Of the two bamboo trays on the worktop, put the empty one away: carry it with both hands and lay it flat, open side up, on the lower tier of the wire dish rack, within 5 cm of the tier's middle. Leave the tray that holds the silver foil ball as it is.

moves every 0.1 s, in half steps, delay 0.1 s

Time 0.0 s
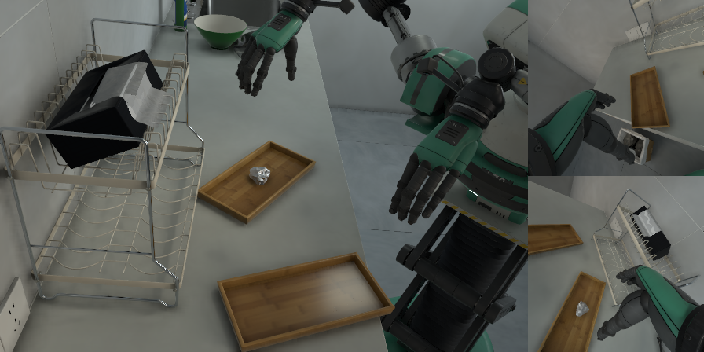C535 R516606485500600500431500428096t515488623i521606624m504606625r487607622l472604602e582579568 L575614409500600499569500572096t515512623i521394624m504394625r487393622l472396602e655578370

hold
Lm500502500
Li498500500m500519499r500511501l500502501
Li496500500m500544485r500542494l502524507
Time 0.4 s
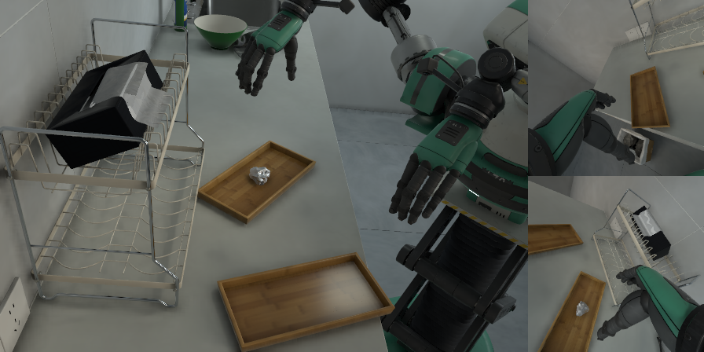C535 R516606485500600500431500428096t515488623i521606624m504606625r487607622l472604602e582579568 L575614409500600499569500572096t515512623i521394624m504399625r488395622l472396602e655578370

Li495500500m502556462r502564467l506554496
Lm502543456r503552447l507562468
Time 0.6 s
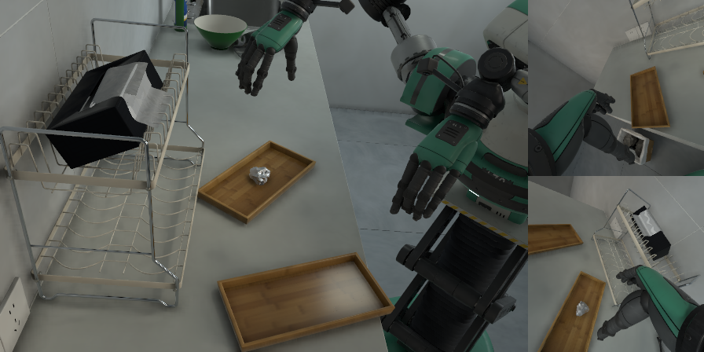C535 R516606485500600500431500428096t515488623i521606624m504606625r487607622l472604602e582579568 L575614409500600499569500572081t515512623i517394624m504437611r488435615l474421609e655578370

Li498500500m502519468r502525453l504539454
Ll502513465
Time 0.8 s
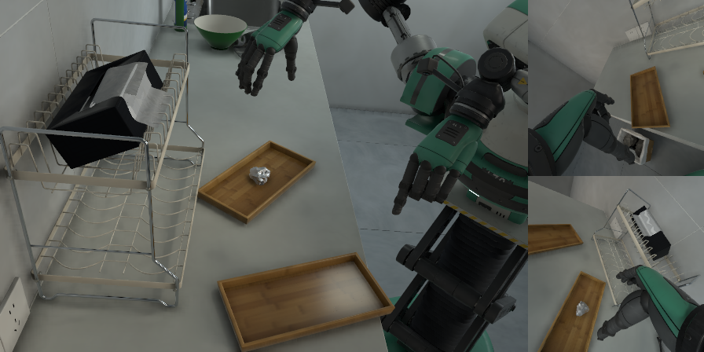C535 R516606485500600500431500428096t515488623i521606624m504606625r487607622l472604602e582579568 L575614409500600499569500572071t515512623i516396624m506456580r490460571l478462570e655578370

Lm500501494r500500493l501500485
Li500501500m500500495r500500497l501500493
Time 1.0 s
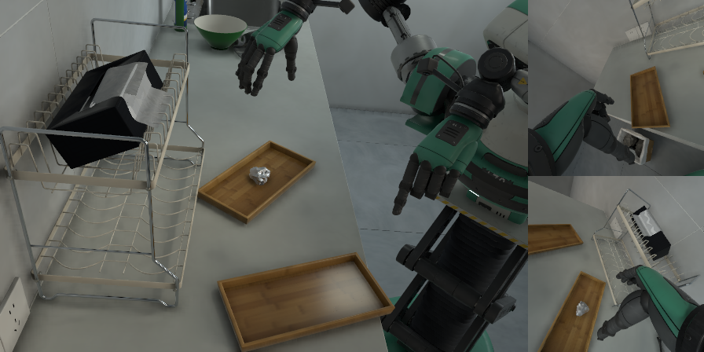C535 R516606485500600500431500428096t515488623i521606624m504606625r487607622l472604602e582579568 L575614409500600499569500572071t515512623i516395624m506456578r490460568l479461564e655578370

R500504494498496500500t500506501i500494501m500494500r500494500l500496502 L500504502500498502500t500494501i500506501
R500510484496492500500t500511501i500489501m500488500r500488500l500491504 L496510504498492504500t500489501i500511501
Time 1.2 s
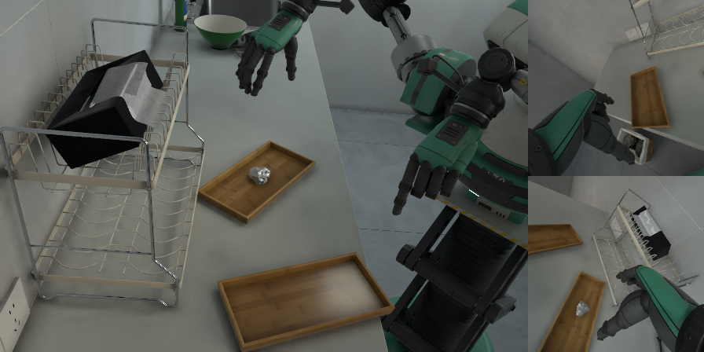C535 R516607485500600499432500427096t515489623i521604625m504605625r487605622l472604603e582580568 L575614409500600499569501573069t515511623i516397624m506456575r490460566l479461560e655578370

R501520468492486502500t500511501i500488501m500488500r500488500 L492518506498486506500t500488501i499514501
R501530452490478504500t500512500i500488500m500488500r500488500 L490526510496478508500t500487500i500514500
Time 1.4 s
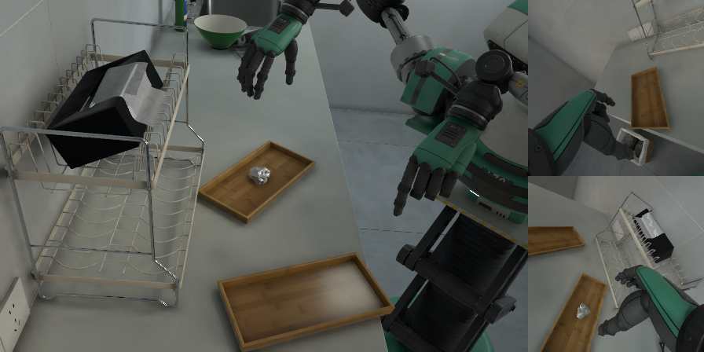C535 R516609482500600497435498424083t515498624i521595626m504596625r487596622l472597606e580581568 L574616410498600498565503576056t515502624i515406625m506456574r490460566l479461559e653578371

R501538440488472504500t500512500i500489500m500488500r500488500l501495503 L488534512496474510500t500487500i500513500
R501542434486470502500t500512500i500489500m500488500r500488500l501490503 L486538514494472510500t500487500i500512500e468490525
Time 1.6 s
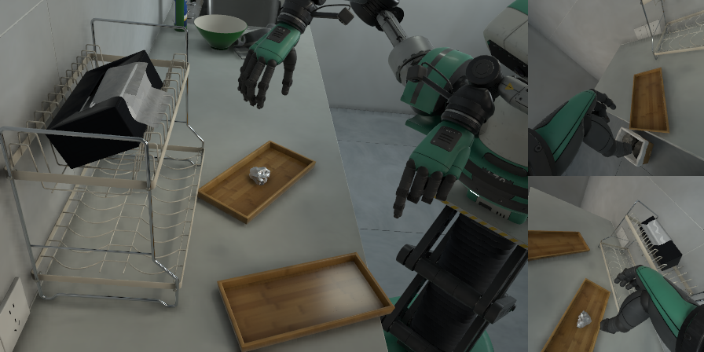C535 R516613475499600493444493418069t515504624i521588626m504589625r488589622l472595607e575585567 L573620411494600496557507582044t515495624i515414625m506456574r490460566l479461559e650578373

R501544432484470502500t500513500i500489500m500488500r500488500l500486503 L486540514494470510500t500486500i500513500e469478534
R499544432484470504500t500511500i500488500m500488500r500488500l500484501 L486538514494470512500t500488500i500505500e467478537
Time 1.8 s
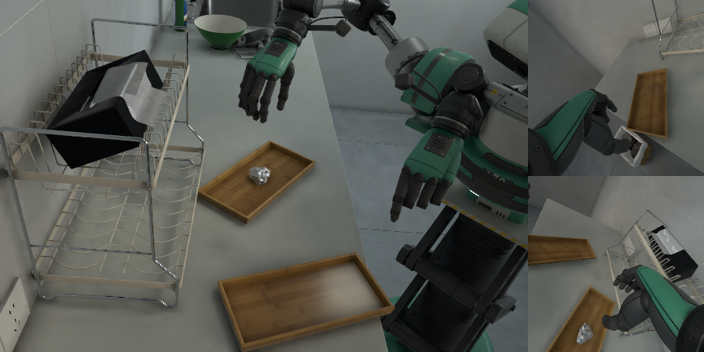C535 R516617468500599487453488412055t515512624i521582626m504582625r488582622l473586609e570588566 L571624412491599493548511587033t515487624i515422625m506456574r490460566l479461559e647576376

R499544434484470504500t500501500i500498500m500499500r500495500l500492500 L486538516496470512500i500505500e463488537
R501542434484470504500t500507499i500496499m500498499r500495500l500494500 L486538516496470512500t500499500i500503500e463484543
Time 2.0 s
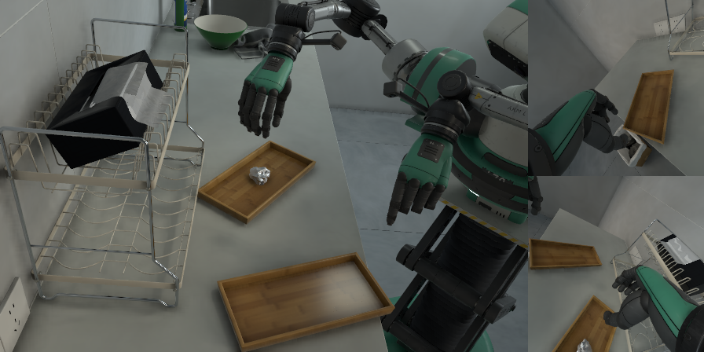C535 R516622460500598481464483408044t515517624i521576626m504576625r488575622l473578609e564592564 L569628414487599490537514592025t515480624i515424625m506456574r490460566l479461559e643575380

R501544432484468504500t499500500i500497500m500497500l500498500 L486540514496470512500t500502500i499500500e461490545
R499542432484468504500t500503500l500498500 L486538514494470512500t500493499i500508499m500500499r500499499
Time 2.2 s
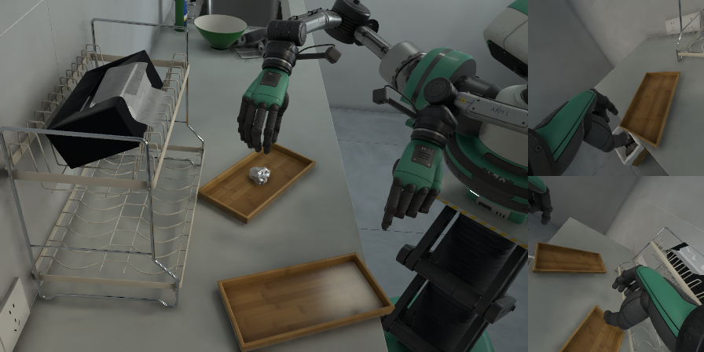C535 R516627453501597476475477406042t515519624i521575625m504576625r488574622l472576609e559597561 L567632415484598487526517595024t515481624i515426625m506456574r490460566l479461559e639573385

R499544432484470502500i500501500m500499500l500499500 L484538514494468510500t500498500i500501500m501500500r500499500e451526533
R499544432484470502500t501514498i500494499m500498499 L484538514496470510500t500492499i501508499m500500499r500500499e448544529
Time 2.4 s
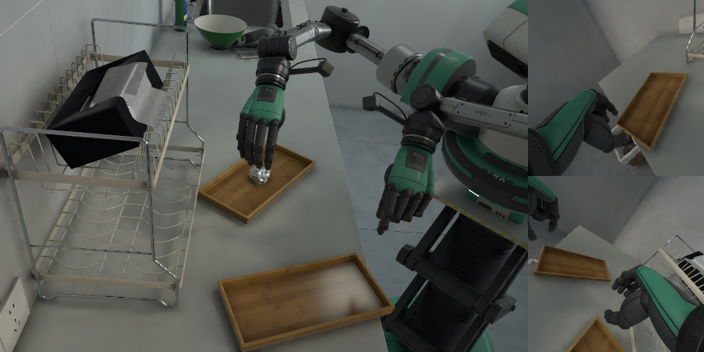C535 R516631445504596471486471405040t515519624i521573626m504574625r488573622l473576609e553603557 L566636417482597482514520597019t515477624i515430625m506456574r490460566l479461559e634576389

R499544432484470504500t500502500i500499500m500499500 L484540514496470512500t500502500i500498500m500500501r500500501e452556521
R501544432484470504500t501506499i500495500m500497500 L486540512494470512500e454560523
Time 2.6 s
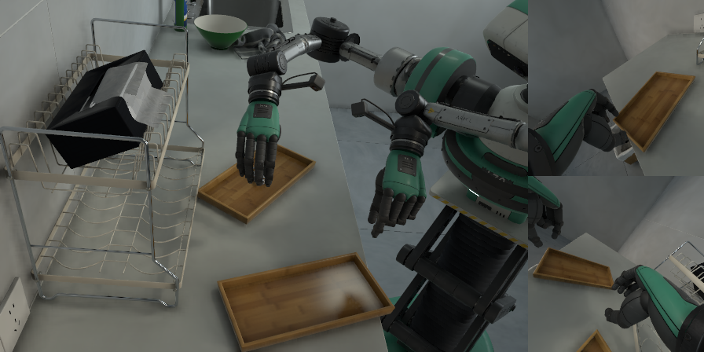C535 R516636438507594466497466406031t515526623i521570625m504573625r488573622l472575609e548609552 L564641418480596479502522598016t515475624i516431625m506456574r490460566l479461559e629582391

R501544432484470504500t500495501i500502501m500499501 L486540514494470512500i499496501e458550529
R499544432484470504500i500502500e479540466 L486540514496470512500e463534539
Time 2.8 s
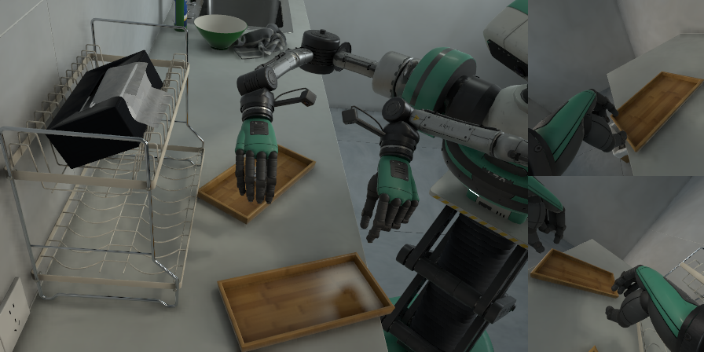C535 R516642428511591460511459409033t515524624i521571626m504572625r488573622l472575609e543616545 L562646420478594473487524596021t515479624i515428625m506457574r490460566l479461559e624587395

R499542432484470504500e471564428 L486540514496470512500e469520548
R497536430484468504500e475574416 L486536516494470512500e471512554
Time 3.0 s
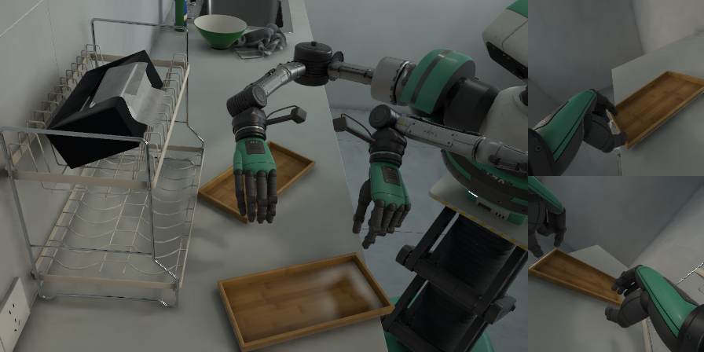C535 R516644422512589457519455413036t515522624i521572625m504572626r488573622l472575609e540621538 L560649420477593470478525594022t515479624i515427626m506457574r490460566l479461559e621589400

R501550438488474500500 L486540514496476508500e475520546
R499536440492484502500 L486534512498484506500
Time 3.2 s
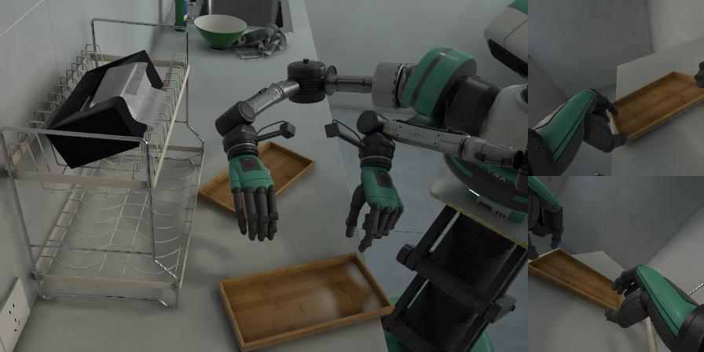C535 R516650415518587454528451418036t515521624i521573625m504572626r488573622l472575609e538629529 L559653422477591466468526591022t515479624i515427626m506457574r490460566l479461559e618592405

R501530452496494502500 L490524508
R503520468 L494516506
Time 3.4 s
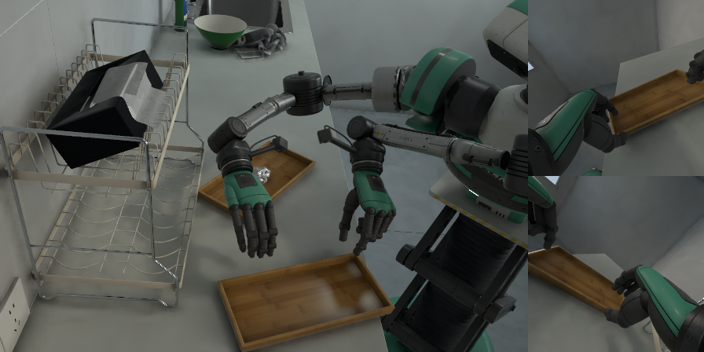C535 R516654409519586453531450419036t515521624i521573625m504572626r488573622l472575609e537632523 L557657423477591465465526590022t515479624i515427626m506457574r490460566l479461559e617594407

R502508484 L498508504500500500500
R500502494 L500504502
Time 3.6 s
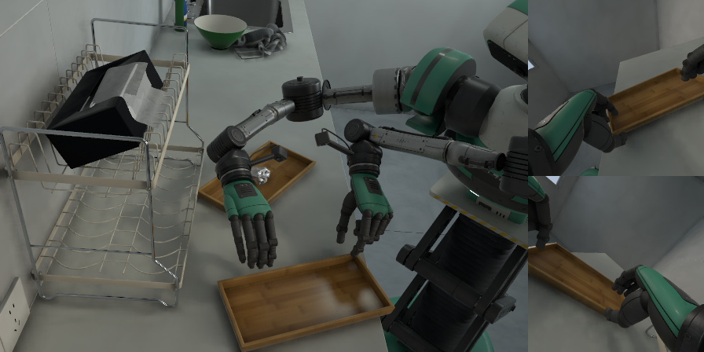C535 R516654408518586453531450419036t515521624i521573625m504572626r488573622l472575609e537633521 L557657423477591465465526590022t515479624i515427626m506457574r490460566l479461559e616595408

hold
R500500500
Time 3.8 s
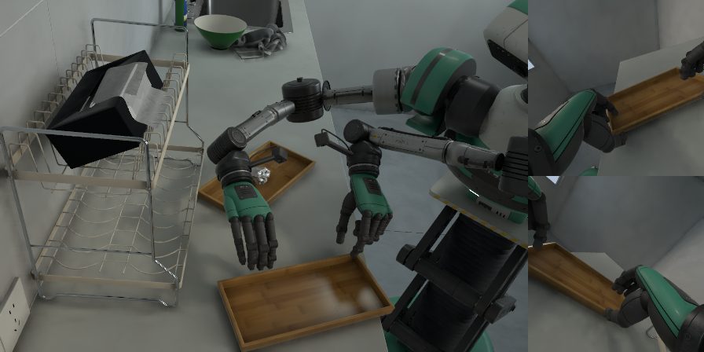C535 R516655407518586453531450419036t515521624i521573625m504572626r488573622l472575609e537633521 L557658423477591465465526590022t515479624i515427626m506457574r490460566l479461559e616595408

hold
R498502502 L500502500500502500500
R494510504 L502508498500506500500e500514488
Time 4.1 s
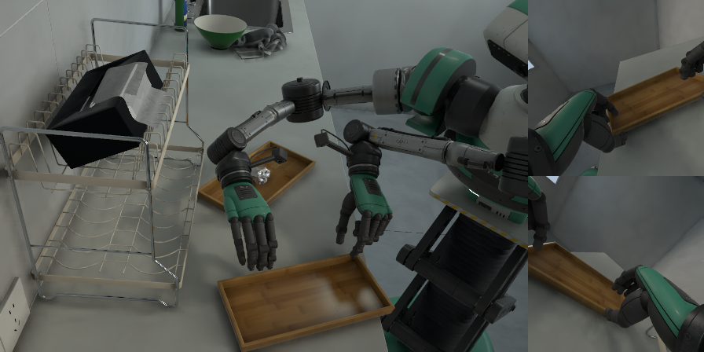C535 R516655408518586453531450419036t515521624i521573625m504572626r488573622l472575609e537633521 L557658423477591465466526590022t515479624i515427626m506457574r490460566l479461559e616595408

R494518502 L502516498500508500500e502520482
R498524500 L502524498500510500500e502518484
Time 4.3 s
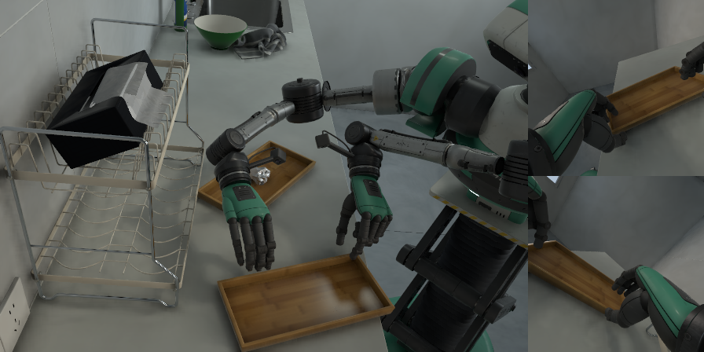C535 R515657408518586453531450419036t515521624i521573625m504572626r488573622l472575609e537634521 L557660423475591466469526592022t515479624i515427626m506457574r490460566l479461559e616597406

R500524500500498500500 L500524500500510500500e502516488
R500526502 L502524500e498522494
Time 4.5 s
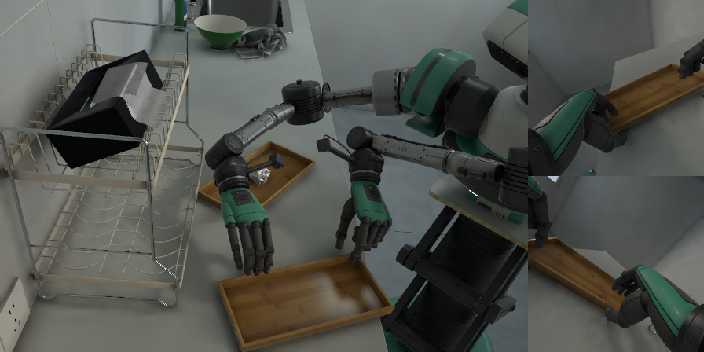C535 R515660408518586453531450419036t515521624i521573625m504572626r488573622l472575609e537635521 L557662423475591467472526592022t515479624i515427626m506457574r490460566l479461559e616599405

R500522502 L500518500500502500500e500520494
R500516500 L500514500e500520494
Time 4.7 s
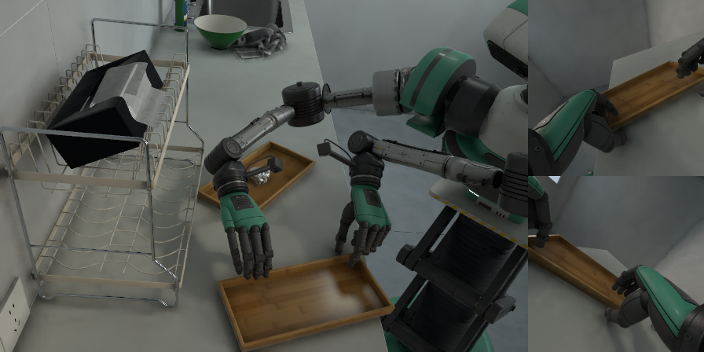C535 R515662408518586453531450420036t515522624i521573625m504572626r488573622l472575609e538636521 L557664423474591467473526593021t516478624i515427626m506457574r490460566l479461559e616601404

R500510500 L500512498e500518494
Lt499503501
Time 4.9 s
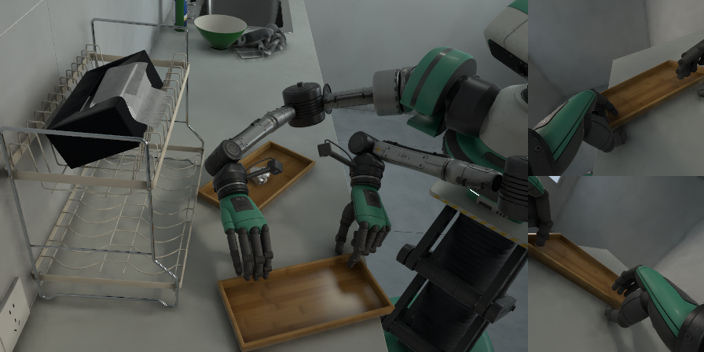C535 R515662408518586453531450420034t515523624i521573625m504572626r488573622l472575609e538636521 L557664423474591467473526593019t517476623i515427626m506457574r490460566l479461559e616603404

hold
Rt500496501 Lt497504502
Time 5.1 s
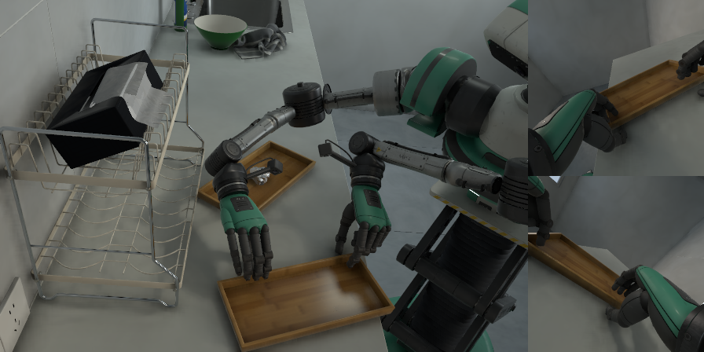C535 R515662409518586453531450419034t515524624i521573625m504572626r488573622l472575609e538636521 L557664423474591468473525593019t517476623i515427626m506457574r490460566l479461559e616603404

Rt500497501m500499500r500499500 Lt497505502i500502500
R500506496t500503501i500495500m500494500r500495500l500495500 L498508496t498499501i500506500
R500504494t500503500 L498504494t498497500
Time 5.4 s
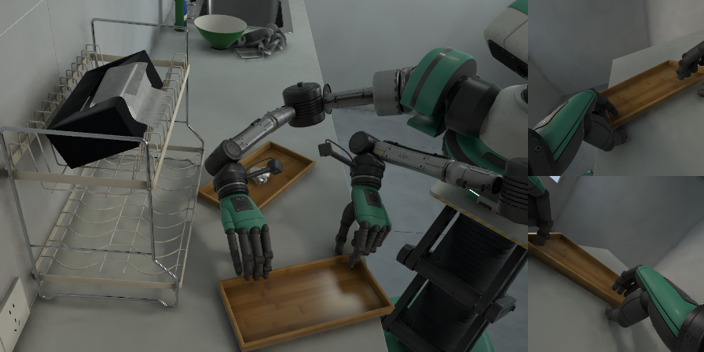C535 R515662409518586453531450419032t515524624i521572625m504571626r488572622l472574609e538636521 L557664423474591468473525593018t517476624i515429626m506457574r490460566l479461559e616603403

Rt500504500i500495500m500494500r500495500l500495500 Lt498496500i500507500
Rt500504500i500495500m500494500r500495500l500495500 Lt498496500i500507500
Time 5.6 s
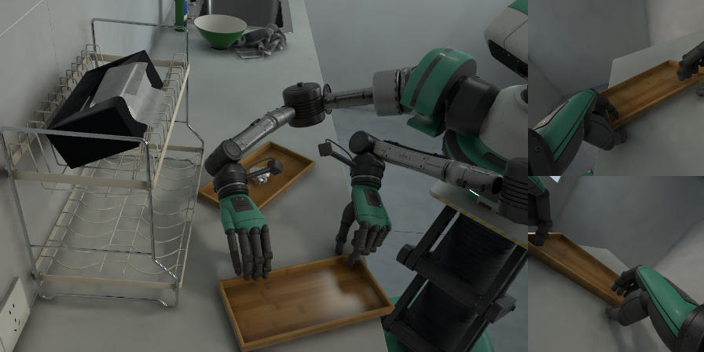C535 R515663408518587453531450419025t515527624i521568625m504566626r488568622l472571609e538636520 L557664423474591468473525593014t516474624i515433626m506457574r490460566l479461559e616603403

R502502498i500495500m500494500r500495500l500495500 Lt499496500i500507500
R502502498t500503500i500495500m500494499r500495500l500495500 L502504496t499496500i501507500
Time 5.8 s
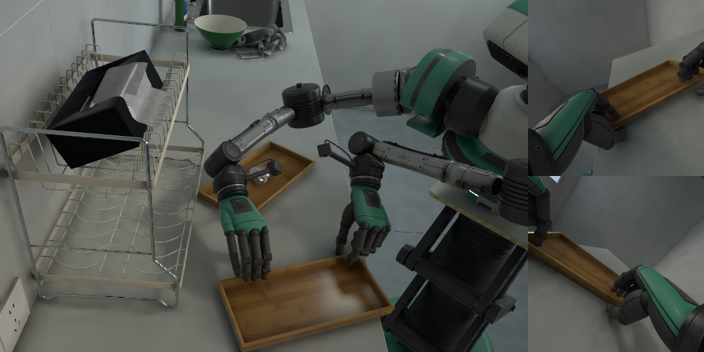C535 R515663408518587453531450419021t515529624i521566625m504564626r488566622l472568609e538636520 L557664423474591468473525593011t516473624i515436626m506457574r490460566l479461559e616603403

Rt500503500i500495500m500494499r500495500l500495500 Lt499496500i501507500
R500502498t500504500i500495500m500494500r500495500l500495500 Lt499496500i501507500
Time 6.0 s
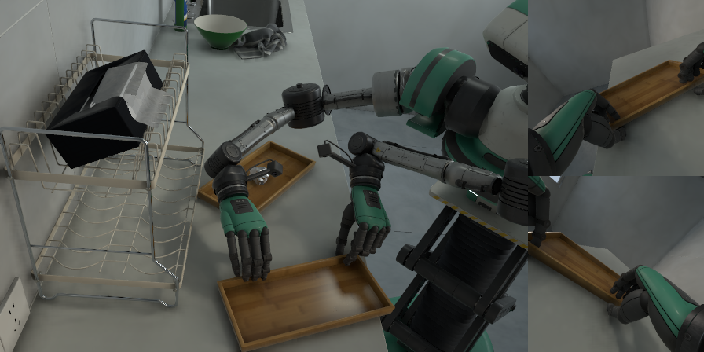C535 R515663408518586453531450419016t515531624i521563625m504560625r488563622l472565609e538636520 L557664423474591467473526593007t516470624i516440626m506457575r490460566l479461559e616603403

R500504498t500504500i500495500m500501500r500495500l500495500 Lt499496500i501507500
Rt500504500i500495500m500501500r500494500l500494500 L500504498t499495500i501506499
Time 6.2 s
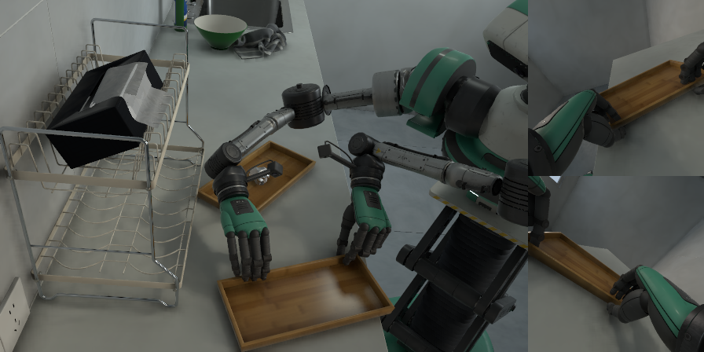C535 R515663407518586453531450419011t515533624i521560625m504558626r488560622l472562609e538636520 L557665422474591467473526593003t516468624i516444626m506457575r490460566l479461559e616603403

Rt500504500i500495500r500494500l500494500 Lt499495500i500503499
R500502498t500504500i500495500m500501500r500499500l500494500 Lt499499500i500502499
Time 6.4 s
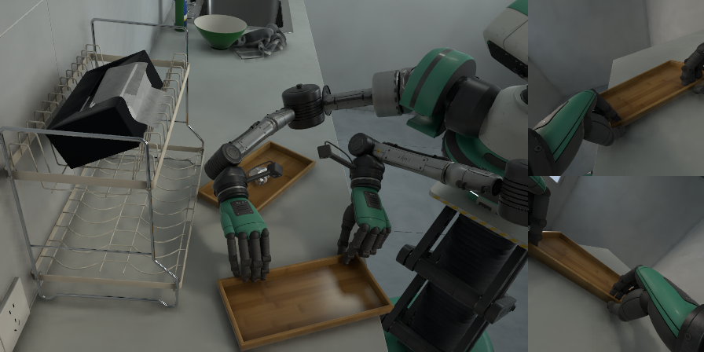C535 R515664407518586453531450419008t515535624i521557626m504559625r487557622l472559609e538636520 L557665422474591467473526593000t516466625i517447626m506457575r490460566l479461559e616603403

R500502498t500499500i500494500l500495500 Lt500488496i502514495m500500498r500500498l500499499
Rt500508497i500496498m500498499r500497499l500498500 Lt501478491i505526489m500500497r500500497l500500498
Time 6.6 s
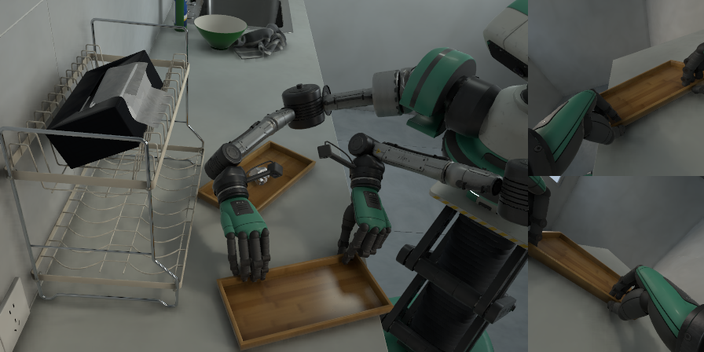C535 R515664407518586453531450420007t515536625i521556626m504560625r487557622l472555609e538636520 L557665422474591467473526593000t516465625i516446626m506456575r490460566l479461559e616603403

R500498500t502519493i499490495m500494498r500495498 L502498498t502471486i506532483m500500497l501500497
R500492500t503529487i499485492m500491497r501495498 L502492500m500500497r500500497l501499497
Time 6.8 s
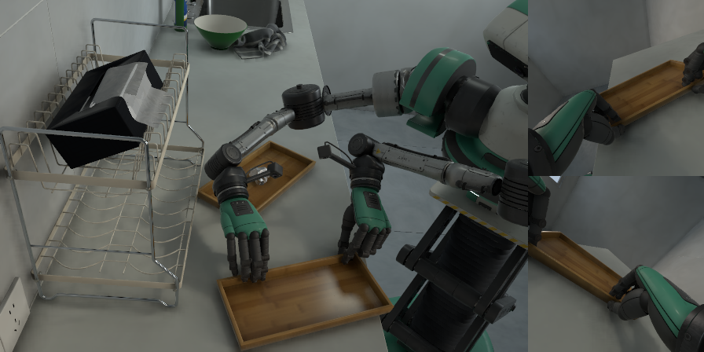C535 R515664407518587453531450419004t515537624i521555626m504558625r487556622l472554609e538636520 L558665422474591467473526593000t516464624i517449626m506456572r490460564l479461557e616603403

R500480500t504529486i499484492m500493497r501494498 L500482500t502474489i506527486m500500497r500500497l501499497e502482502
R502468500i498483492r501494497l500499500 L500470500t500482493i503519491m500500497r500500497e504472502
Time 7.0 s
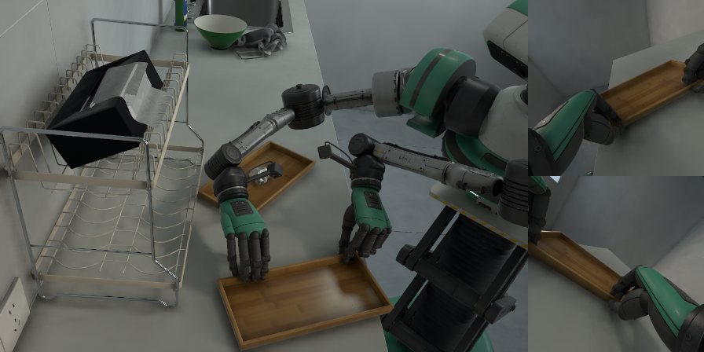C535 R515663407518587454532450419002t515538624i522555625m504556624r487557622l472554609e538636520 L558664422474591467473526593000t517464624i517449626m506456571r490460563l479460556e617601403

R502464500t503528487m501494497 L502466502t501480492i504521490m500500497r500500497l500500498e504472502
R502470500r501493497 L502470502t500482494i503519492m500500497r500500497l500500498e504474502
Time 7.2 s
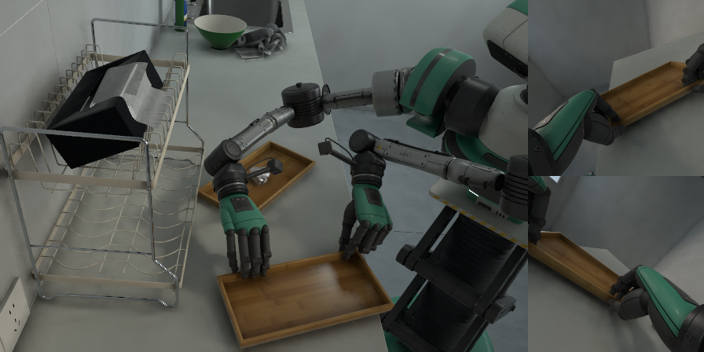C535 R515659407518587453532450419002t515539623i520555625m504556624r487557622l472553609e537634520 L557660422474591467473526593000t517464624i517448626m506456569r490460561l479460555e617598403

R500478500 L500480500t500485495i503517493m500500497l500500498
Lt499487496i502516494m500500497r500499497l500499498
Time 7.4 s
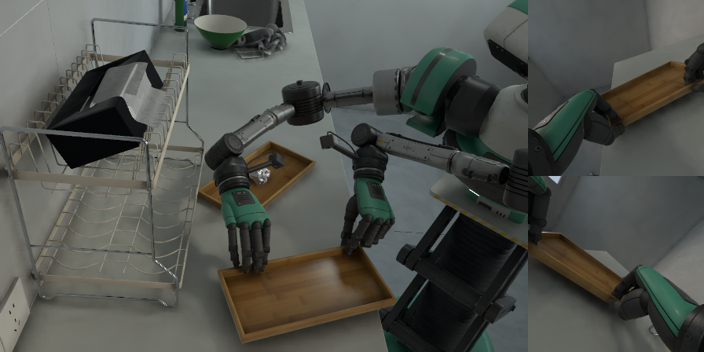C535 R515657407518587454532450419002t515539623i516555625m504556624r487557622l472553609e537634520 L558658422474591467473526593000t517464624i517448626m506456567r490460559l479460553e617596403

Lm500500497
Lt500486495l500499499
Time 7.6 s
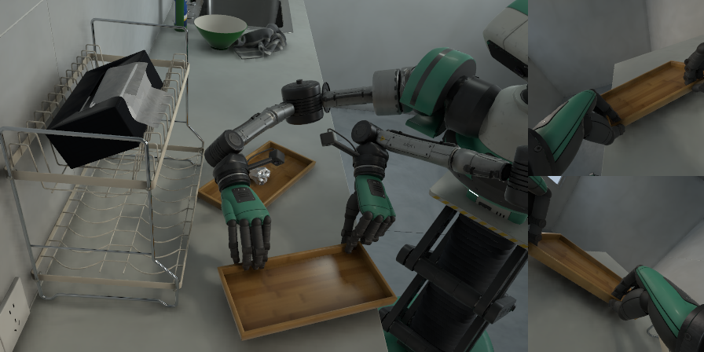C535 R515656407518587454532450419002t514539623i516555625m504556624r487557622l472553609e537634520 L557657422474591467473526593000t516465625i517449626m506456564r490459557l478459552e617596403

Lt500485495m500499498r500499499l500499499
R498494504500504500500 L500496502500504500500
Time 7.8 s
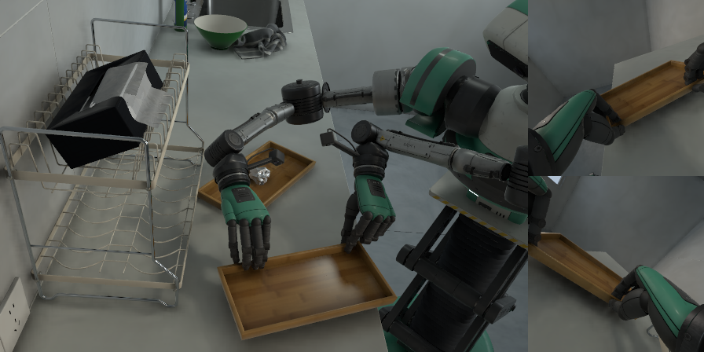C535 R515656407518587454532450419002t514539623i516555625m504556624r487557622l472553609e537634520 L557657422474591467473526593000t516465624i517449626m506456563r490459557l478459551e617596403

R494490514500510500500 L498490502500508500500
R488482528500518500500 L496482502500516500500r499499499e508498482
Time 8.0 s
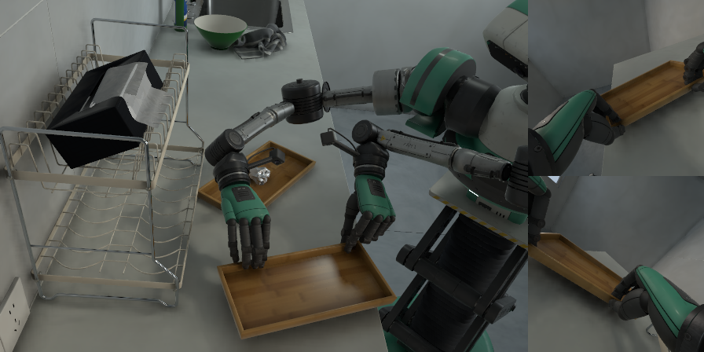C535 R514655409516587453528450418002t514539623i516555625m504556624r487557622l472553609e537633522 L557656422473591468477526594000t516465624i517449626m506455563r490458556l478458551e618595403

R483472540498524500500 L494474504500524502500e512500472
R479466548498530500500 L490468502500530502500e515498468
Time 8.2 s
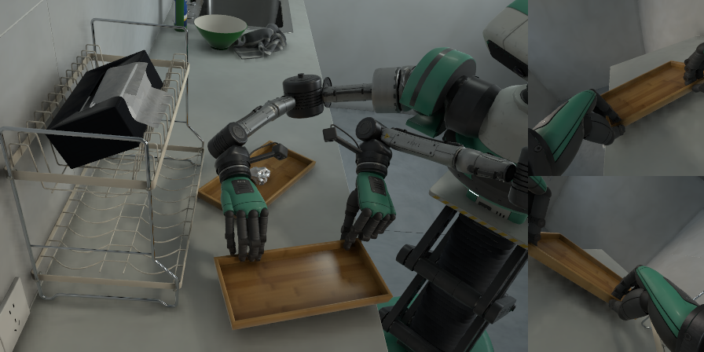C535 R512652414511587451521450416002t514539623i517555625m504556624r487557622l472553609e538630528 L556653423470591471486526596000t516465624i517449626m506455563r490458556l478458551e619595400

R477466554500534500500t504527488i503481492m500493497 L488466500500532500500t500482493i503518492r500499500e517498466
R477468554500534498500 L484468498500534500500t500483494i503517493e519502464
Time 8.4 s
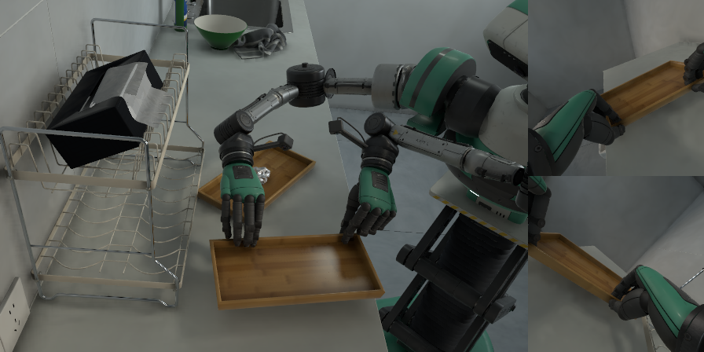C535 R509648420505587451510450414002t515539623i519555625m504556625r487557622l472553609e540625536 L554649423467591475498526597000t517465624i518448626m506455563r490457556l478458551e621595396

R477468552498534500500 L480470498500534502500t500480493i503520492e519508464
R479476552498534500500t502527488i499483493r501494497 L478474498500534502500t500478491i503524489e519508466
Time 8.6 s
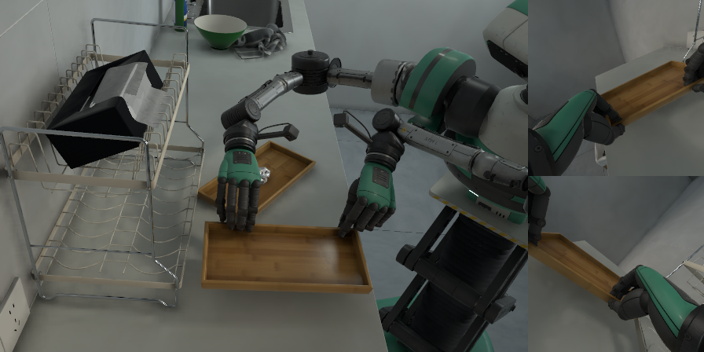C535 R507646424501587450502450413002t516539624i521555626m504556625r487557622l472553609e543619543 L552647423464591478507525596000t517464624i518448626m506455563r490457556l478458551e623596393

R479480550500534500500 L474478496498534500500t500481493i503521491e519506468
R477482548500534500500 L468482493500534500500t501477491i504522490e518502472
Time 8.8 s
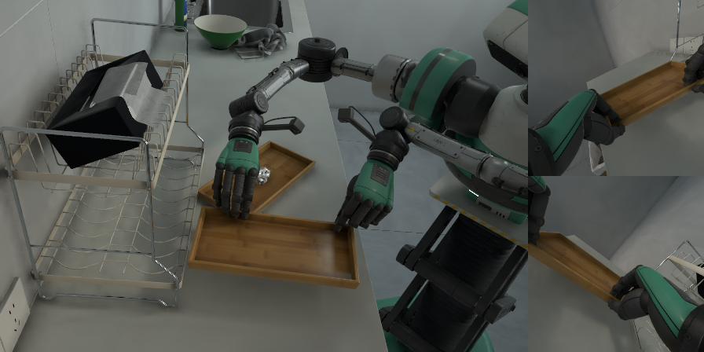C535 R505644429494587450491450414002t515539624i519555626m504556625r488557622l472553609e546613549 L549645422462591483519526595000t517465624i517449625m506455563r490457556l478458551e625596389

R475486548500534500500 L466488493500534502500t501474489i505525488e518514470
R477488546500534500500 L464488491500534502500t502471487i506527486e518518470
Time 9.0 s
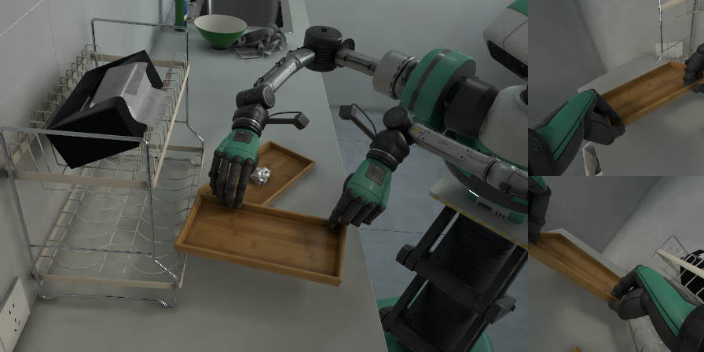C535 R502642434488587452480450416002t515539624i519555626m504556625r488557622l472553609e549608553 L545643422460591488531526592000t517465624i517449625m506455563r490457556l478458551e626598386

R477492546500534500500i501482491m500493496 L462492491500534502500t502469485i506530483e518508474
R477494544498534500500 L460494491500532502500
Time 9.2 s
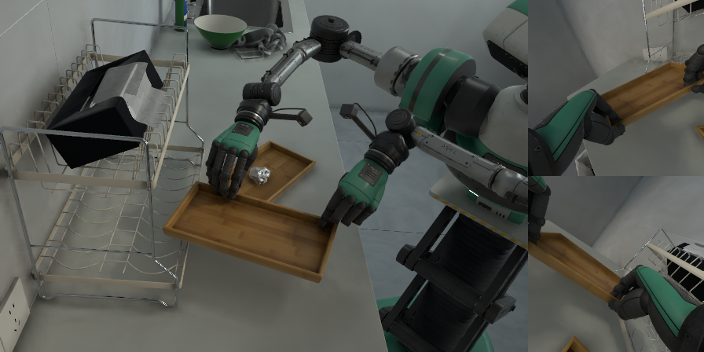C535 R499642439483587454470451419002t515539624i518555626m504556625r488557622l472553609e552603556 L541643421459591493542526587000t517464624i517449626m506455563r490457556l478458551e628599384

R477496540500532500500e524458516 L458496491500532500500t502470486
R479498538500532500500 L454500489500532500500i506531483
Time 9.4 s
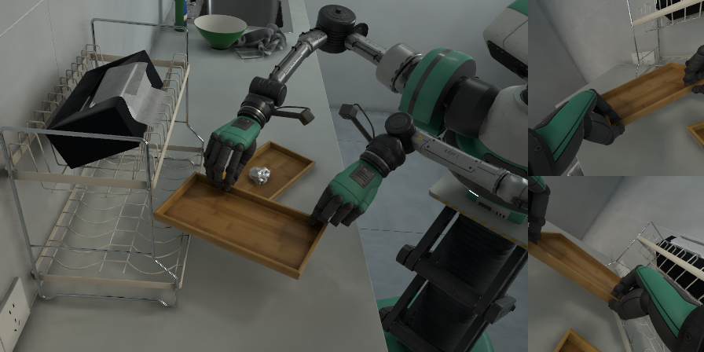C535 R497641445476587457458451424002t515539624i518555625m503556624r488557622l472553609e555598558 L535642421458591499554526580000t517464624i517448626m506455563r490457556l478458551e630599382

R475498538498534500500 L448502489502534500500
R475502538498536500500 L446502491502534502500
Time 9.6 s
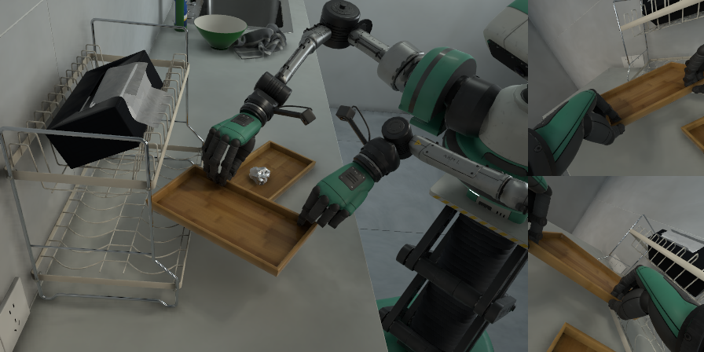C535 R495642448473587459451450428002t515539624i518555625m503556624r488557622l472553609e557597560 L531643420459591503562526574000t517464624i517448626m506455563r490457556l478458551e630600381

R473502536500536500500 L442502491500534502500
R473502534500536502500r500495498 L440504491500534502500
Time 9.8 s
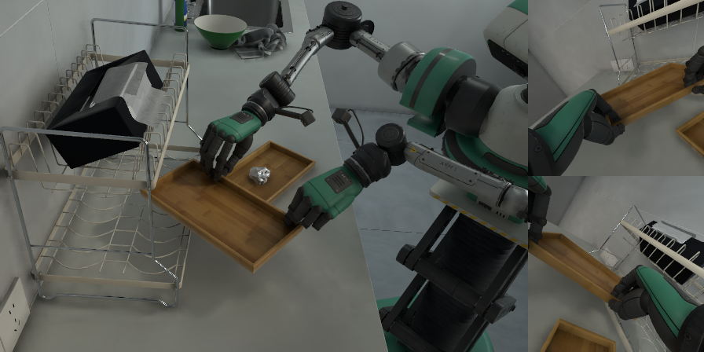C535 R492642451468587462443451435002t515539624i518555625m503556624r488557622l472553609e558599561 L525643420459591508570526566000t517464624i517448626m506455563r490457556l478458551e630601381

R473504532500536502500 L438506491502534502500e490512508
R474506530500536500500 L434506491502532502500
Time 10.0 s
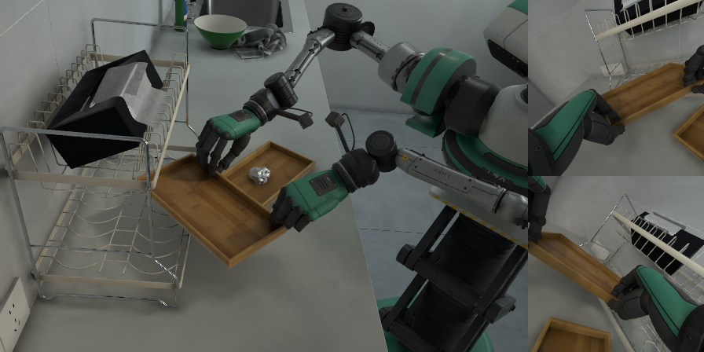C535 R489643456462587468433450445002t515539624i518555625m503556624r487557622l472553609e559600562 L516644419461591514580526554000t517464624i517448626m506455563r490457556l478458551e629603381

R474506530500536500500 L432508491502532500500
R474506528500534502500 L432508493500532500500
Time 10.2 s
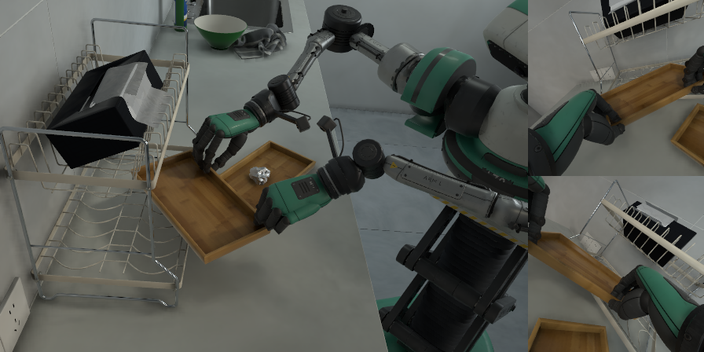C535 R486643458459587472428450451002t515539624i518555625m503556624r487557622l472553609e558601561 L511644419463591518585525547000t517464624i517448626m506455563r490457556l478458551e627605384

R476506524500530502500 L436508493500530502500
R478506520500528500500 L442506493502526502500
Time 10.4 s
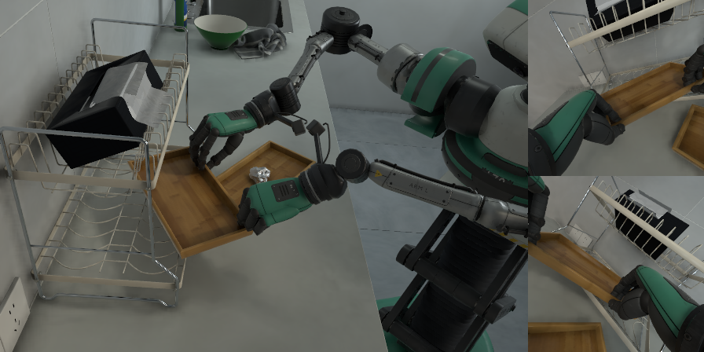C535 R484644460456587476424450459002t515539624i518555625m503556624r487557622l472553609e557602561 L504645419465591522590526537000t517464624i517448626m506455563r490457556l478458551e623607389

R480506518500526500500 L450506493502522502500
R484512514502520502500 L460514495500516502500
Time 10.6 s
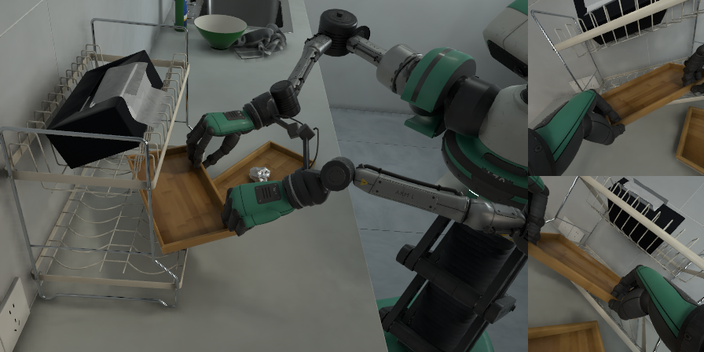C535 R482645462455587480420450466002t515539624i518555625m503556624r487557622l472553609e556603559 L498646419467591526592526529000t517464624i517448626m506455563r490457556l478458551e620610395

R488520512502514502500t501526488 L472524496500510500500
R492524508500508500500 L486524494500504500500
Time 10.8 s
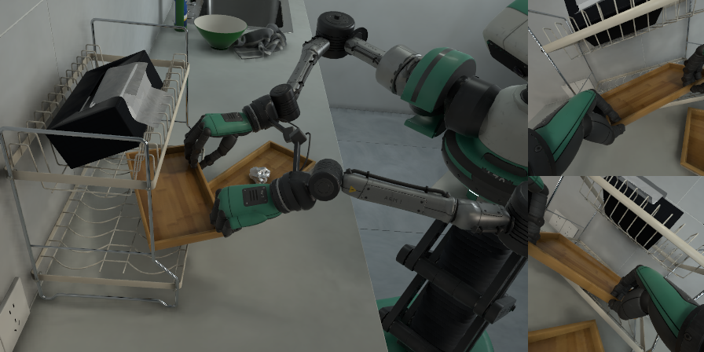C535 R481647463453587482419450470002t515539624i518555625m503556624r487557622l472553609e554604558 L495648419468591527594526524000t517464624i517448626m506455563r490457556l478458551e617612400

R496520506 L494518494
R500514504 L500512494500500500500
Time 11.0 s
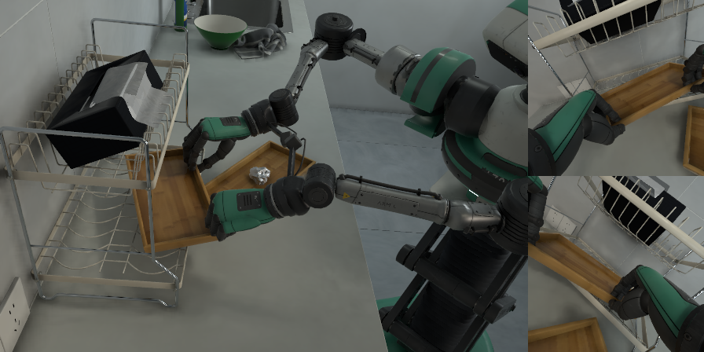C535 R480649463453587483418450471002t515539624i518555625m503556624r487557622l472553609e554605558 L494650420468591527594526524000t517464624i517448626m506455563r490457556l478458551e617614402

L502506494
Lt500471486
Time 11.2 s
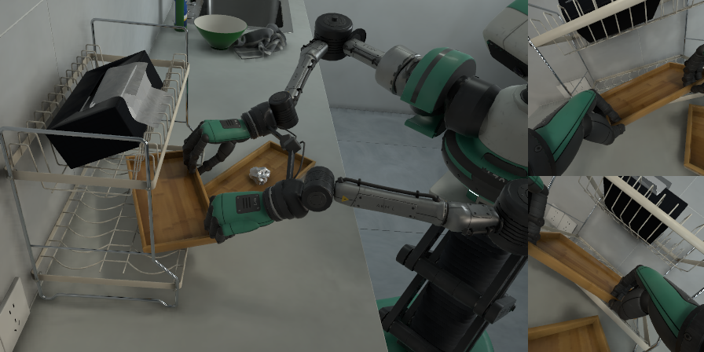C535 R480650463453587483418450471002t515539624i518555625m503556624r487557622l472553609e554605558 L494651420468591527594526523000t517464624i517449626m506455563r490457556l478458551e617614402

hold
hold
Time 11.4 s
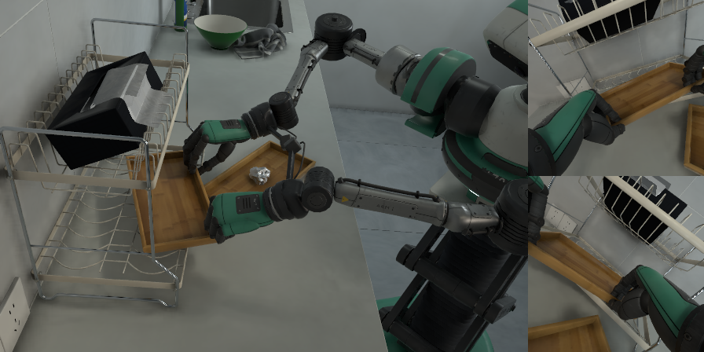C535 R480650463453587483418450471002t515539624i518555625m503556624r487557622l472553609e554605558 L494651420468591527594526523000t517464624i517448626m506455563r490457556l478458551e617614402

hold
hold
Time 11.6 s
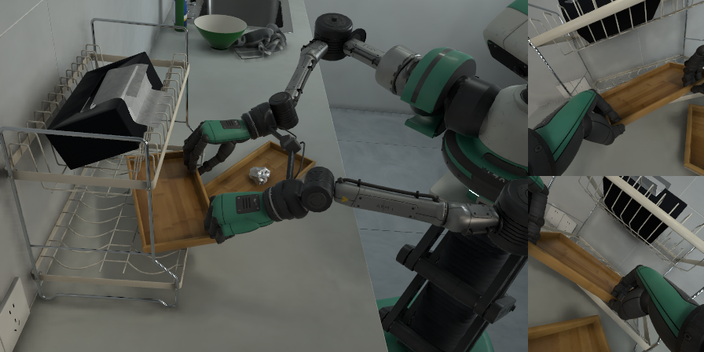C535 R480650463453587483418450471002t515539624i518555625m503556624r487557622l472553609e554605558 L494651420468591527594526523000t517464624i517448626m506455563r490457556l478458551e617614402

Lt500485494i503517493
R498498502 L504500494t500501500i500501500
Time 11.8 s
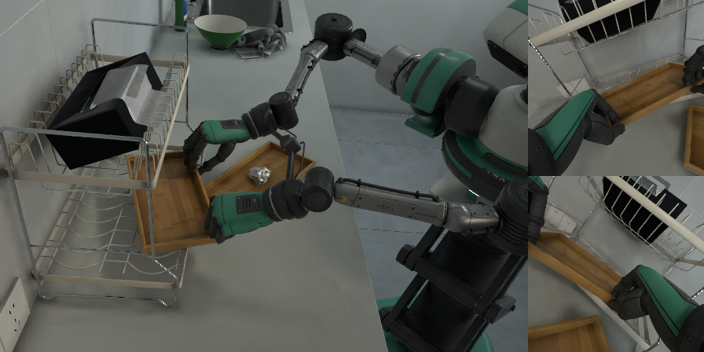C535 R480650463453587483418450471002t515539624i518555625m503556624r487557622l472553609e554605558 L494651420468591527594526523000t517464624i516448626m506455563r490457556l478458551e617614402

Li500499500
L504498494t500501500i500498500
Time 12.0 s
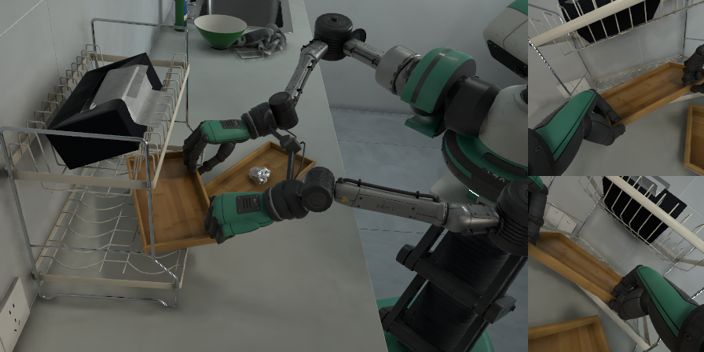C535 R480650464453587483418450471002t514539624i518555625m503556624r487557622l472553609e554605558 L494651419468591527594526523000t518466624i516447626m506455563r490457556l478458551e617614401

L502496498t499501500i500498500
L502494500t499502500i500498500
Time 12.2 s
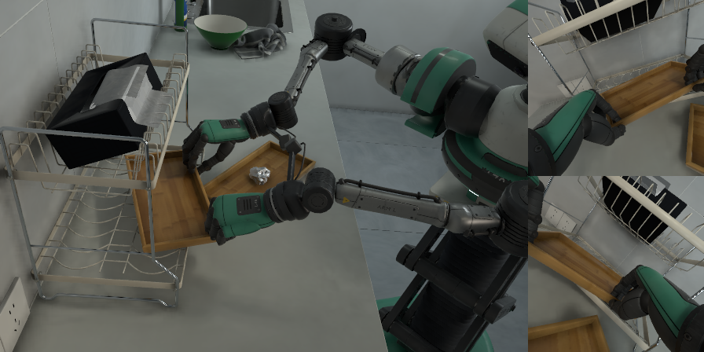C535 R480650464453587483418450471002t514539624i518555625m503556624r487557622l472553609e554605558 L494651419468591527594526524001t518466624i516445626m506455563r490457556l478458551e617614401

L502484502t499508500i499489499m500501504r500502503l500501503
R500498498500502502500 L504472502t499513500i499482498r500503504
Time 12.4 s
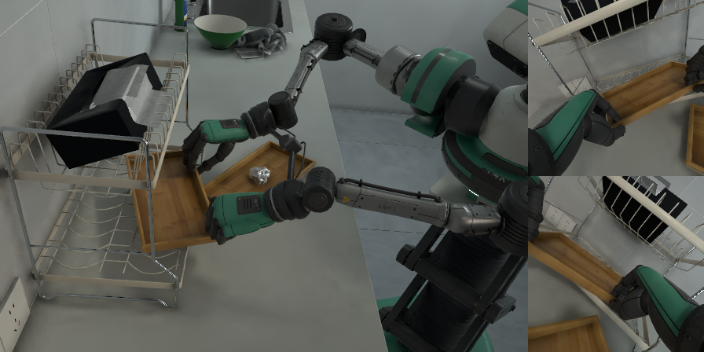C535 R480650464453587483418450471002t514539624i518555625m503556624r487557622l472553609e554605558 L494650419468591527594526524003t517468624i516443626m506456563r490458557l478458551e617613401

R492498494500506502500 L514460500t499516500i499480499m500501508r500502506l501502506
R480498486500508500500 L530452496t498517500i499482500l500501503
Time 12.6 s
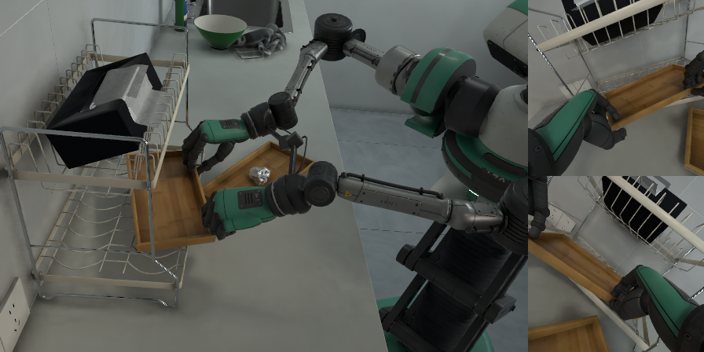C535 R479650463452587484418450473002t514539624i518555625m503556624r487556622l472553609e553606557 L496646419468591527594526524019t516477624i515429625m506457567r490460560l478460554e618611399

R470498478500512500500 L554458491t499511500i500490501m500500506r500500503l500500503
R466498471500514502500 L574470489t499504500m500500504r500500502l500500502e557474413
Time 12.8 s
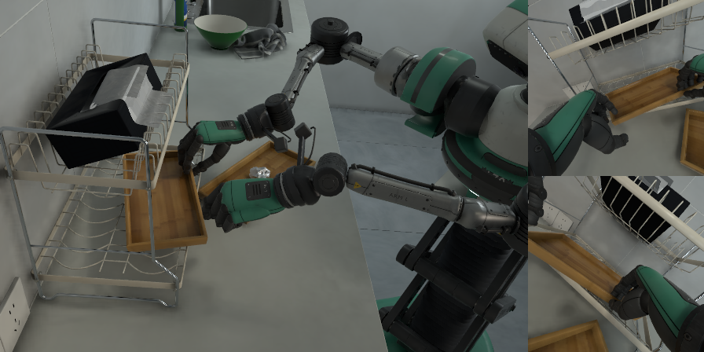C535 R476650461452587486417450476002t514539624i518555625m503556624r487556622l472553609e550609554 L501641418468591527594526524033t515487624i515421625m506457571r490460562l478460556e622609391

R472498476500510502500 L584476489i500499500r500500502e563474417
R480498484500506500500 L584476491t500499500r500500502
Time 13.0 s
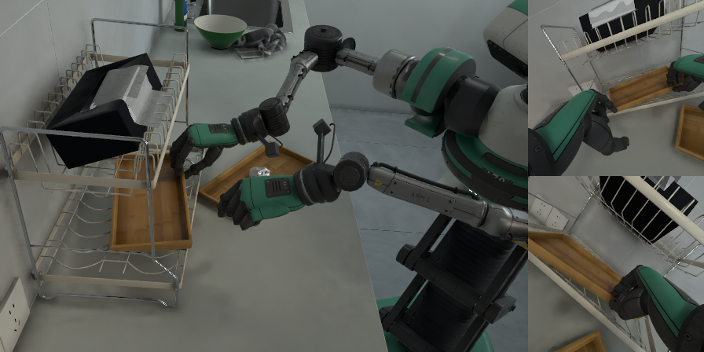C535 R472650458452587488416450479002t514539624i518555625m503556624r487556622l472553609e547612550 L509638417468591527593526524034t515487624i515419626m506457574r490460564l478460558e629606382

R492498494500504500500 L566482495r500500502l501500501
L544488497
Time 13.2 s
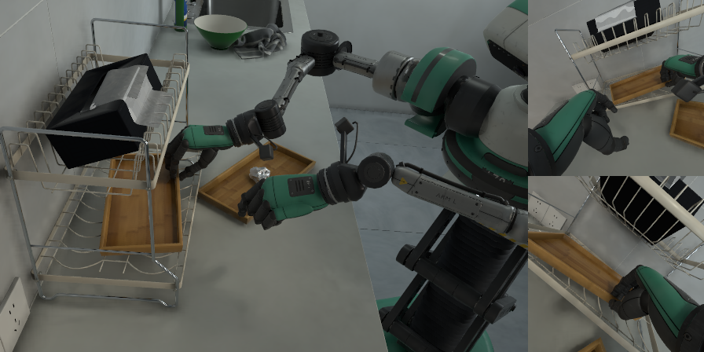C535 R471650457452587489415451481002t514539624i518555625m503556624r487556621l472553609e546613549 L518636416468591527593526524033t515487624i515420625m506457574r490460565l478460558e634605376

R500498502 L522496498
Rt500525488m501493496r500497499 Ll500501501
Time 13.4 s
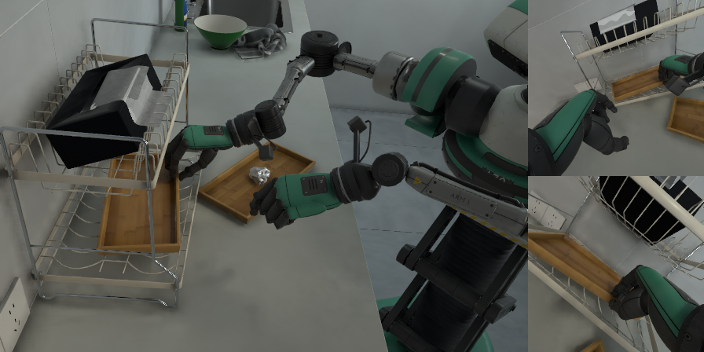C535 R471650457452587489415450481002t514539624i518555625m503556624r487556621l472553609e546613549 L520636416468591527594526524033t515487624i515420625m506457574r490460566l479460559e636604374

hold
hold
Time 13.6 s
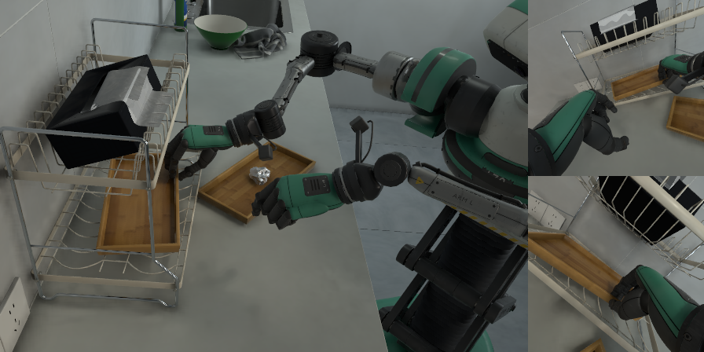C535 R471650458452587489415450481001t514539623i518555625m504556624r487556622l472553609e546613549 L519636416468591527594526524033t515487624i515420625m506457574r490460566l479461559e636604374

hold
hold
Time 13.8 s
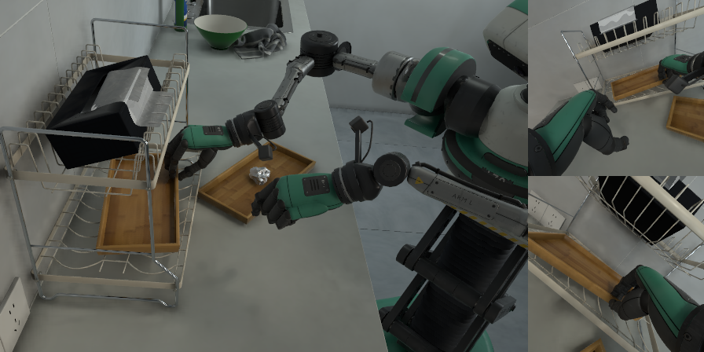C535 R471650458452587489415450481001t514539623i518555625m504556624r487556622l472553609e546613549 L519636416468591527594525524033t515487624i515420625m506457574r490460566l478461559e636604374

hold
hold
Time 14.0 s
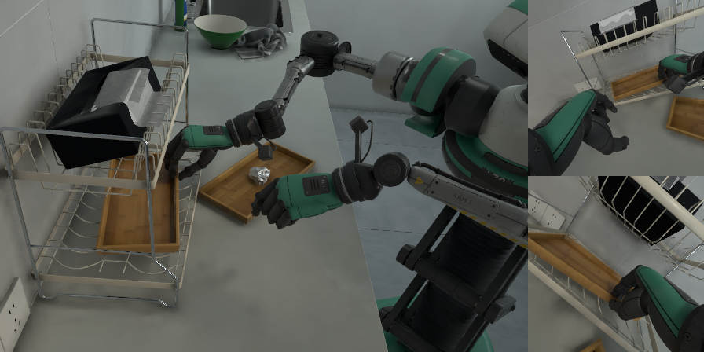C535 R471650458452587489415450481001t514539623i518555625m504556624r487556622l472553609e546613549 L519636416468591527594525524033t515487624i515420625m506457574r490460566l478461559e636604374

hold
Rt500513495i502489496m500496498r500498500
R504496500t500499500i500499500m500499500r500499500
Ri499501500m500501500r500501500l500501500
R502496500t499499500i499502500m500502500r500502500l500502500
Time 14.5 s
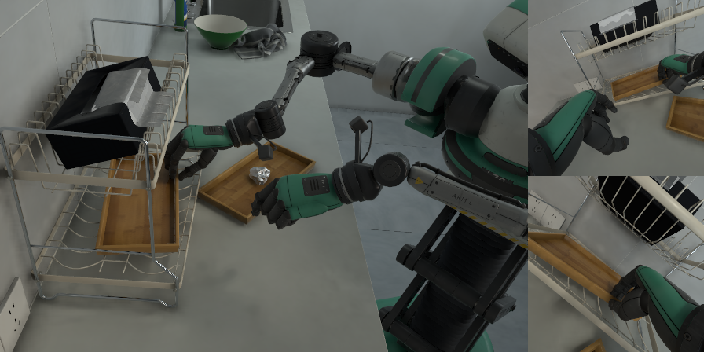C535 R472650458452587489415450481004t515537624i519556626m503556624r486556622l472553609e546613549 L519636416468591527594525524033t515487624i515420625m506457574r490460566l478461559e636604374

R500496500t500499500i499502500m500503500r500503500l500503500
R500492500t500499500i500503500m500503500r500504500l500504500
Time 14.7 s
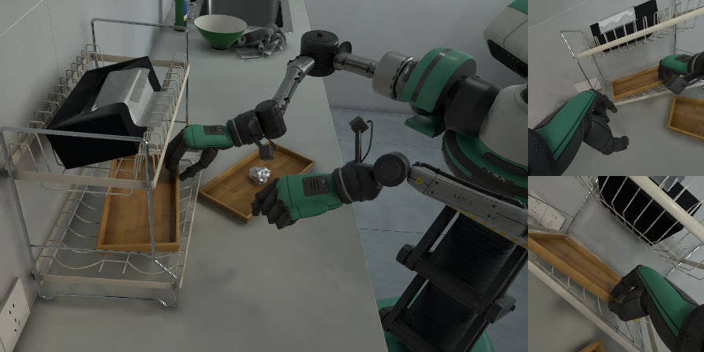C535 R472650458451587489415450481006t514536624i518558626m504557624r486557622l472554609e546613549 L519636416468591527594525524033t515487624i515420625m506457574r490460566l478461559e636604374

R500484500t500491500i500509500m500509501r500508499l500509500
R504474502t501484500i502514500m500513501r501510499l499517500
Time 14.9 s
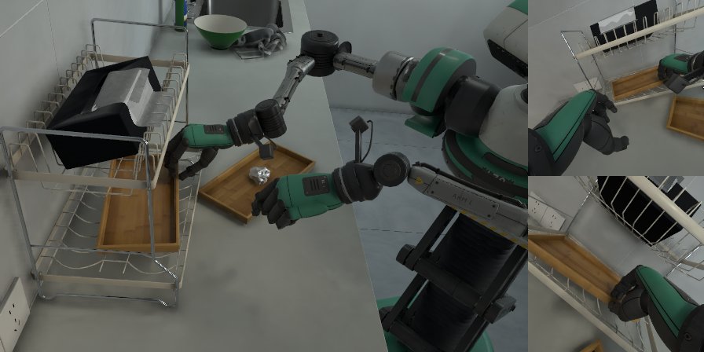C535 R472649458451587489415450481009t514535624i518559626m504559624r486560622l472556609e546613549 L520636416468591527594525524033t515487624i515420625m506457574r490460566l478461559e636604374

R518464504t501481500i502516500m500513501r501514500l500518500
R534460507t501485500i502515500m500514500r501516501l501518500
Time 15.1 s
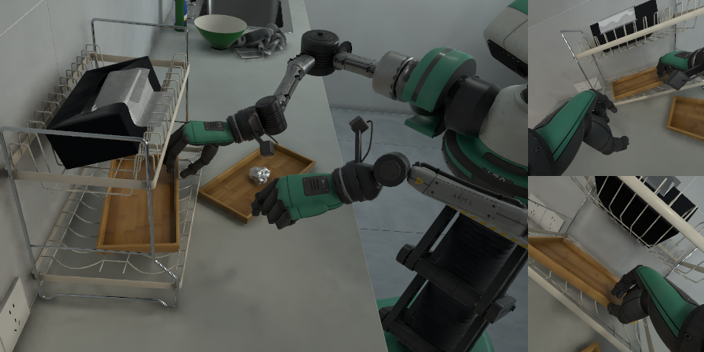C535 R472646458451587489416450481028t515525624i519568626m503568625r487566621l472567610e546612550 L519636416468591527594525524033t515487624i515420625m506457574r490460566l478461559e636604374

R556466509t500491500i502509500
R572476513i501505500m500507500r500507500l500508500
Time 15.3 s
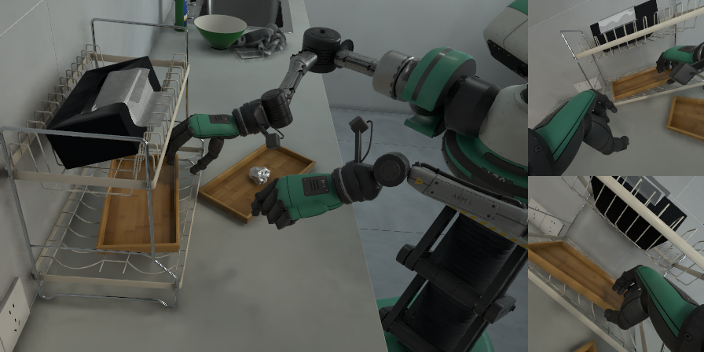C535 R476641459451587489416450481046t515516624i520577626m503576625r487576622l472578610e548610552 L519636416468591527594525524033t515487624i515420625m506457574r490460566l478461559e636604374

R580480513
R578482513
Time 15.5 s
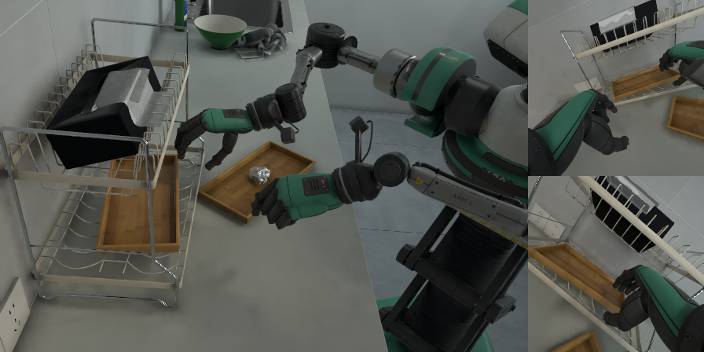C535 R485639460451586489416450481051t515514624i521580626m503580625r487580622l472582610e551607555 L520636416468591527594525524033t515487624i515420625m506457574r490460566l478461559e636604374

R562486511
R542492507
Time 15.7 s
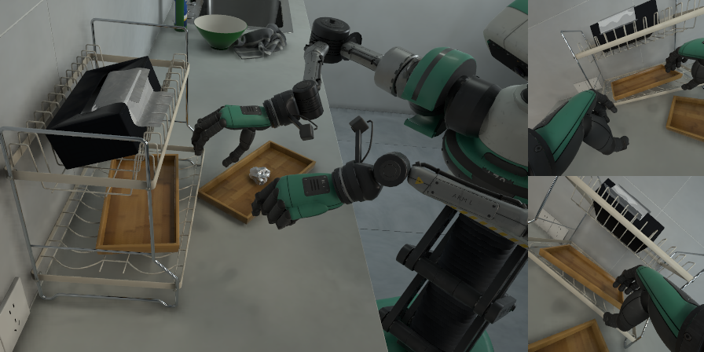C535 R493637461451586489416450481052t515513624i521580626m503581625r487581622l472583610e553605557 L520636416468591527594525524033t515487624i515420625m506457574r490460566l478461559e636604374

R520496502
hold
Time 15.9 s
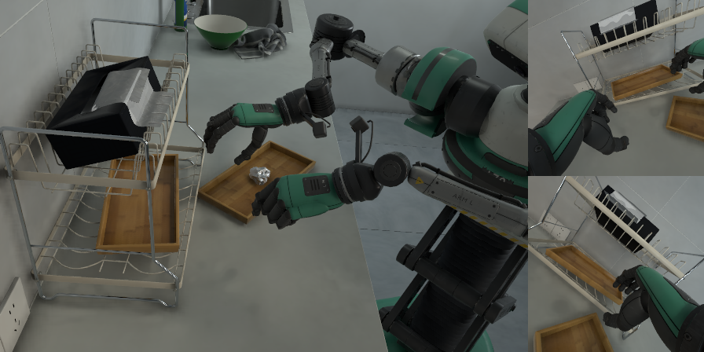C535 R496637462451586489416450481052t515513624i521580626m503581625r487581622l472583610e554604558 L520636416468591527594525524033t515487624i515420625m506457574r490460566l478461559e636604374

hold
hold
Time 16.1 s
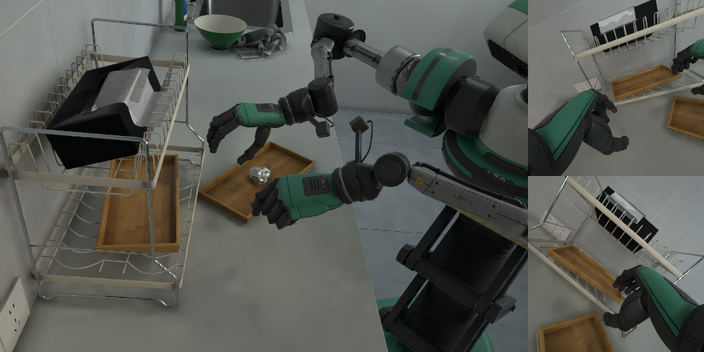C535 R496637462451587489416450481052t515513624i521580626m503581625r487581622l472583610e554604558 L519636416468591527594525524033t515487624i515420625m506457574r490460566l478461559e636604374

hold
hold
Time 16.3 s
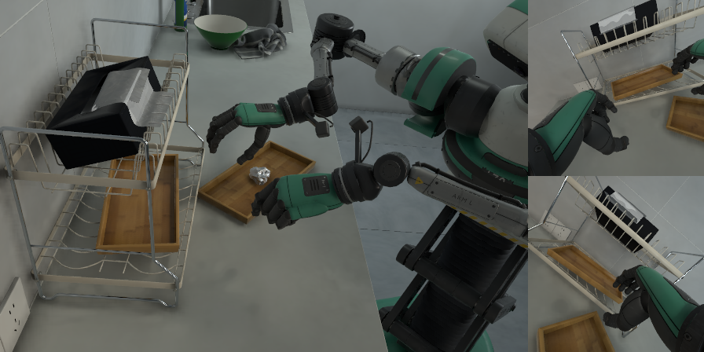C535 R496637462451587489416450481052t515513624i521580626m503581625r487581622l472583610e554604558 L520636416468591527594525524033t515487624i515420625m506457574r490460566l478461559e636604374

hold
hold
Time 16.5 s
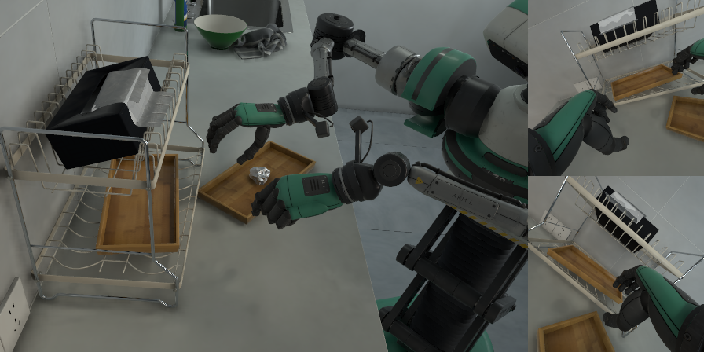C535 R496637462451587489416450481052t515513624i521580626m503581625r487581622l472583610e554604558 L520636416468591527594525524033t515487624i515420625m506457574r490460566l478461559e636604374

hold
hold
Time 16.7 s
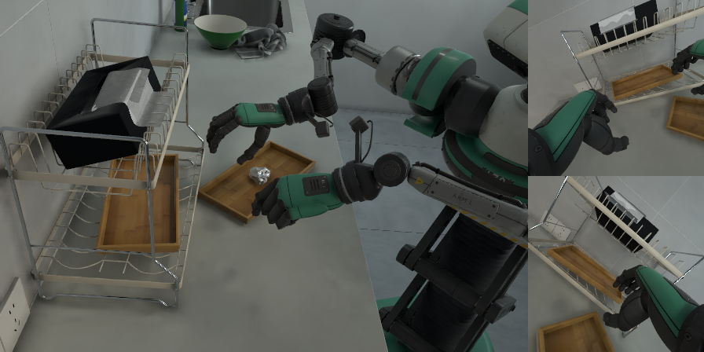C535 R496637462451587489416450481052t515513624i521580626m503581625r487581622l472583610e554604558 L520636416468591527594525524033t515487624i515420625m506457574r490460566l478461559e636604374

done
